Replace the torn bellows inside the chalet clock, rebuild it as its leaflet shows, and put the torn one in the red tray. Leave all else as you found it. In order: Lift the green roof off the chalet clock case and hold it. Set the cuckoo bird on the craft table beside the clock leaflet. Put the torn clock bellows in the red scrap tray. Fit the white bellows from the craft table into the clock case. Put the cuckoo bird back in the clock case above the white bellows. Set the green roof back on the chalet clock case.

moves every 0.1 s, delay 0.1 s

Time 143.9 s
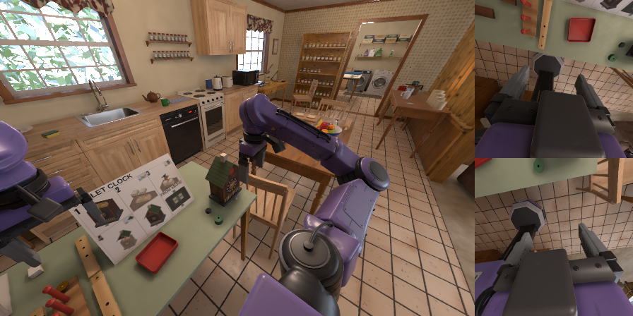C534 R512587357500600500559500581094e583569330 L412580296500600500559500580094e431518215 E446534

hold
B500500497
B500500491
B500500480
R501500500 B500500470
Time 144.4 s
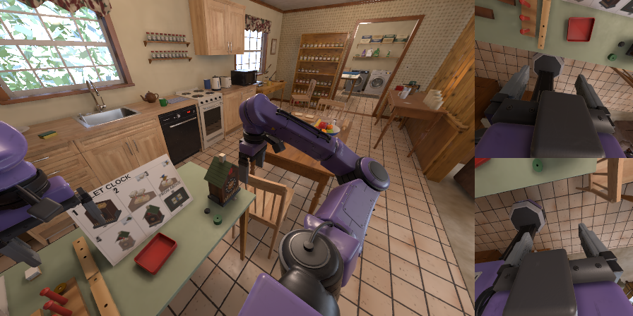C534 R513587357500600500559500581094e583569330 L412580296500600500559500580094e431518214 E446534

B500500460
R502500500 L502500501 B500500451
B500500442
B500500435
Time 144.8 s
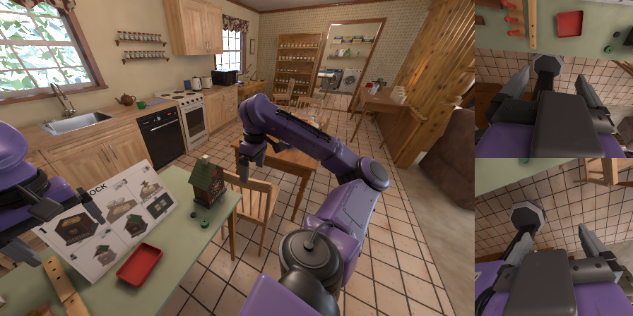C534 R513587357500600500559500581094e581569331 L412580296500600500559500580094e431518213 E446534

R501500500 B500500429
B500500424
L501499500 B500500420
B500500416
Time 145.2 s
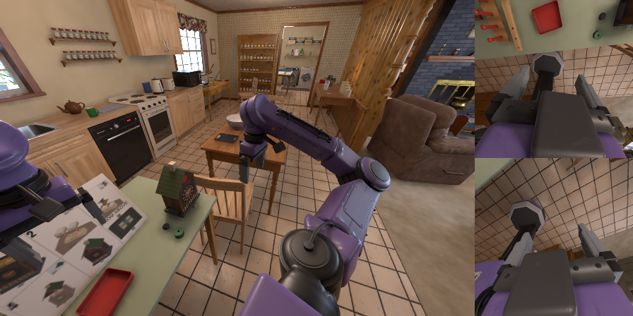C534 R513588357500600500559500581094e580569331 L412580296500600500559500580094e432518212 E446534

R501499499 B500500414
L500500500 B500500413
L500500500 B500500414
B500500416
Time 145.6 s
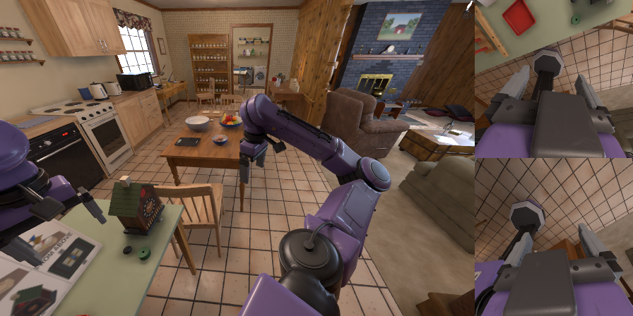C534 R513587357500600500559500581094e580569331 L412580296500600500559500580094e432518212 E446534

B500500419
B500500423
B500500428
B500500434
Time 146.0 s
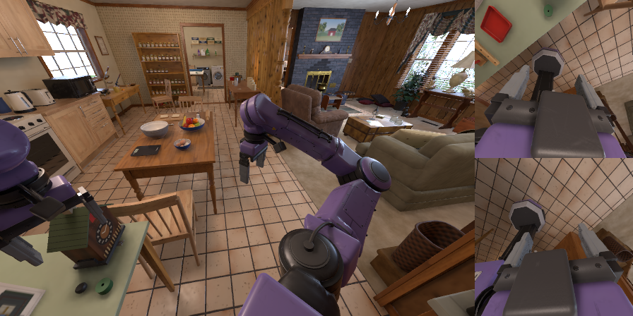C534 R513587357500600500559500581094e580569331 L412580297500600500559500580094e431519213 E446534

B500500442
R499500500 L499500499 B500500450
B500500459
R498500499 B500500469
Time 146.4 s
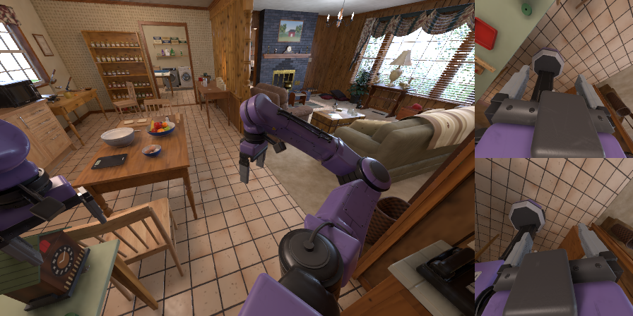C534 R513587357500600500559500581094e581569330 L412580296500600500559500580094e431519214 E446534

L499500498 B500500479
B500500489
R498500500 L498500498 B504500499
B514500509
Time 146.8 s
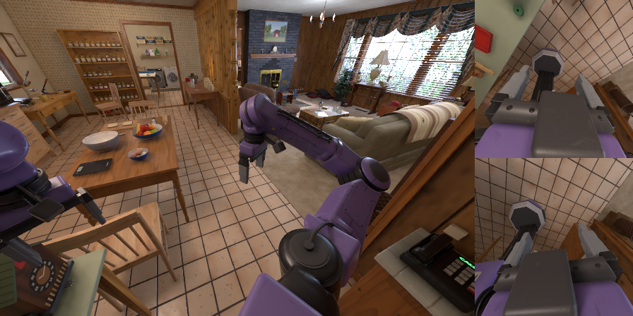C534 R513587356500600500559500581094e583569329 L412580296500600500559500580094e431518215 E446534

B528500519
R495501502 B542501528
B553502536
R494501502 B561502540
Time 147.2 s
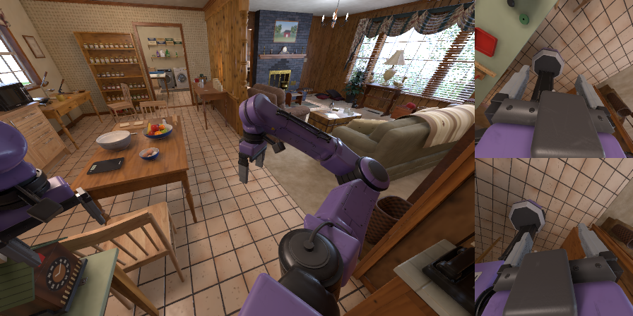C534 R512587357499600500559500581094e585569327 L411580296499600500559500580094e432518214 E446534

L497501499 B565502541
B565503542
B560503541
B553502534
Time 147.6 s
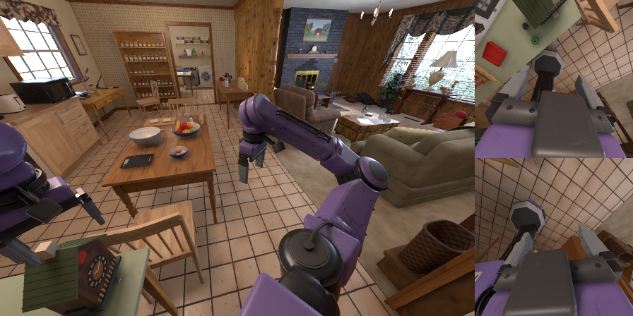C534 R512588357500600500559500581094e587569326 L412580296500600500559500580094e434518213 E446534

L501499499 B543501525
B531501518
R505499498 B516500510
L505498498
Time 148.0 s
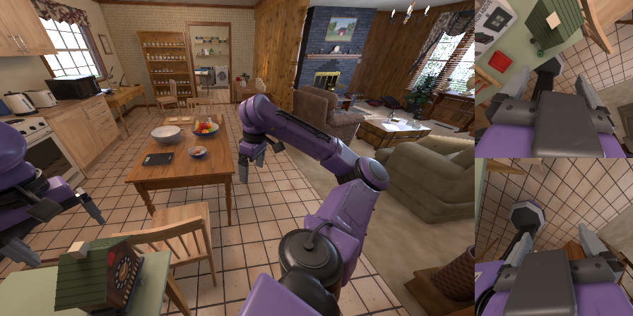C534 R513588356500600500559500581094e585569328 L412581296500600500559500580094e433518213 E446534

hold
hold
hold
hold
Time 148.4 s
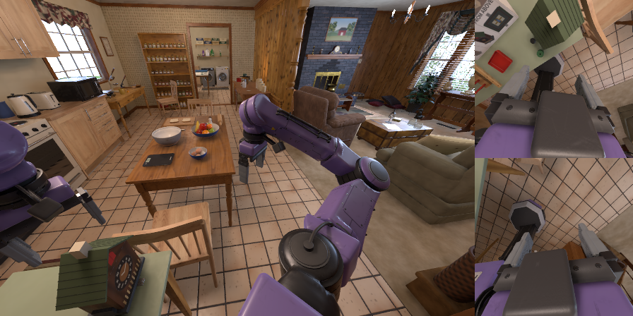C534 R512587357500600500559500581094e582569330 L412580296500600500559500580094e430518215 E446534

hold
hold
hold
hold
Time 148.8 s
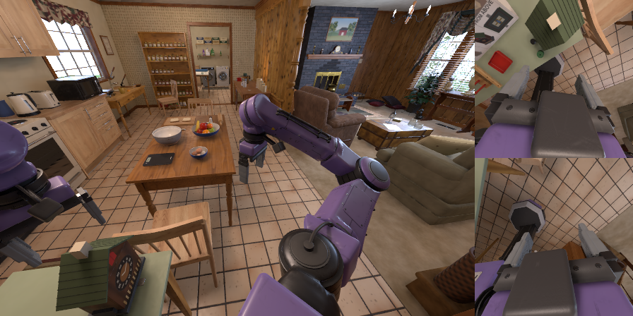C534 R513587357500600500559500581094e583569329 L412580296500600500559500580094e431518215 E446534

hold
hold
E503501
E518504
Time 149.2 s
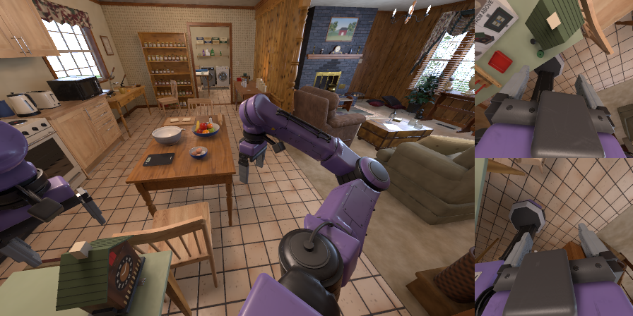C534 R513588357500600500559500581094e583569329 L412580296500600500559500580094e431518214 E446534

E545510
E578517
E610524
E636530
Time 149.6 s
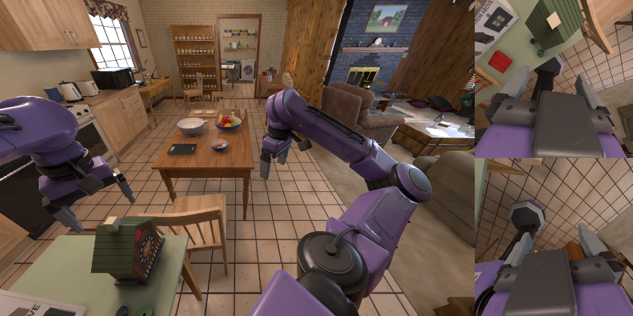C537 R537587352500600500573500568094e601568312 L427579312500600500574500568094e430517228 E457537

E654534
E663536
E662536
E652533
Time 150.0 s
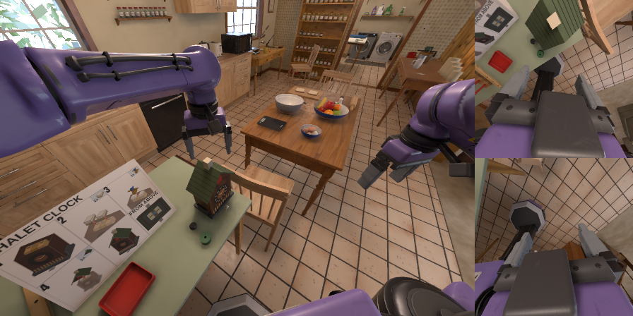C544 R602584307500600500599500512094e630565237 L489576339500600500599500512094e443515269 E493545

E631529
E603522
E567515
hold
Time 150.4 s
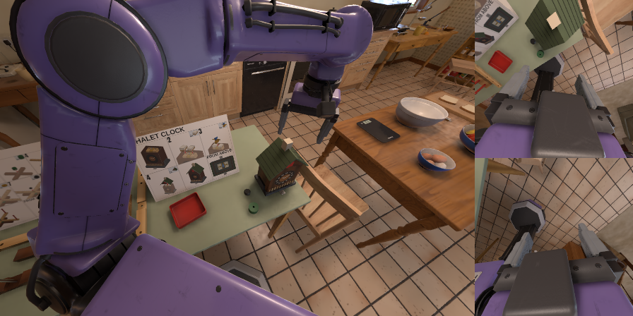C551 R627581245500600500591500460094e615563170 L546574330500600500591500459094e471512294 E523551

hold
hold
hold
hold
hold
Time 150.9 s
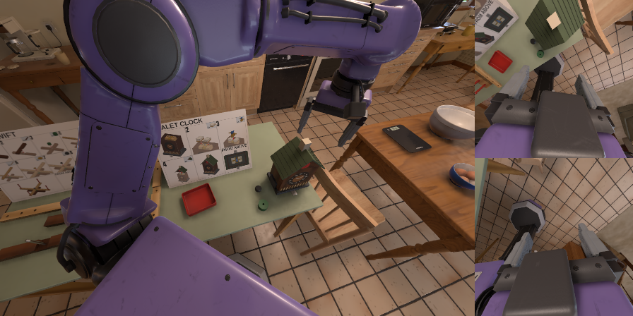C552 R627581234500600500588500452094e610562161 L554574326500600500588500452094e476512296 E528553

R499500502 L498500501500499500496
R493501511500498500500 L489503505500496500500
R485502523500495500495 L477506510500492500492
R476504539500492500500 L461511517500487500500
R469505550500491500496 L450513522500483500492
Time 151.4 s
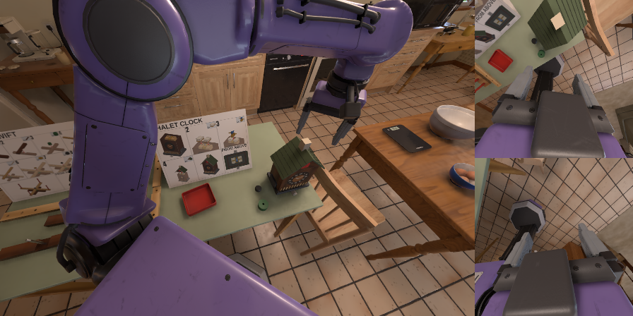C552 R626581238500600500589500454090e612563164 L551575328500600500589500455082e473511297 E528553

R465506557500490500500e531519561 L443516526500480500500
R464506559500489500497e527514566 L441516526499479500492e462491501
R464506559500488500500e521505566 L441516526499479500500e463493501
R464505559500488500497e514497564 L441516525500479500492e465496500
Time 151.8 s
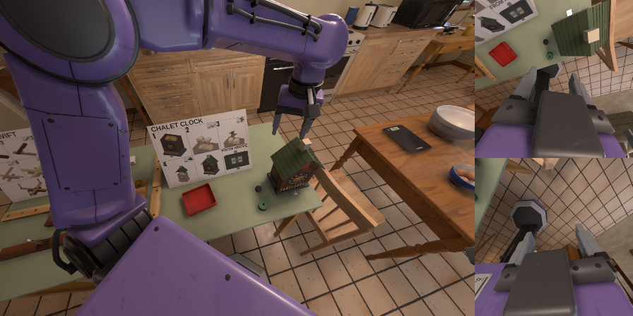C552 R615584255500600500594500465083e623569182 L533580336500600500597500476066e461507296 E528553

R463505560501488500500e508491565 L441516526500479501500
R463505559501489500497e503489561 L441516526500479501492
R464506559501489500500e498485559 L442516525500479501500
R464506559501489500496e493485560 L445515524500480501496
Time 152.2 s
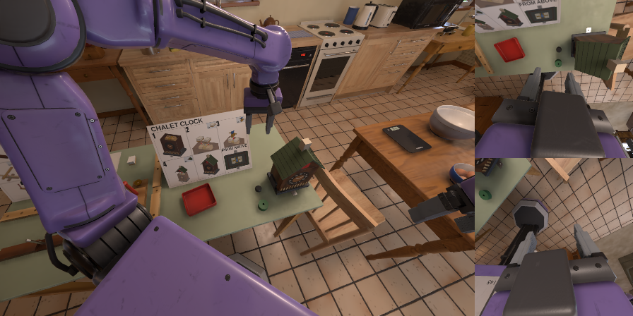C552 R603586276500600499598500478077e627566205 L513586345500600500600500501050e449505296 E528553

R465506559501489500500 L454513520500484500500
R465506558501489500497 L464510516500488500500
R465507559501488500500 L479506509500493501500
R465507559502488501497e475507561
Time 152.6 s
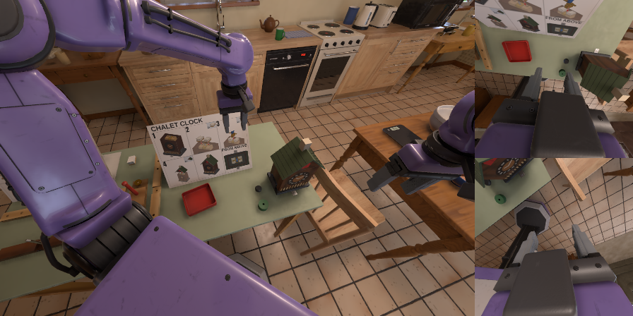C552 R591588297500600498600499492070e624562226 L496590353501600500598499522046e442505296 E528553

R465507559502488501500
R465507558502489501497e466502555
R465507558501489500500e461500552
R465507559501489500497
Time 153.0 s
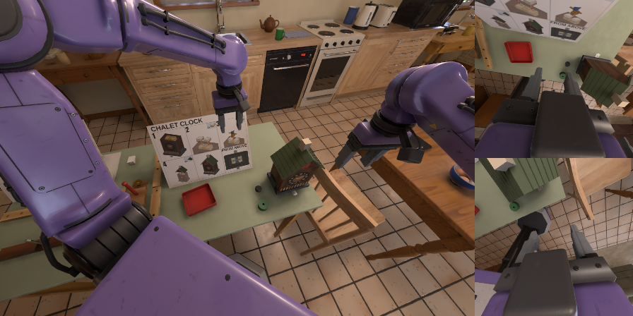C552 R578590317500600499600500506064e614563247 L494591354500600500597500525046e441505296 E528553

R465507559501489500500
R467507557502489500500e447507543
R473505547502491500500e450506536
R480504536502493500500
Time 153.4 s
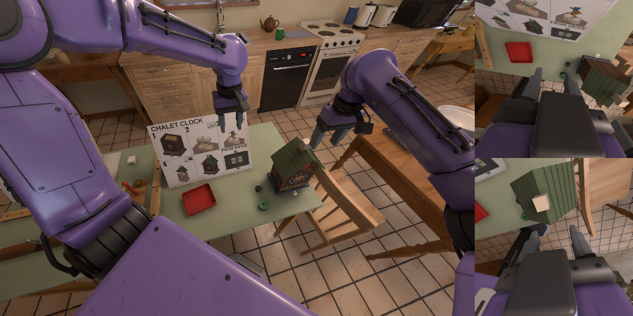C552 R566593338500600498598500519061e597563265 L494591354500600500597501525046e442505296 E528553

R489502521
L500499499
hold
hold
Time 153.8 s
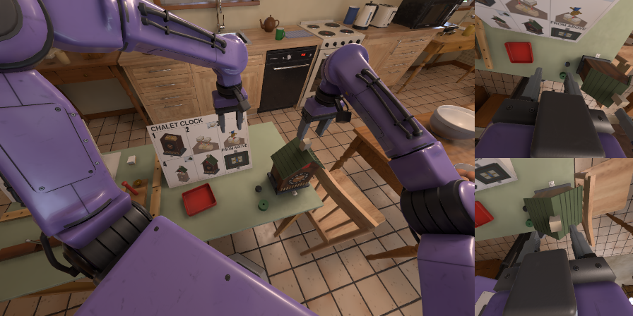C552 R560594347500600499597500525061e586564272 L494591354500600500597500525046e442505296 E528553

hold
hold
hold
R501508500500499500497
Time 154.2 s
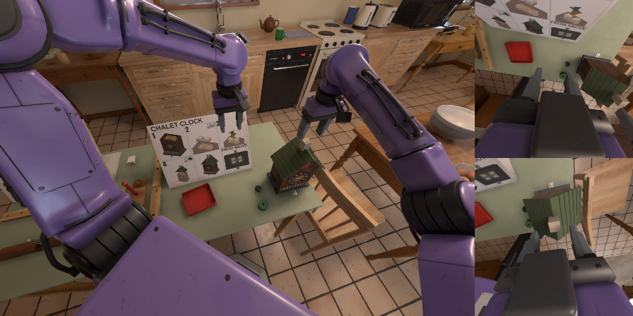C552 R561594347500600500597500525061e586564272 L494591354500600500597501525046e441505296 E528553

R502517500
R503526500500499500492
R502528501e505519498
R501526500500500500492e504518499
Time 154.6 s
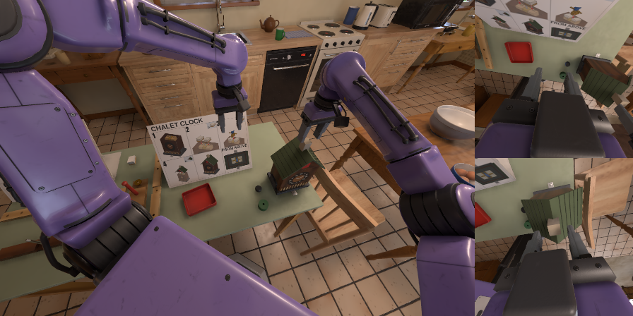C552 R561598347500600500597500526052e587566271 L494591354500600500597500525046e441505296 E528553

R500521500e502515499
R500513500500500500496
hold
L500500500
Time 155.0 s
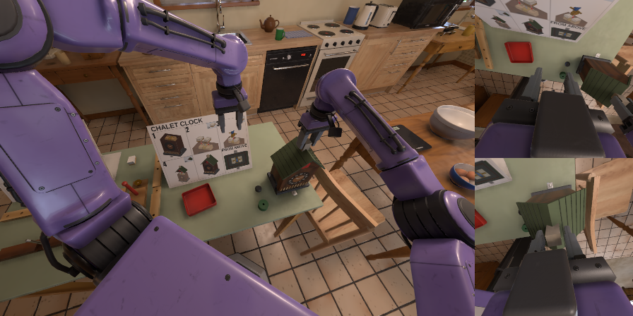C552 R562606347500600500597500526040e588572271 L494591354500600500597500525046e441505296 E528553

R500500500500500500492
hold
R500500500500500500492
hold
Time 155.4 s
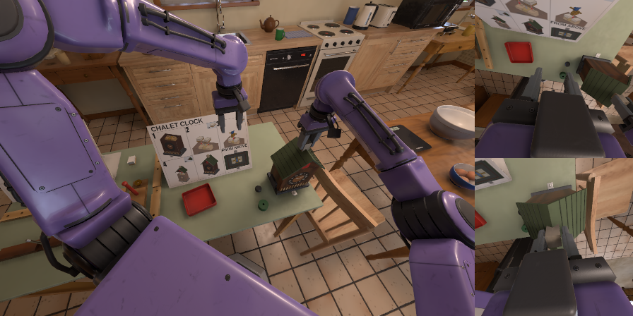C552 R562607348500600500597500526032e588572271 L494591354500600500597501525046e442505296 E528553

R500500499500500500492
hold
hold
hold
R500493500
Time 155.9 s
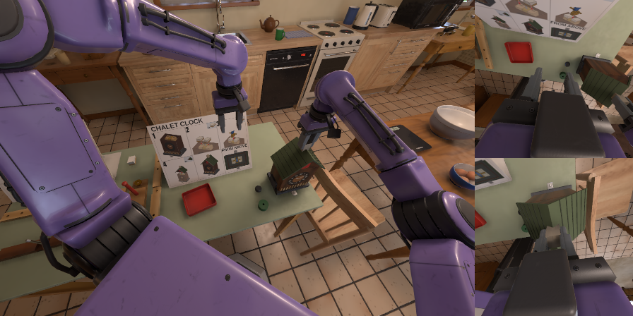C552 R561607347500600500596500526026e588572271 L494591354500600500597501525046e441505296 E528553

R500484500
R500470500
R501459499e493476503 L502500499
R504449498 L512503498
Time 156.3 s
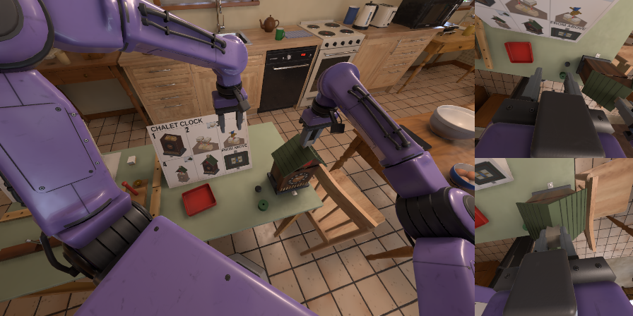C552 R561601347500600500597500526026e588569271 L494591354500600500597501525046e441505296 E528553

R509445496 L526506497
R526456491e510466488 L543510497
R544473485e525475481 L555514495
R558489481 L563516495
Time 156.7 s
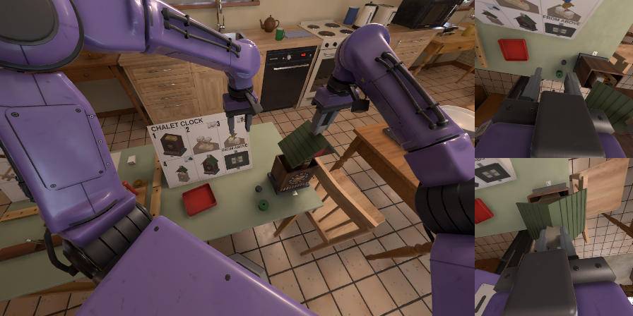C552 R567584346500600500596500526026e587558270 L504593353499600499597501525046e448506298 E528553

R562496479 L567517494501499499500
R562499479 L567516494
R560499479 L565516494
R559499479 L564516494500500499500e546525511
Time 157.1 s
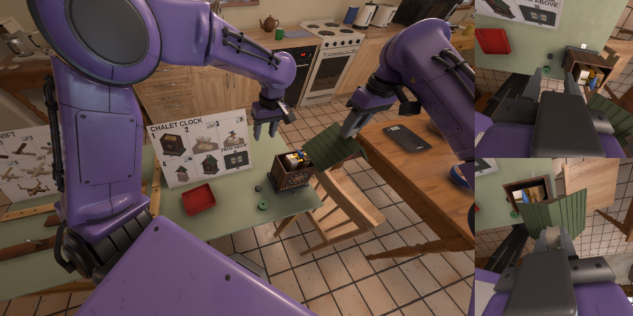C552 R587582338500600500596500526026e599555261 L525599351499600500597501526046e464510301 E528553

R559499478 L565516494
R560499479 L565517494
R559500479 L563516494
R549499483 L554513495
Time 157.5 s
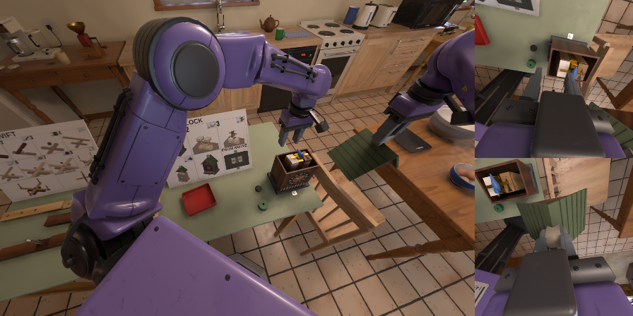C552 R608582331500600500596500526026e608555253 L548605348499600499597501526046e481520305 E528553

R536499487 L541510496
R519499493 L523506498
hold
R500499499 L501500501
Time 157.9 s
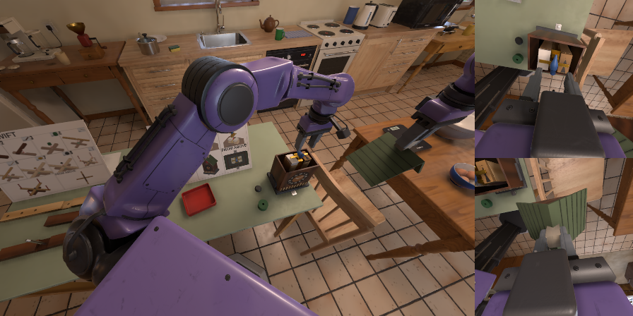C552 R620582326500600500597500526026e611555248 L561608347499600499597501526046e492531305 E528553

hold
hold
hold
hold
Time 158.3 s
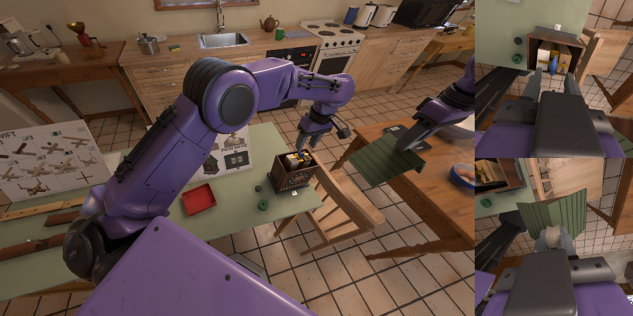C552 R620582326500600500597500526026e612555248 L562608347500600500597500526046e492531305 E528553

L499507500e498503505
L499515499500500500493e497506509
L499524498e499509510
L500527498500500500492
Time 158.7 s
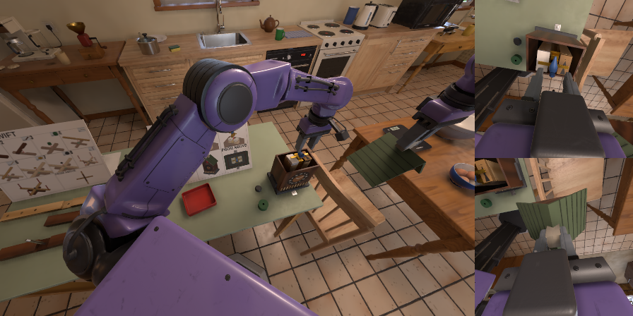C552 R620582326500600500597500526026e612555248 L562611347500600500597500526039e492532307 E528553

L500525499
L500520499
L499512500
hold
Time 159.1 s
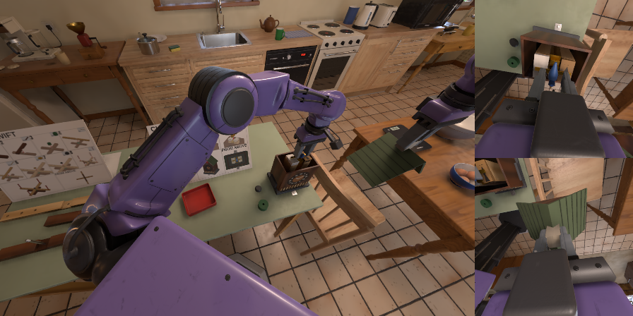C552 R620582326500600500597500526026e612555248 L562620347500600500597500526034e493535308 E528553

hold
L500500500500500500492
hold
hold
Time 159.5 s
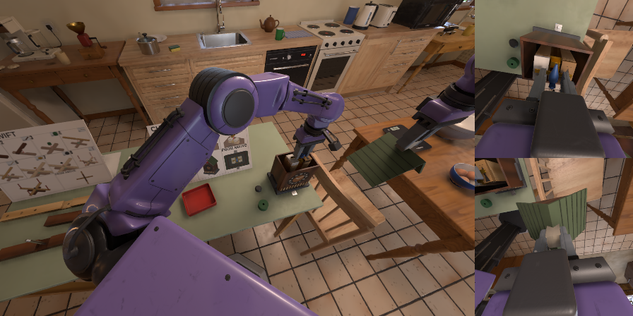C552 R620582326500600500597500526026e612555248 L561620347500600500597500526025e493535309 E528553

L500500500500500500492
hold
L500500500500500500492
hold
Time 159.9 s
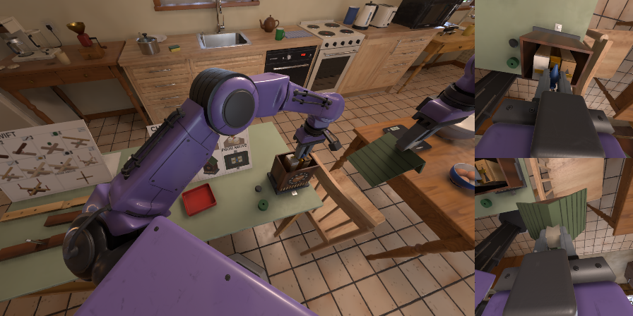C552 R620582326500600500597500526026e612555248 L562620347500600500597500526018e493535309 E528553

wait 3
L500489500
L499479500
L498468500
L494466499500501500500
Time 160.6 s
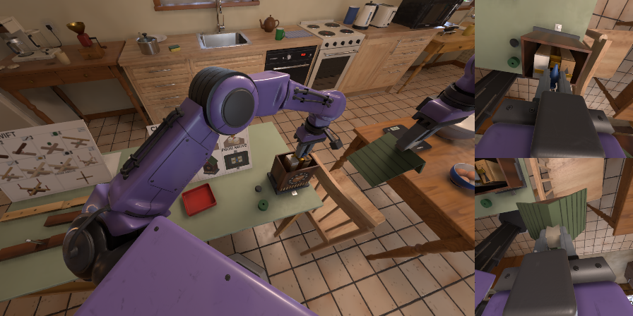C552 R620582326500600500597500526026e612555248 L561618347500600500597500526018e493534308 E528553

L478471499500505500500
L460479499500510500500
L443488499500513500500e453464502
L434495499499515500500
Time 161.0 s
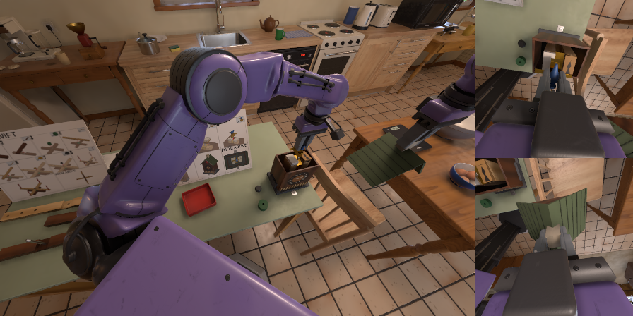C552 R620582326500600500597500526026e611555248 L555608347500600500598500521018e486526307 E528553

L432506498499517501500
L434517498499518501500
L445534498500518501500
L456548498500517501500
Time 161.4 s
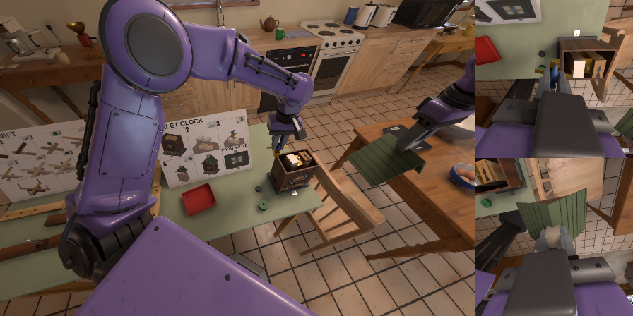C552 R620582326500600500596500526026e612555248 L533608347500600500600500502018e469516308 E528553

L465558499500517501500e487513521
L469562499500517500500
L471562499500516500500
L473562499500514500500
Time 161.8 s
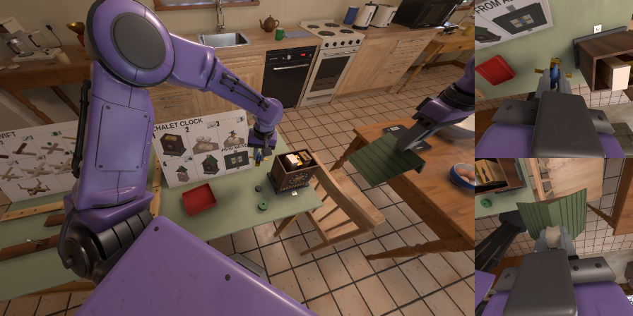C552 R620582326500600500597500526026e612555248 L519627347500600500598500481018e462519315 E528553

L479560499500511500500
L486559499500508500500e512530520
L493552499e515529516
L498544500e515527513
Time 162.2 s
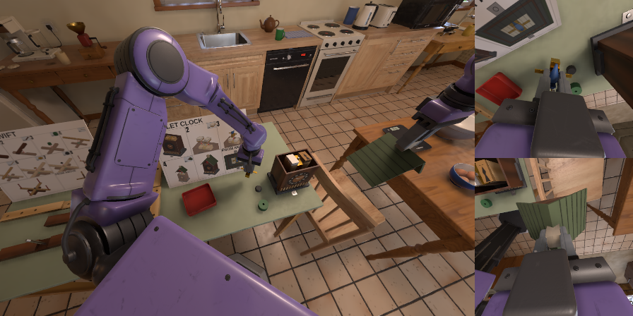C552 R620582326500600500597500526026e612556248 L512648347499600499594500466018e465529322 E528553

L500532500501500499500
L500522500
L499512499
hold
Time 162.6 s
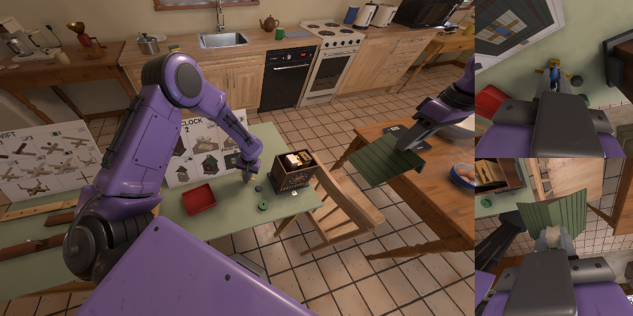C552 R620582326500600500597500526026e612555248 L511662346500600500594500465018e469537326 E528553

L500501500
hold
hold
L500501500500500500520
hold
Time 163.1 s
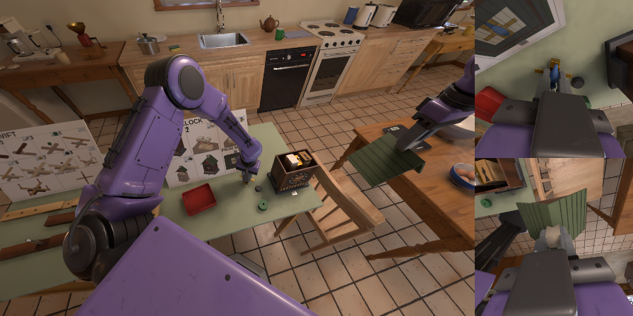C552 R620582326500600500596500526026e612555248 L511663347500600500594500465018e470537326 E528553

hold
hold
L500493500
L500481500
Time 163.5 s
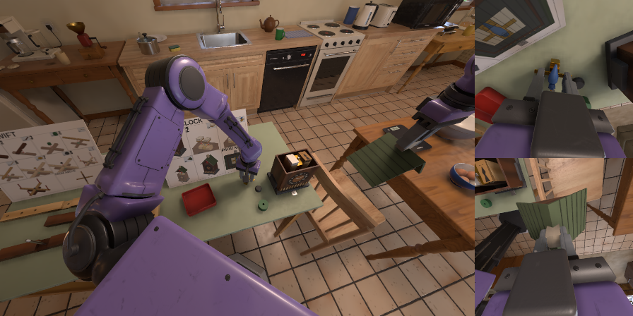C552 R620582326500600500597500526026e612555248 L511663346500600500594500465038e470537326 E528553

L502466500500501500500
L505454500500504500500
L511446500500509500506
L518442500500515500500e479478490
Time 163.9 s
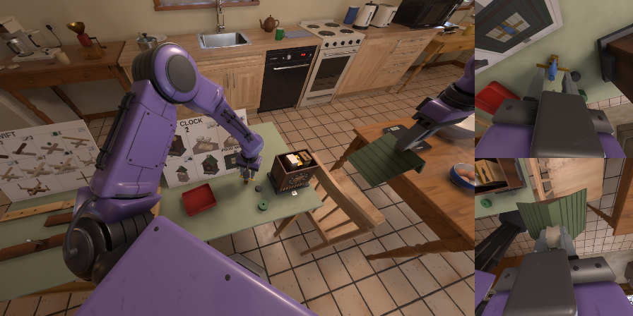C552 R620582326500600500597500526026e612555248 L511653347500600500593500464038e466531323 E528553

L523440501500520500504
L526439502500523501500
L528441502499523501503
L532445502499523501500
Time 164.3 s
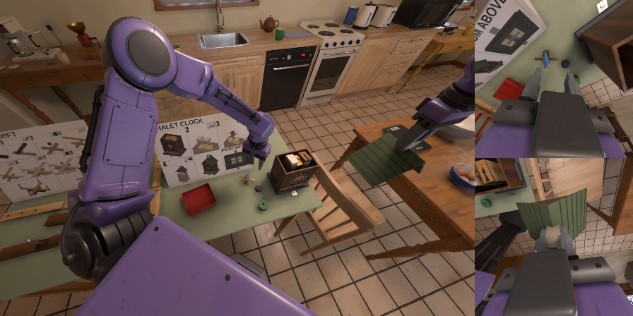C552 R620582326500600500597500526026e612556248 L518633347500600501584500445048e460524320 E528553

L538456502499523500504
L547469503500523500500
L555483503500523500504e534520506
L562493503500523500500e543528506
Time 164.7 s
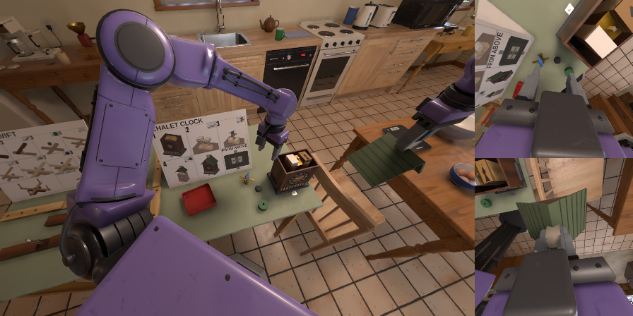C552 R620582326500600500597500526026e612556248 L531616348500600500565500424055e462523319 E528553

L565498503500523500504e548534504
L566500504500523499500
L561505503500520499500
L551514502501517499500
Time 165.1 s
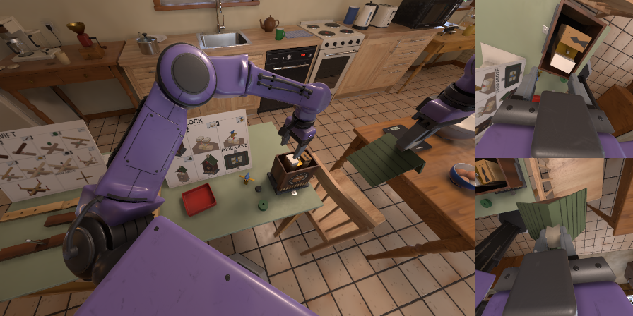C552 R620582326500600500597500526026e612555248 L553614348499600499542500409063e478534320 E528553

L537522501501512499500
L521527501501507499500
L509528501501503499503
L502527501
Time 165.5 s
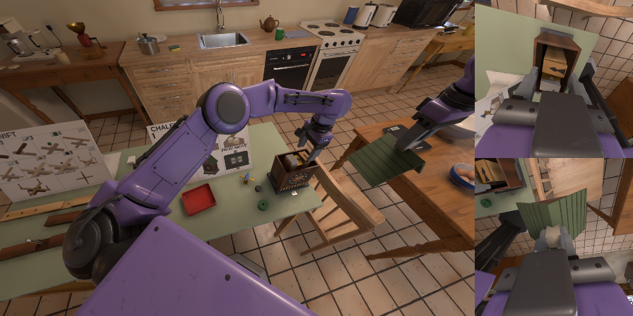C552 R620582326500600500597500526026e612555248 L567620349499600499526500404063e492547317 E528553

L500520500
L500512500
hold
hold
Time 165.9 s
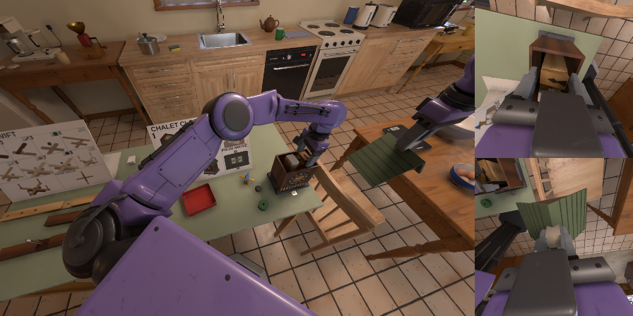C552 R620582326500600500597500526026e612555248 L568628349500600500525500403066e493551317 E528553

L499499500500500500492
L499499500
L499499500500500500492
hold
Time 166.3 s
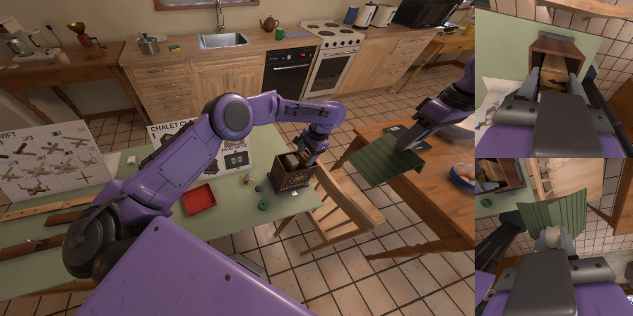C552 R620582326500600500597500526026e612555248 L568628349500600500525500403058e493551318 E528553

L500500499500500500492
hold
hold
L500500500
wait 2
L500490500
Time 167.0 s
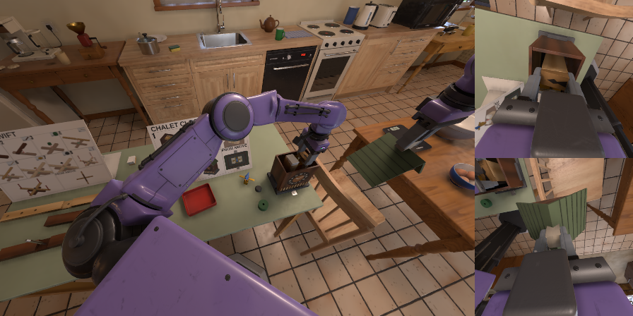C552 R620582326500600500597500526026e612555248 L568628349500600500525500403050e493551318 E528553

L500480500
L499470499
L496468498
L482471495e479475505
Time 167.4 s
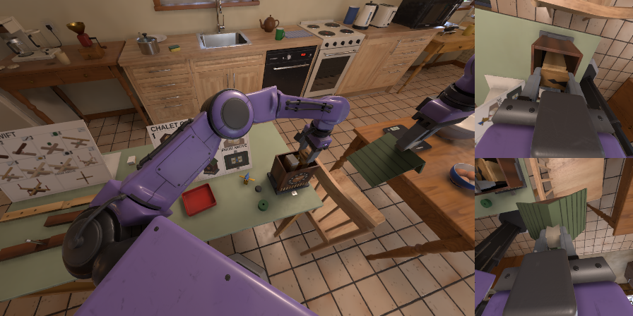C552 R620582326500600500597500526026e612555248 L568623349500600500526500403050e493548317 E528553

L466476493
L450485489499499500500
L440492486499498500500
L434498483
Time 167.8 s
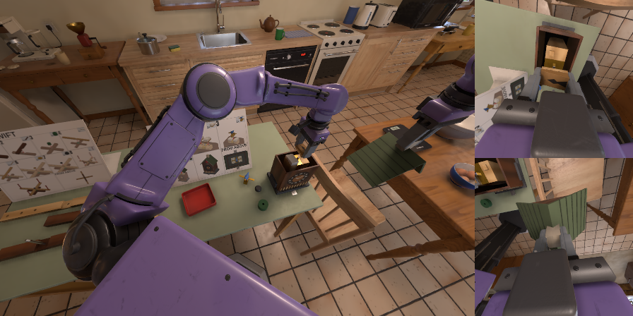C552 R620582326500600500596500526026e611555248 L559614347500600501526501403050e482537319 E528553

L433501483499498501500
L434505483499498501500e443476501
L435511484e445483500
L437519484499498501500e449490500
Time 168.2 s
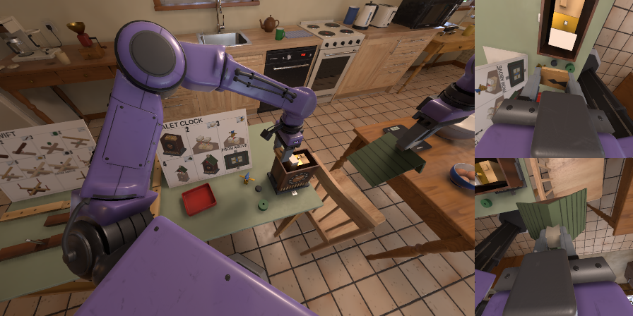C552 R620582326500600500597500526026e612555248 L537614342501600500528500404050e462525320 E528553

L438526485
L440530485499498501500
L441532486
L442532485500498500500
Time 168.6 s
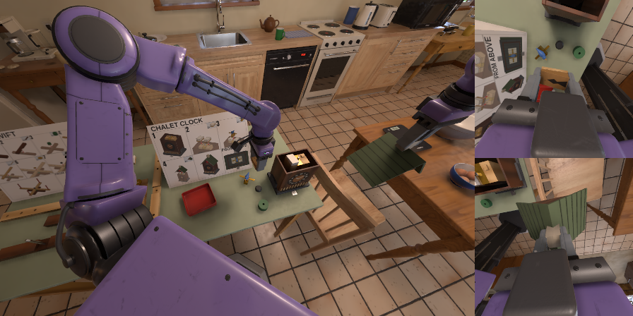C552 R620582326500600500596500526026e612555248 L515622337500600500530500405050e446522320 E528553

L442532485e463504497
L442532486500498501500e464505497
L442532486e465507496
L442532486500498501500e467507494
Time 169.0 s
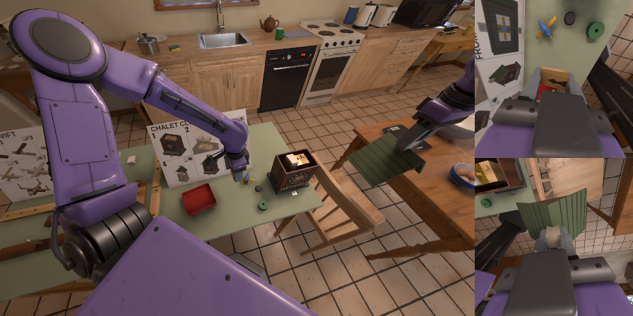C552 R620582326500600500597500526026e612555248 L495633332501600500532500405050e432523319 E528553

L443532485e468507493
L443532485500498500500e470507492
L446531485e473508492
L454526488e479507494
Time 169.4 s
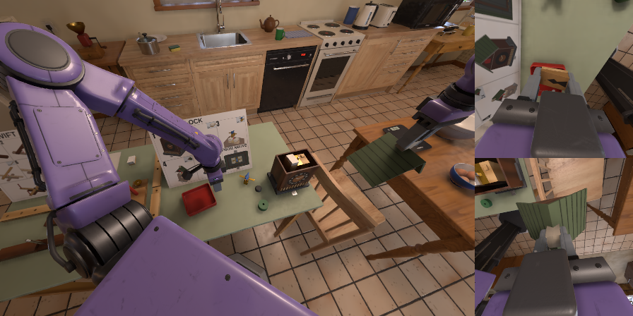C552 R620582326500600500597500526026e612555248 L475644328501600500534500406050e420526317 E528553

L465519491500499501500e486505496
L479511496e493502498
hold
hold
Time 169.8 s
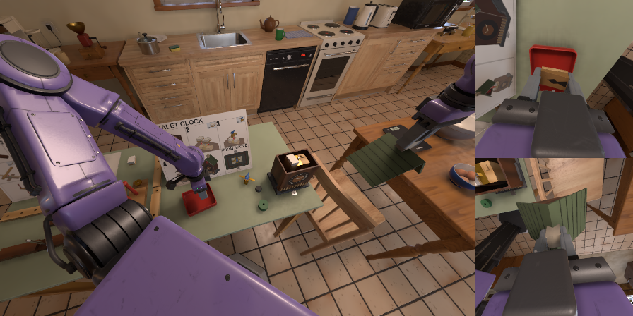C552 R620582326500600500597500526026e612556248 L462652324501600499535499406050e414529315 E528553

L500500500
hold
hold
L496512499
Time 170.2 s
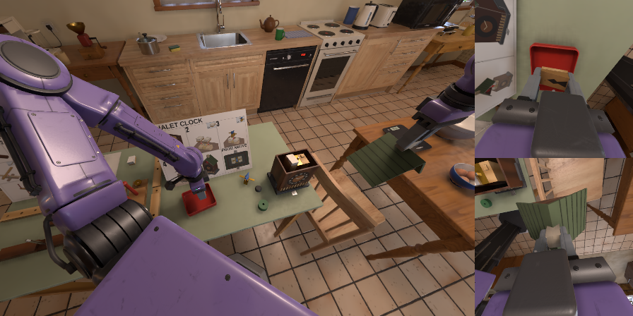C552 R620582326500600500597500526026e612555248 L461653324500600500535500406050e414529315 E528553

L493525499e501518515
L492537498e501529522
L495539499e500534523
L497533500e500530518
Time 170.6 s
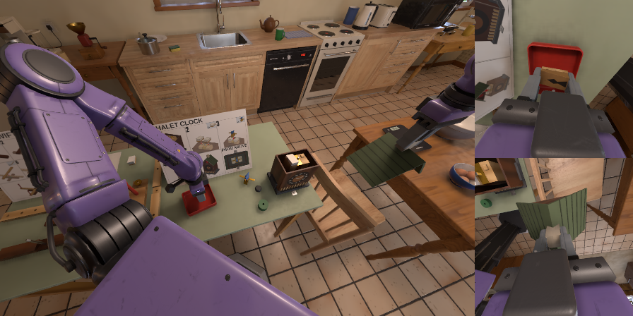C552 R620582326500600500597500526026e612555248 L459659324500600499535499406050e414534320 E528553

L499523500501500500510
L500512499
hold
hold
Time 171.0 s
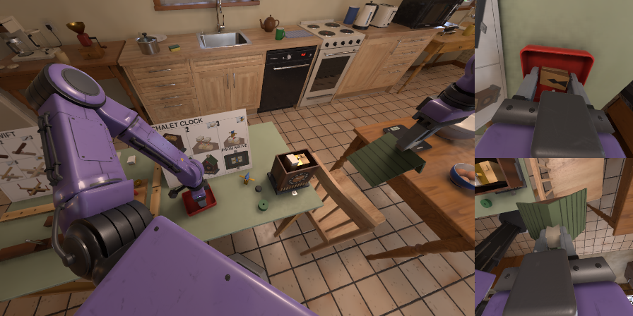C552 R620582326500600500597500526026e612555248 L459669324500600500535500406060e415542325 E528553

hold
hold
L500487500
L500474501
L498459503e498461475
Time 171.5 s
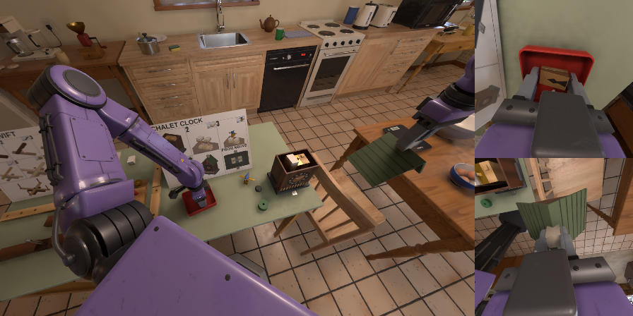C552 R620582326500600500597500526026e612555248 L459668324500600500535500406060e415542324 E528553

L493453506499500501500e494458466
L481452515499501503500e488460460
L469456524498501504500e493463460
L458460528498501506500e502464462
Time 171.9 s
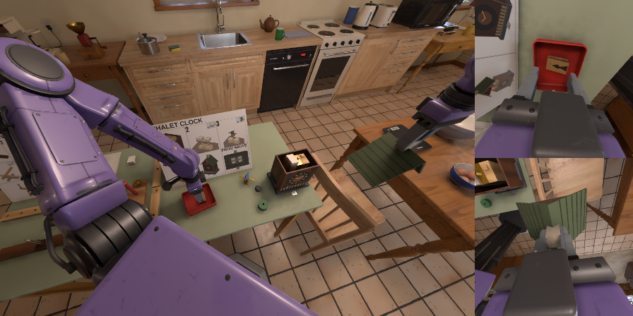C552 R620582326500600500597500526026e612555248 L456653326499600500535500406060e412528314 E528553

L452463525497500506503e523459466
L446466517497501507500e542457470
L441469509497501508500e552460474
L438472503498501508500e549469478
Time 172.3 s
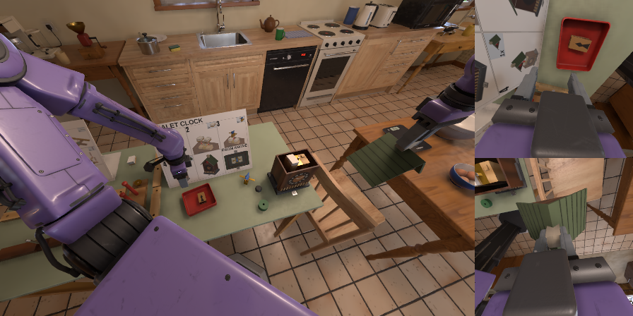C552 R620582326500600500597500526026e612555248 L441640335493600497534500406063e417514301 E528553

L436473500498501509503e539479482
L435475500498501509500e527487487
L434477502497501509500e517493494
L434481507497501509500e513499505
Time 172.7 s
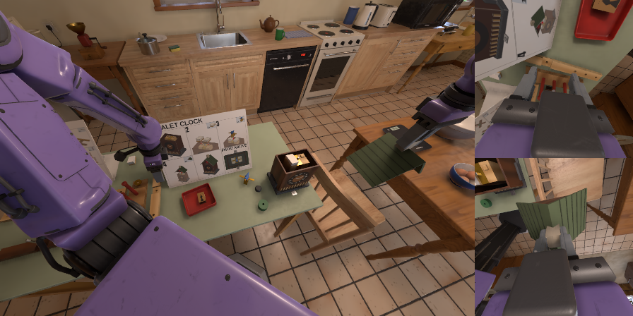C552 R620582326500600500597500526026e612555248 L419631336483598495533501405066e431506294 E528553

L434484513496501509503e514505518
L436489522496501510500e515512530
L438492529496501510500e507518535
L441497535497501510500
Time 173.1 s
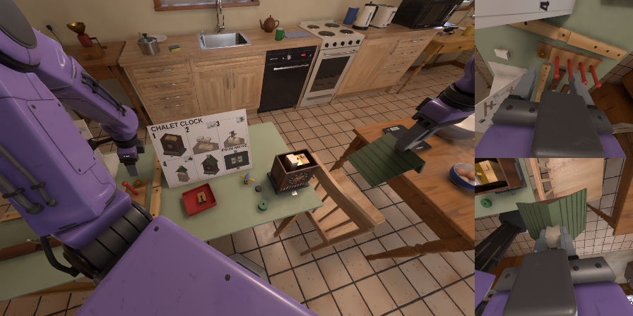C552 R620582326500600500597500526026e612556248 L397625340474596491531500405069e435507298 E528553

L443502539497501509500
L448509542498501508500
L453516545498501507503
L461524547499501506500
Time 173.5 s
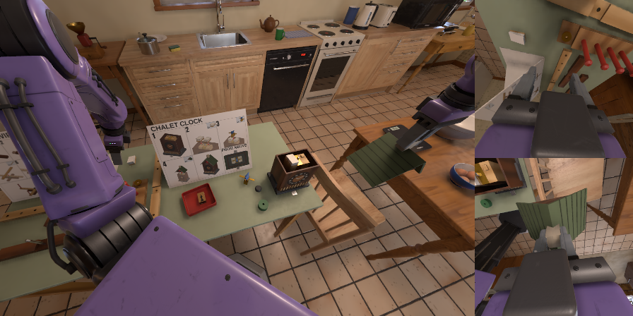C552 R620582326500600500597500526026e612555248 L378625353464593488531500405069e431515310 E528553

L466530549499501505500
L471535548499501504500
L473538545
L478541534500500502500
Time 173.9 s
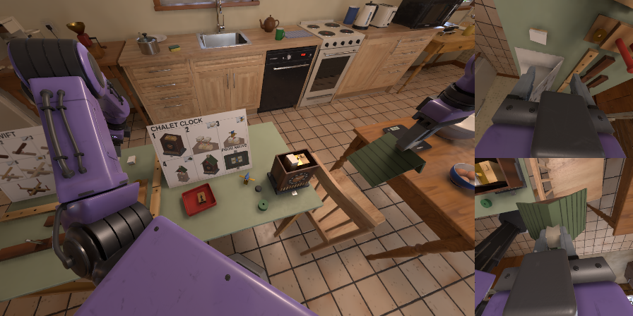C552 R620582326500600500596500526026e612555248 L365634370459590486530499404072e424532323 E528553

L483543522501500502500
L489540510
L494534503
L497521499
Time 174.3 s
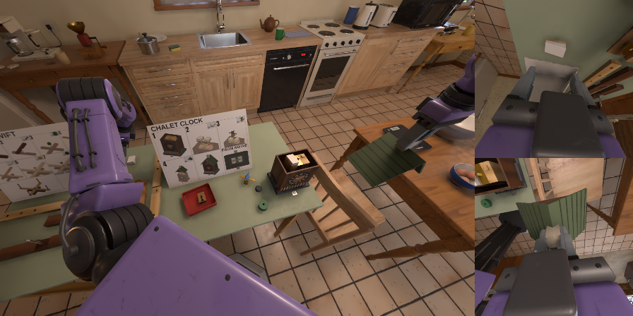C552 R620582326500600500596500526026e612555248 L360648379457589486530499405072e419549330 E528553

hold
hold
hold
L500500500
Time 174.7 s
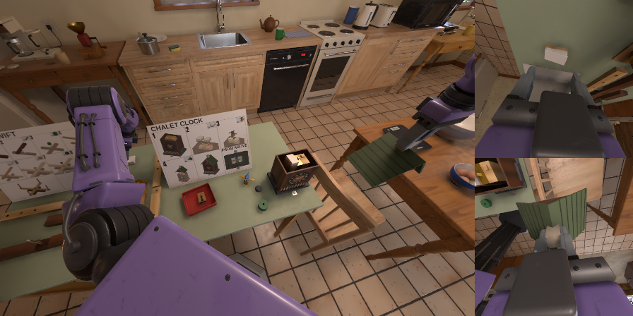C552 R620582326500600500597500526026e612555248 L359654379457589486529500404072e419553331 E528553

L500502500
L497510500501500498500
L495520500501500496495
L494529499501500495500
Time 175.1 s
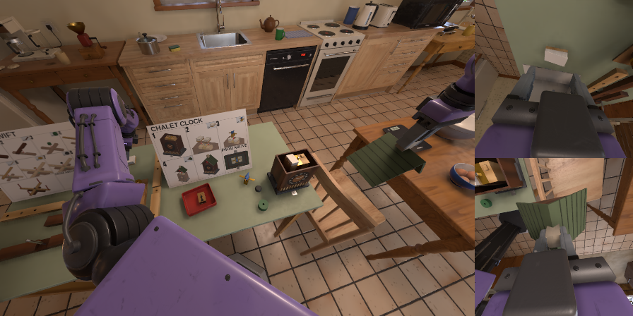C552 R620582326500600500597500526026e612555248 L358655379457590487529500404072e418554331 E528553

L495532500501500496495
L497530499
L499525500
L501515500
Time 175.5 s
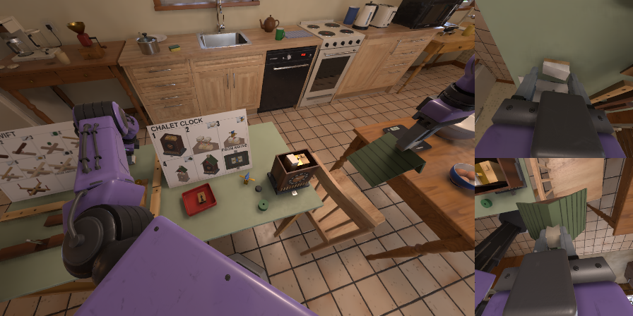C552 R620582326500600500596500526026e612555248 L357666379461591487530499405062e414563331 E528553

L500507500
hold
L500500499501500500492
hold
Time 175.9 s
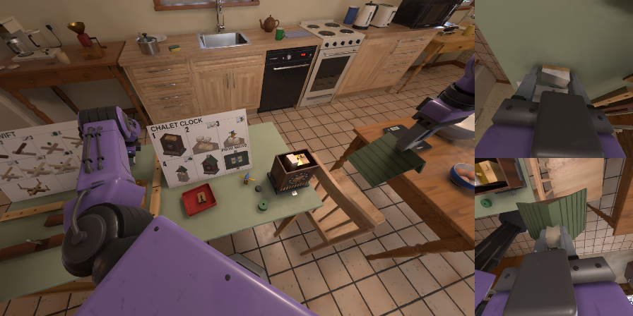C552 R620582326500600500597500526026e612555248 L357669379461591488530500404059e414566331 E528553

L500500500500500500492
hold
L500500500500500500492
L500500500500500500500
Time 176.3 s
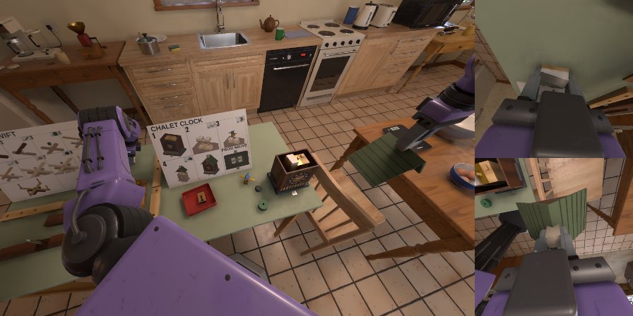C552 R620582326500600500597500526026e612555248 L357669379461591488530500404050e414566331 E528553

hold
hold
hold
L500487499
L501472498
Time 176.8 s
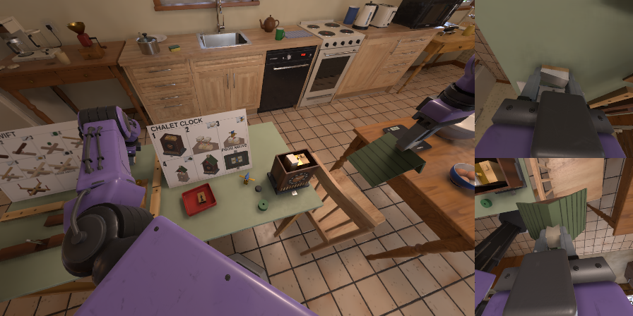C552 R620582326500600500597500526026e612555248 L357669379461591488530500404049e414566331 E528553

L504453497
L507441493
L510433491
L511432487
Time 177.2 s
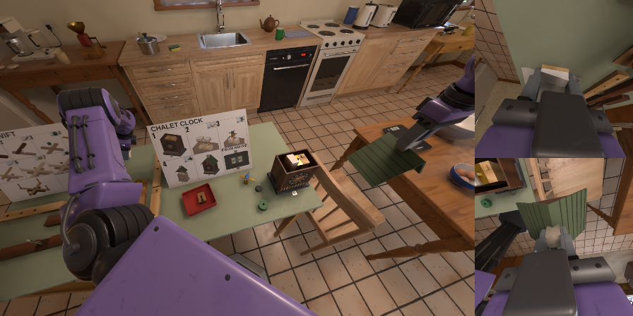C552 R620582326500600500597500526026e612555248 L358653378461592489529501404049e415554329 E528553

L515437480
L520444470
L526455458499499500500
L531465450
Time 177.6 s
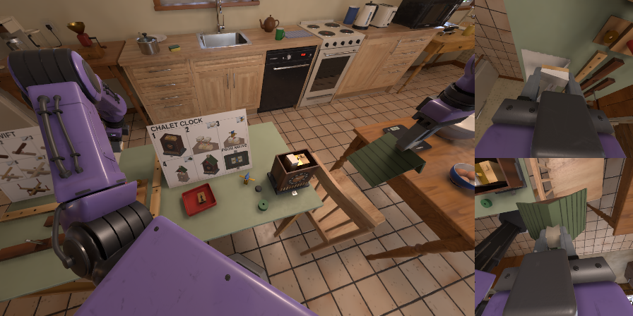C552 R620582326500600500597500526026e612555248 L364632371461591489529501404049e420533322 E528553

L537474446
L541479447499498500500
L547484451
L552488455
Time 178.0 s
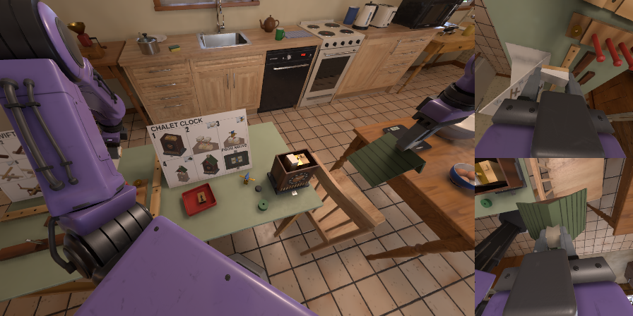C552 R620582326500600500597500526026e612555248 L376623353461591489530501405049e431516311 E528553

L557491460
L560493465499499499500
L563495472499498499500
L566496480
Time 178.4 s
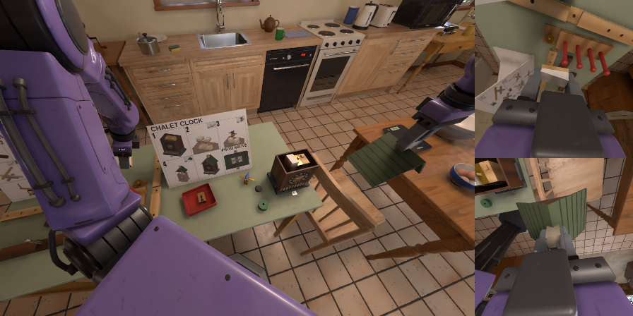C552 R620582326500600500597500526026e612555248 L396619339461591488531501405049e446507300 E528553

L568497490499498499500
L569498498
L570498504499498499500
L570499507
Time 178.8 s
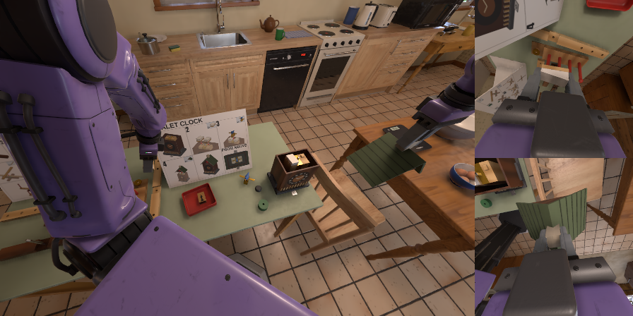C552 R620582326500600500597500526026e612555248 L419618336461591487533501406049e459504292 E528553

L571498508
L571499506499499499500
L571498505
L571499503499498499500
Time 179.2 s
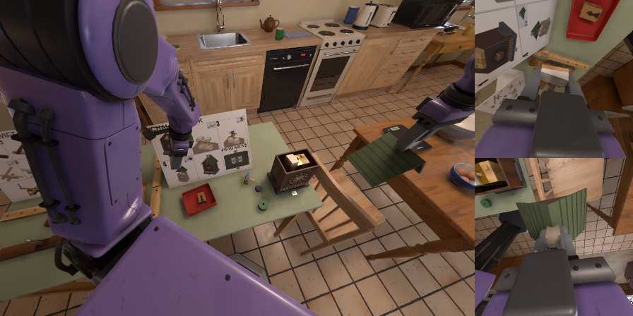C552 R620582326500600500597500526026e612555248 L443617338461591486535501406049e469506288 E528553

L571499503e509504502
L571499502e502503508
L571499501500499499500e498504513
L570499500500498499500e501507516
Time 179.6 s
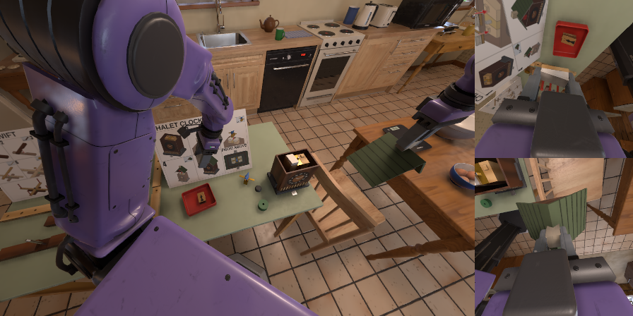C552 R620582326500600500597500526026e612555248 L467617339462591486536500407049e474508288 E528553

L571498500e506510517
L571498500e510513519
L572498500499499500500e515516519
L571499500e516520521
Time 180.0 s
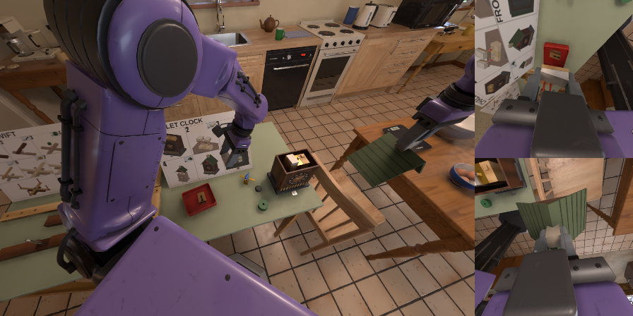C552 R620582326500600500597500526026e612555248 L491616339462591485537500407049e476510293 E528553

L571498500500499499500e518523522
L571499500500498499500e518526524
L571498500e522530521
L568499500e523535522
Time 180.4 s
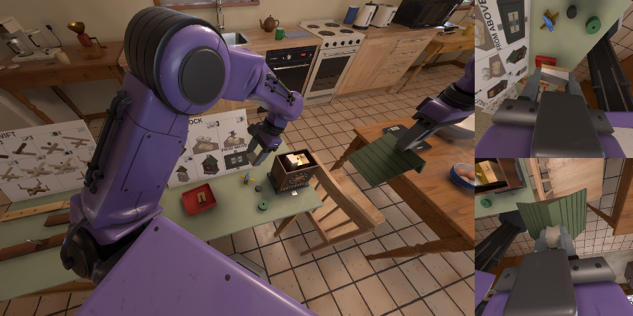C552 R620582326500600500597500526026e612556248 L516615339462591484539500408049e482518300 E528553

L558499500e519533519
L544500499500499499500e514529517
L526500499e508518510
hold
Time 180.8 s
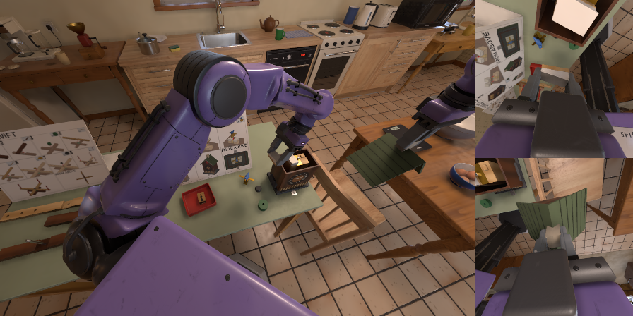C552 R620582326500600500597500526026e612555248 L534614339462591484540500408049e489529307 E528553

hold
hold
hold
B501500499
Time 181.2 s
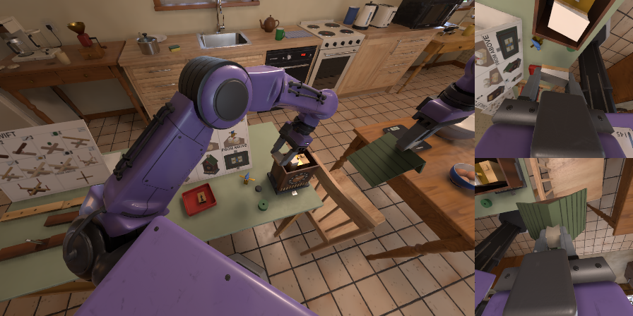C552 R620582326500600500597500526026e612555248 L536614338463591484540500408049e490531308 E528553

B509500491
L500500500 B524499476
B539499463
R506504503 L506502503 B546498458
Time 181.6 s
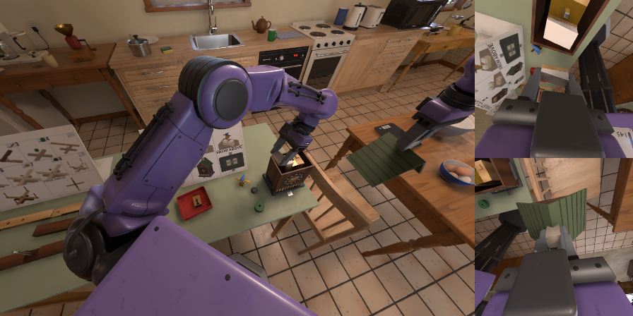C552 R621581327501600500597499526026e612556250 L537614339464592484540500408049e490531308 E528553

L505503504 B545499460
B535499468
B519500484
R493494494
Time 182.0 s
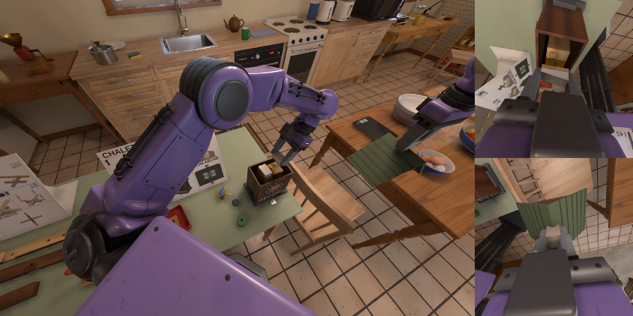C553 R620584325499600499596501526026e609555245 L536615338462591483540500408049e487531304 E528553

hold
L493496493
hold
hold
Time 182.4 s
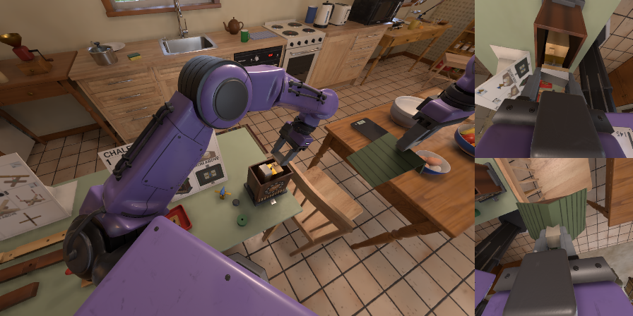C552 R621581326501600500596499526026e614555249 L537613339464592484540500408049e492531310 E528553

hold
R501500502
hold
hold
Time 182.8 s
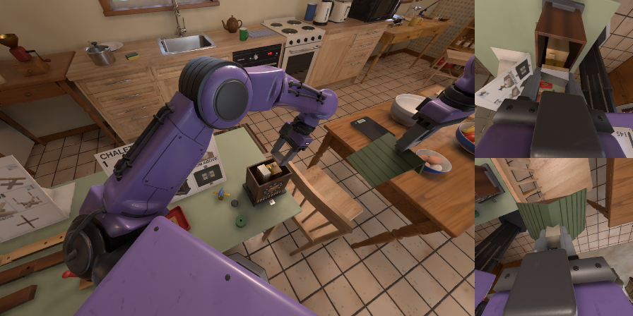C552 R620583326500600499597500526026e611555247 L536615338463591483540500408049e490531307 E528553

hold
hold
L502510502
L501519501
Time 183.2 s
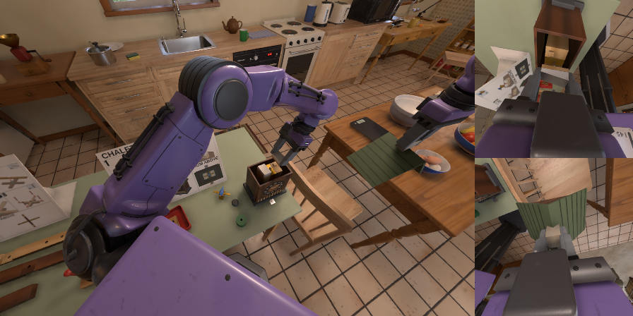C552 R620582326500600500597500526026e612555248 L536614338463591484540500408049e490531308 E528553

L500525500
L500523500e504512507
L500516500500501500500e501509507
hold
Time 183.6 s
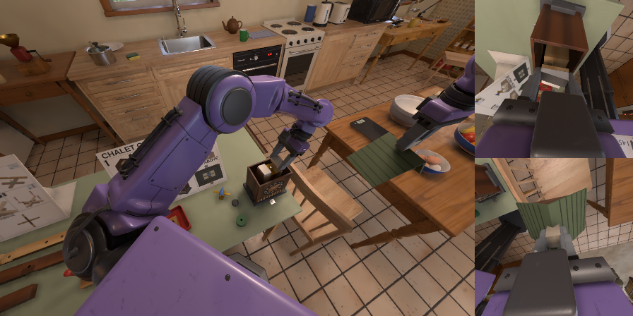C552 R620582326500600500596500526026e612555248 L537622339463591484540500408049e492535309 E528553

L500502500
hold
hold
hold
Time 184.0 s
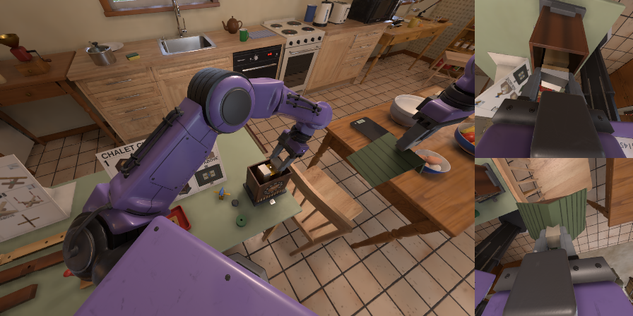C552 R620582326500600500597500526026e612555248 L537623339462591484539500408049e492536310 E528553

L499504499500499500500
L499508499
L499511498
L499510499
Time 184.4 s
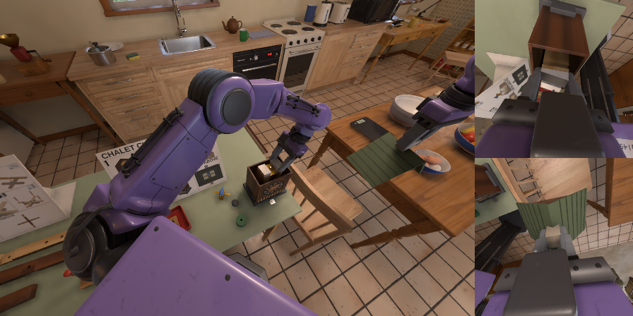C552 R620582326500600500597500526026e612555248 L537625338463591483540500408049e492536311 E528553

hold
L499503500
hold
L500502500500500500500
hold
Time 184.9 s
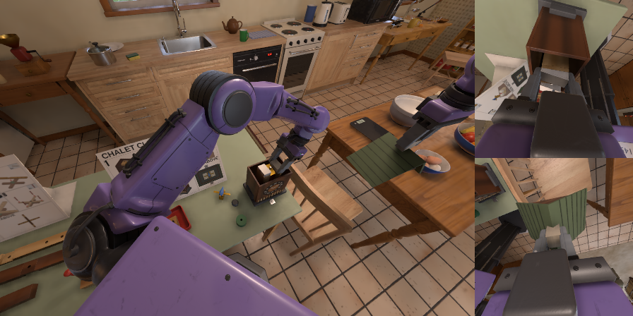C552 R620582326500600500597500526026e612555248 L536627338463591484540500408049e492537311 E528553

L500502500500500500514
hold
hold
hold
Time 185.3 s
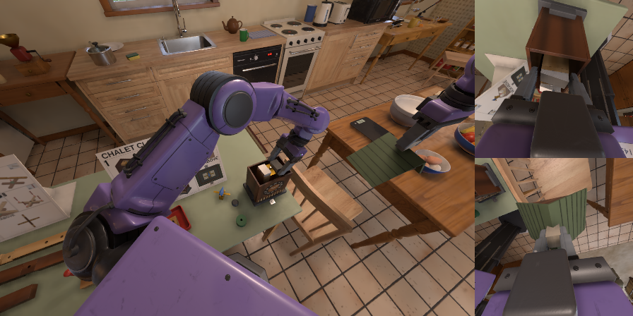C552 R620582326500600500597500526026e612555248 L536628338463591484540500408063e492538311 E528553

L499497499
L499488500
L499477500
L496468499501499500500
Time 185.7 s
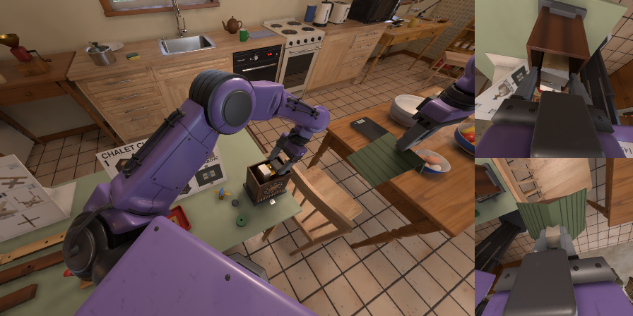C552 R620582326500600500597500526026e612555248 L536625338463591484540500408063e492537311 E528553

L490464497502497499497
L474472494505491498500
L458483491507486497497
L445494488509482496500
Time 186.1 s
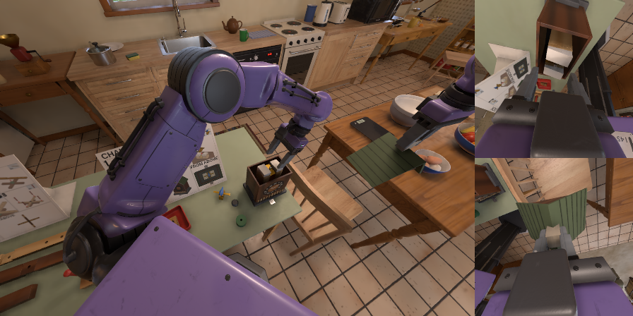C552 R620582326500600500596500526026e611555248 L531615337465593485546503411059e487528308 E528553

L441499487509481495500
L440500487509480494500
L441501487508480494497e455469478
L445506488508480494500e459475480
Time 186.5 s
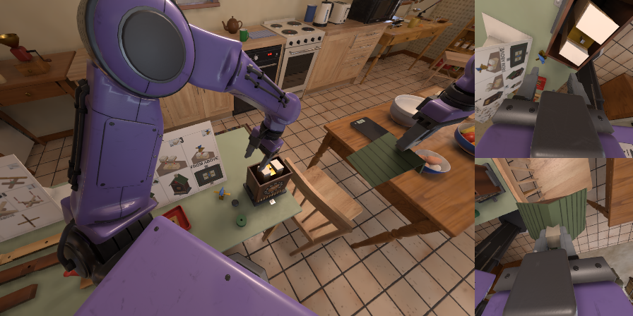C552 R620582326500600500596500526026e612555248 L511614333475596489565509424056e473513301 E528553

L450514489508480495500
L458527491507480494500
L465539493507480494496
L472548494506480493500
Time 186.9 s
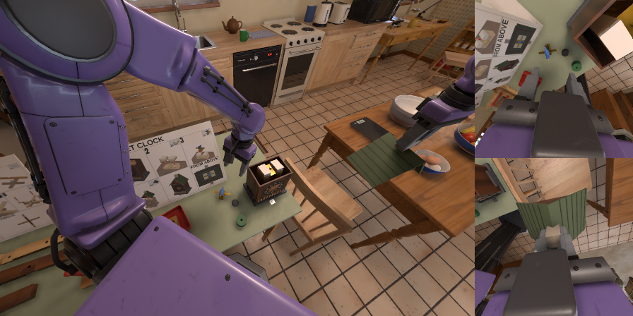C552 R620582326500600500597500526026e612555248 L495620330484599493582509443052e461506295 E528553

L476553495506480493500
L477555495506480493500
L478553496505480493500
L481545496504483494500
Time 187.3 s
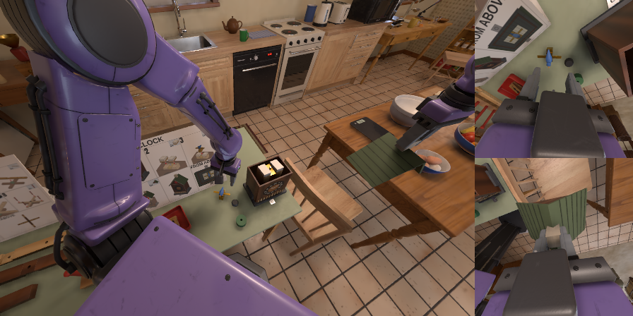C552 R620582326500600500597500526026e612555248 L486639328494600497594505465052e463509299 E528553

L486534497503487495497
L491519499
L496508499
hold
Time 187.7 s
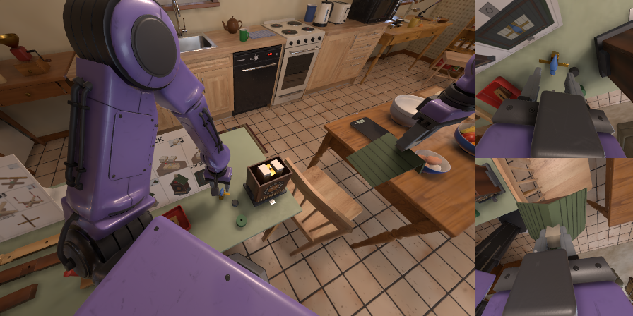C552 R620582326500600500597500526026e612555248 L481650327500600499598500479049e466515307 E528553

hold
hold
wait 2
L500508500
L500516500500500500492
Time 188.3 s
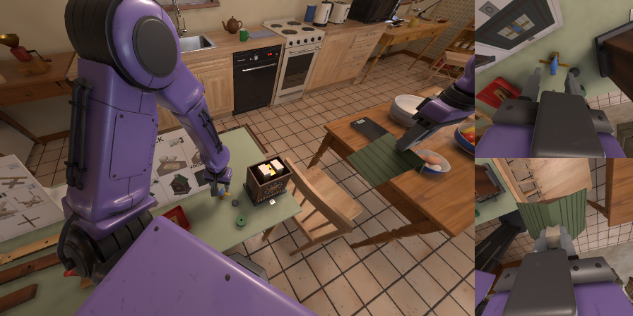C552 R620582326500600500597500526026e612555248 L481650327500600500598500479049e467515307 E528553

L499524499
L499527500500500500492
L499525500
L500521500
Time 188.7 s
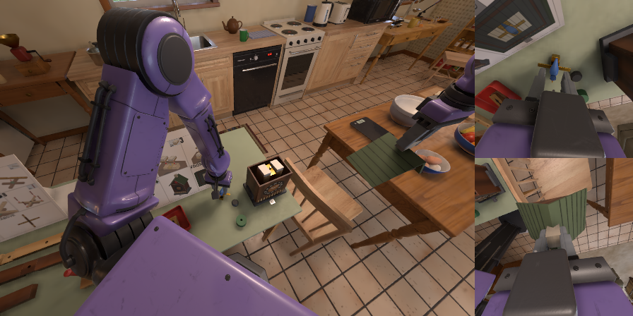C552 R620582326500600500597500526026e612555248 L481657327500600500598500479033e470520312 E528553

L500513499
hold
hold
L500499500500500500492
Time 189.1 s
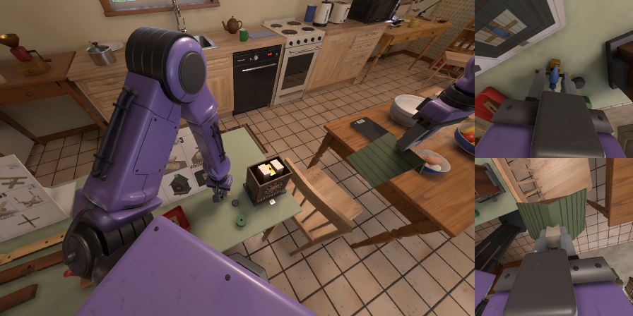C552 R620582326500600500597500526026e612555248 L481663327500600500598500479033e473525315 E528553

hold
L500500500500500500492
hold
L499500499500500500492
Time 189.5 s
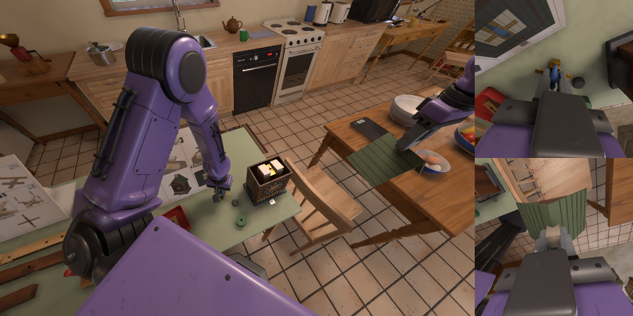C552 R620582326500600500597500526026e612555248 L481663327500600500598500479019e473525315 E528553

hold
hold
L500500500
L500500500500500500492
hold
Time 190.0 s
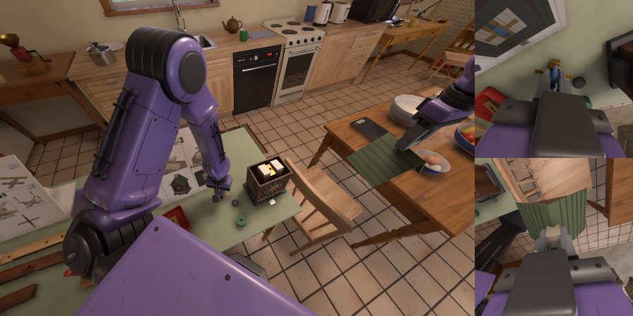C552 R620582326500600500597500526026e612555248 L481663327500600500598500479018e473525315 E528553

hold
L500488500
L500474500
L501459500
L502451500500499500500
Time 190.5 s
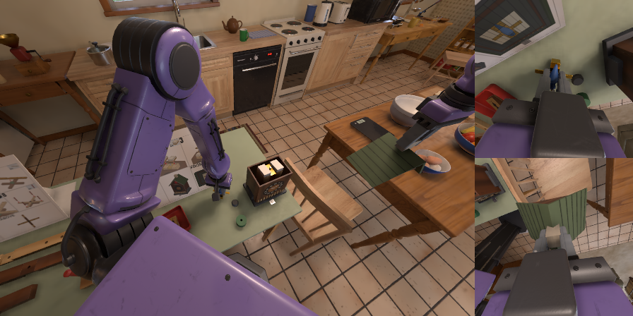C552 R620582326500600500597500526026e612555248 L481658327500600500598500479018e471522313 E528553

L506446500500497500500
L511443501500493500500
L518442503500490500500
R500499500 L524441504499487500500e483477458
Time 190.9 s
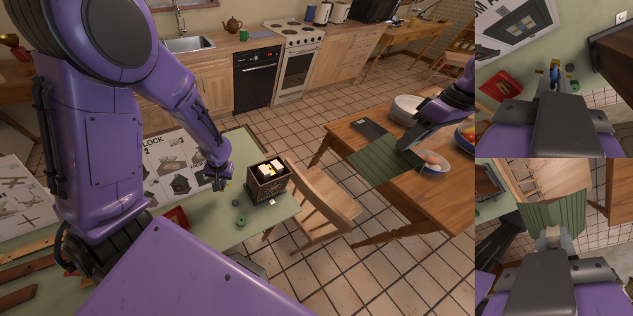C552 R620582326500600500597500526026e612555248 L484639328500600500599500484018e463509300 E528553

L528441505499485500500e487483461
L530441506499484500500e489487466
L534445507500483500500e487492480
L541451508500483500500e491497494
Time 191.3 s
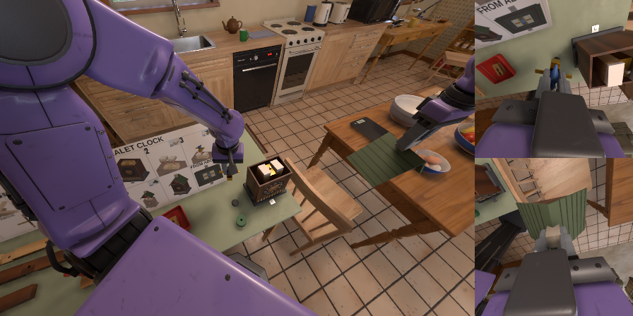C552 R620582326500600500596500526026e612555248 L493618329500600500600500502018e458502286 E528553

L550465509500483500500e508503504
L558480511500483500500e529508508
L564492511500483500500
L565499511500484499500
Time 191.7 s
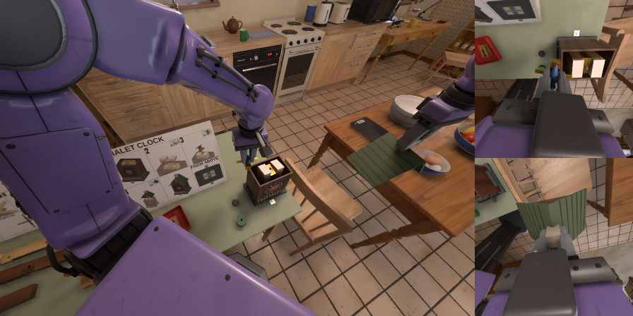C552 R620582326500600500597500526026e612555248 L510607332499600500598501522018e460502285 E528553

L559506509500486499500
L548513508500489499500e531519519
L529519505500493499500e520516519
L514520503500496499500e510511515
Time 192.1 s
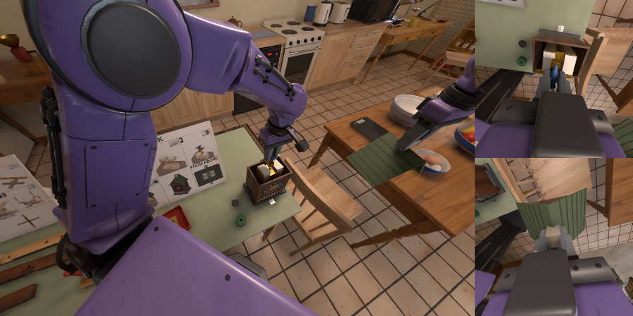C552 R620582326500600500597500526026e611555248 L529609335499600500593501537018e475508289 E528553

L503515501
hold
hold
L500500500
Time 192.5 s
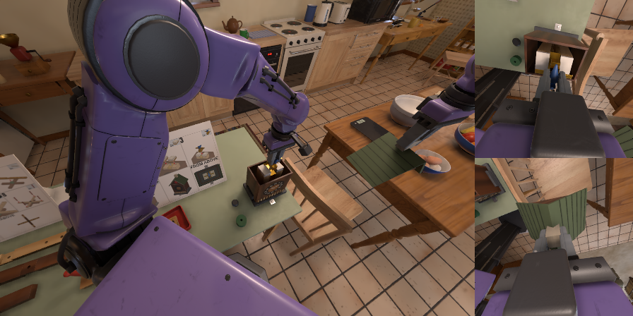C552 R620582326500600500597500526026e612555248 L532614335500600499592501540018e478511292 E528553

hold
hold
L499504500
L498508499
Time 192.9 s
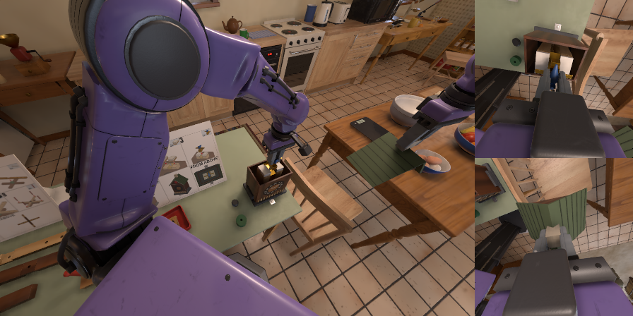C552 R620582326500600500596500526026e612555248 L532614336500600500592501539018e478511293 E528553

L498512499
L499512499
hold
hold
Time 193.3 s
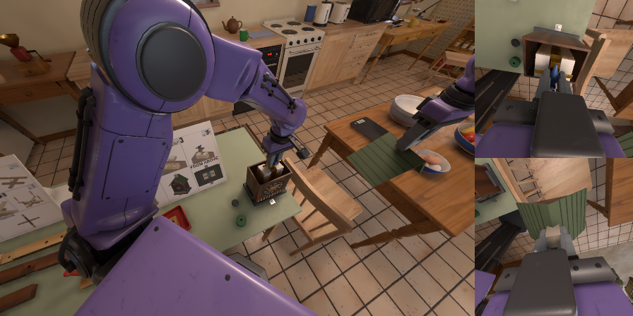C552 R620582326500600500597500526026e612555248 L531618336500600500592501539018e479512294 E528553

hold
hold
L499506500
L499511500
L500511500
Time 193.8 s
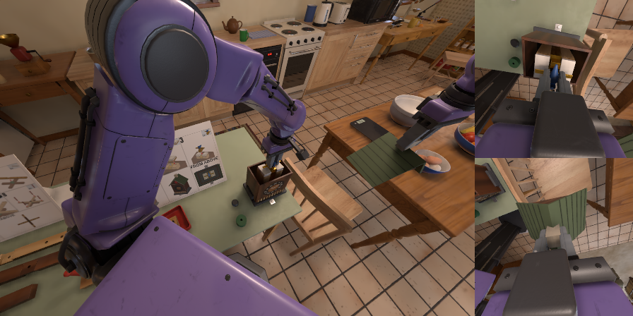C552 R620582326500600500597500526026e612555248 L531619336500600500592501539018e479513294 E528553

L500506500
hold
hold
hold
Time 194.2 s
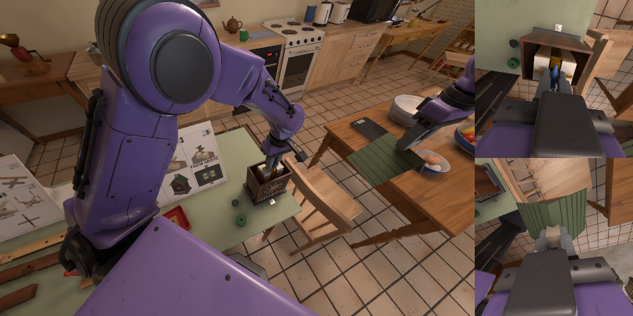C552 R620582326500600500597500526026e612555248 L531621336500600500592500540018e480514295 E528553

R488500502 L500502500500500500520
R475500503500499500500 L500500500
R457499505500498500500 L500490500
R445499505500497500500e495497505 L498476500
R437498505500496500500e492496509 L493464500
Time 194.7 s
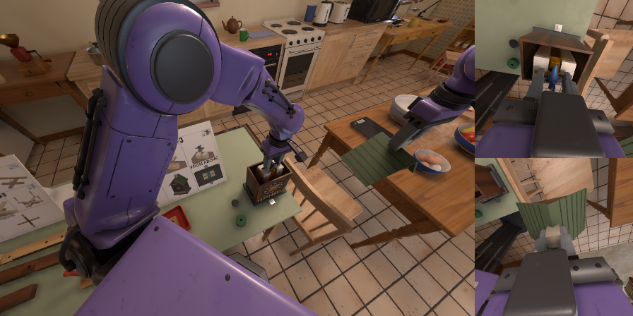C552 R613582327500600500596500527026e611554248 L531620335500600500592501540038e480513294 E528553

R435499505500496500500e489496512 L485461502500500500510
R435499506e486494514 L468469506
R435500506500497501500e484494516 L452481510500500500507
R435499507500497501500e481493518 L440491512
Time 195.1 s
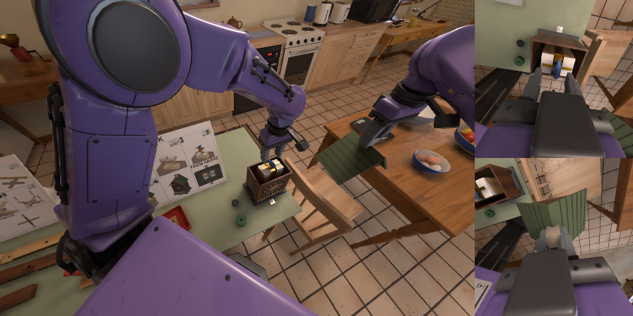C552 R592582330501600500595499531026e608553252 L527608337500600500592500539048e473508291 E528553

R435499507500496500500e478493519 L435495513500500500507
R435499506500496500500e475493520 L434495512
R437499505e473494520 L437495512500500501508
R447500504500497501500 L447496509
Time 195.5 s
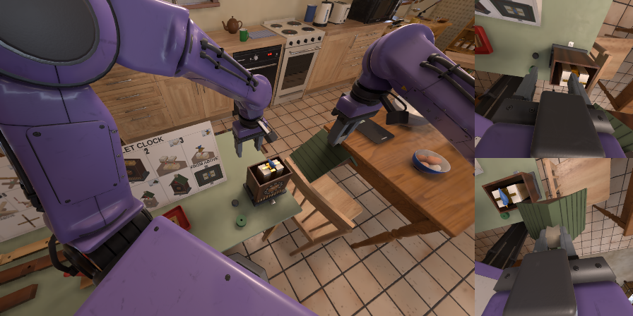C552 R569582332500600500594500535026e601551258 L506606341501600500592499539062e459503289 E528553

R458500504 L458497507e473498499
R467500503500498500500 L466498506499500501500e457503511
R470499503 L470498505499500501507e426518530
R467499503500498500500 L468498505e398540544
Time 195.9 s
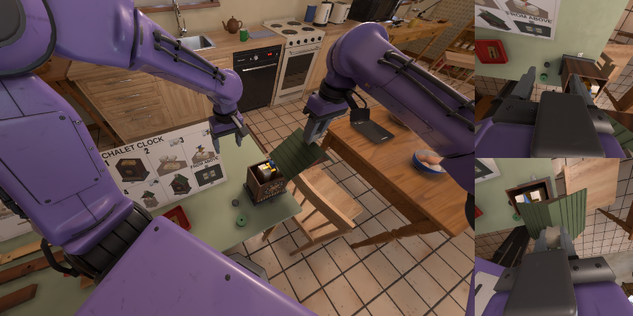C552 R553582334500600500593500538026e593549264 L489604344500600500592500539070e446502289 E528553

R463500504 L463497508e389563545
R459500504500498500500 L460497510501500500503e399579537
R462508504500498500500 L462498510e420583526
R469521503 L467498508e441578517
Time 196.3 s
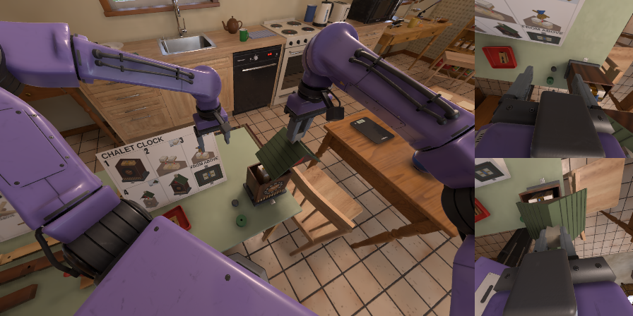C552 R541582335500600499592500539026e586548268 L478603346500600499592500539080e411520304 E528553

R480535501 L476498505e464557509
R490542500 Le483531504
R497542499
R500537499
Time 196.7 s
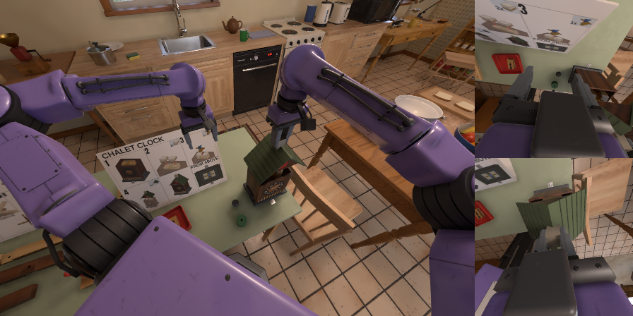C552 R532592336500600499591500541026e582553271 L468603349501600499592500539080e395542308 E528553

R501526499
Re503512501
L499500500
hold
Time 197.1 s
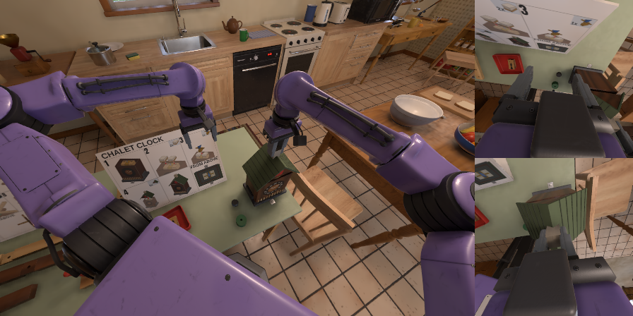C552 R531603336500600499591500541026e583559272 L468602349500600499592500539080e394542308 E528553

hold
R501500500
R501504500
R501508499
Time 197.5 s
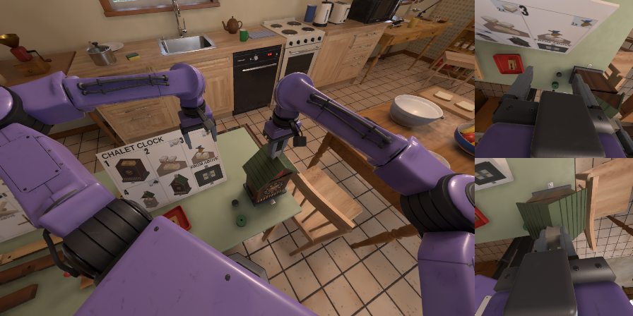C552 R531603336500600499591500541026e584560272 L468603349500600499592500539080e395542308 E528553

R500511499
R500511499
R500508500
hold
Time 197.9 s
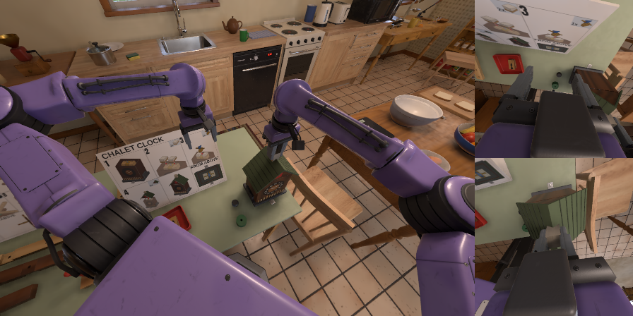C552 R531607336500600499591500541026e584562272 L468603349500600499592500539080e395542308 E528553

hold
R500502500500500500529
hold
hold
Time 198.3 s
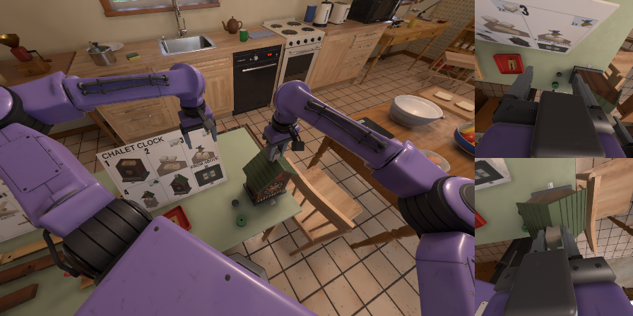C552 R532607336500600500591500541049e584562272 L468603349500600499592500539080e395542309 E528553

hold
R500497499
R500487499
R502474499500500500504
R508462498e501479495
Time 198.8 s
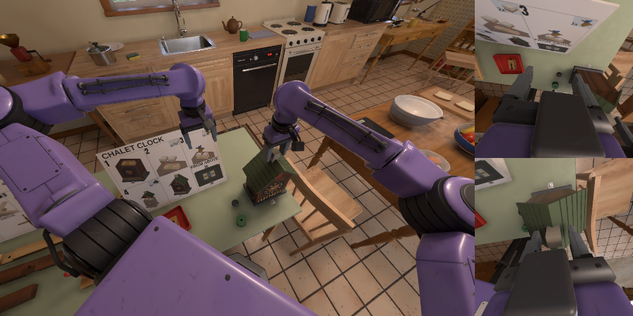C552 R531606336500600500591500541055e584562272 L468603349500600499592500539080e395542309 E528553

R518458495500500500509e507479492
R534464491e521484485
R550474486500500500508e533489479
R560482484e540494474
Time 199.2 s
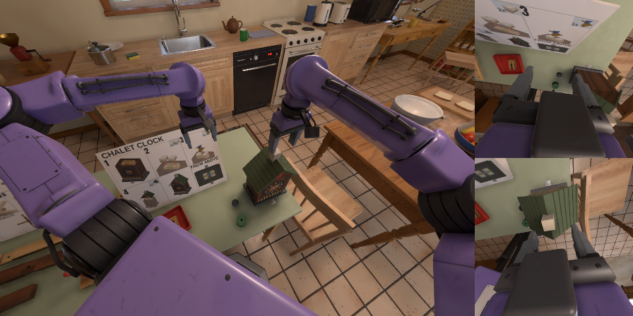C552 R537593335500600500591500541068e587554269 L468602349500600499592500539080e395542308 E528553

R561486483499500500504e538496473
R552488486e530497476
R539491489
R522495494 L499500500
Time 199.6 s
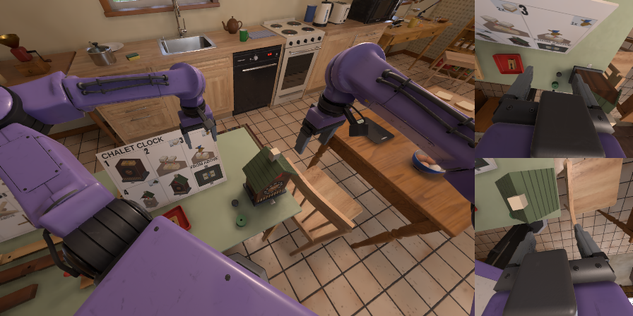C552 R556587329499600500591501541080e599553260 L468603349500600499592500539080e394542309 E528553

R509498497
R502500499
hold
hold
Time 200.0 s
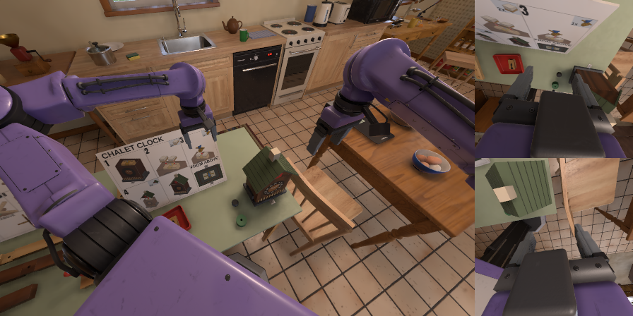C552 R562586327500600499591501541080e603552257 L468602349500600499592500539080e395542308 E528553

hold
hold
hold
hold
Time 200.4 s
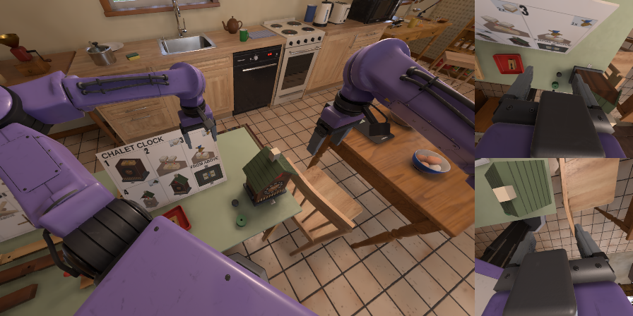C552 R562586327500600499591500541080e602552257 L468602349500600499592500539080e395542308 E528553

hold
hold
hold
hold
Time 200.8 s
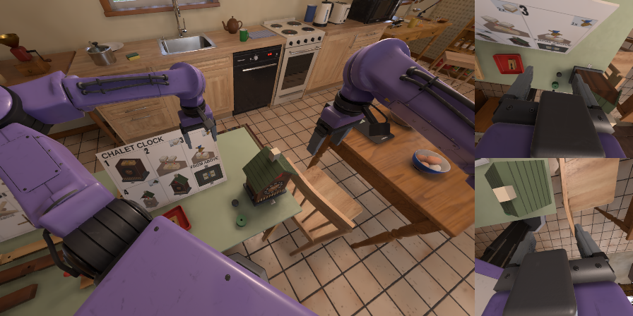C552 R562586327500600499591500541080e602552257 L468602349500600499592500539080e395542308 E528553

done
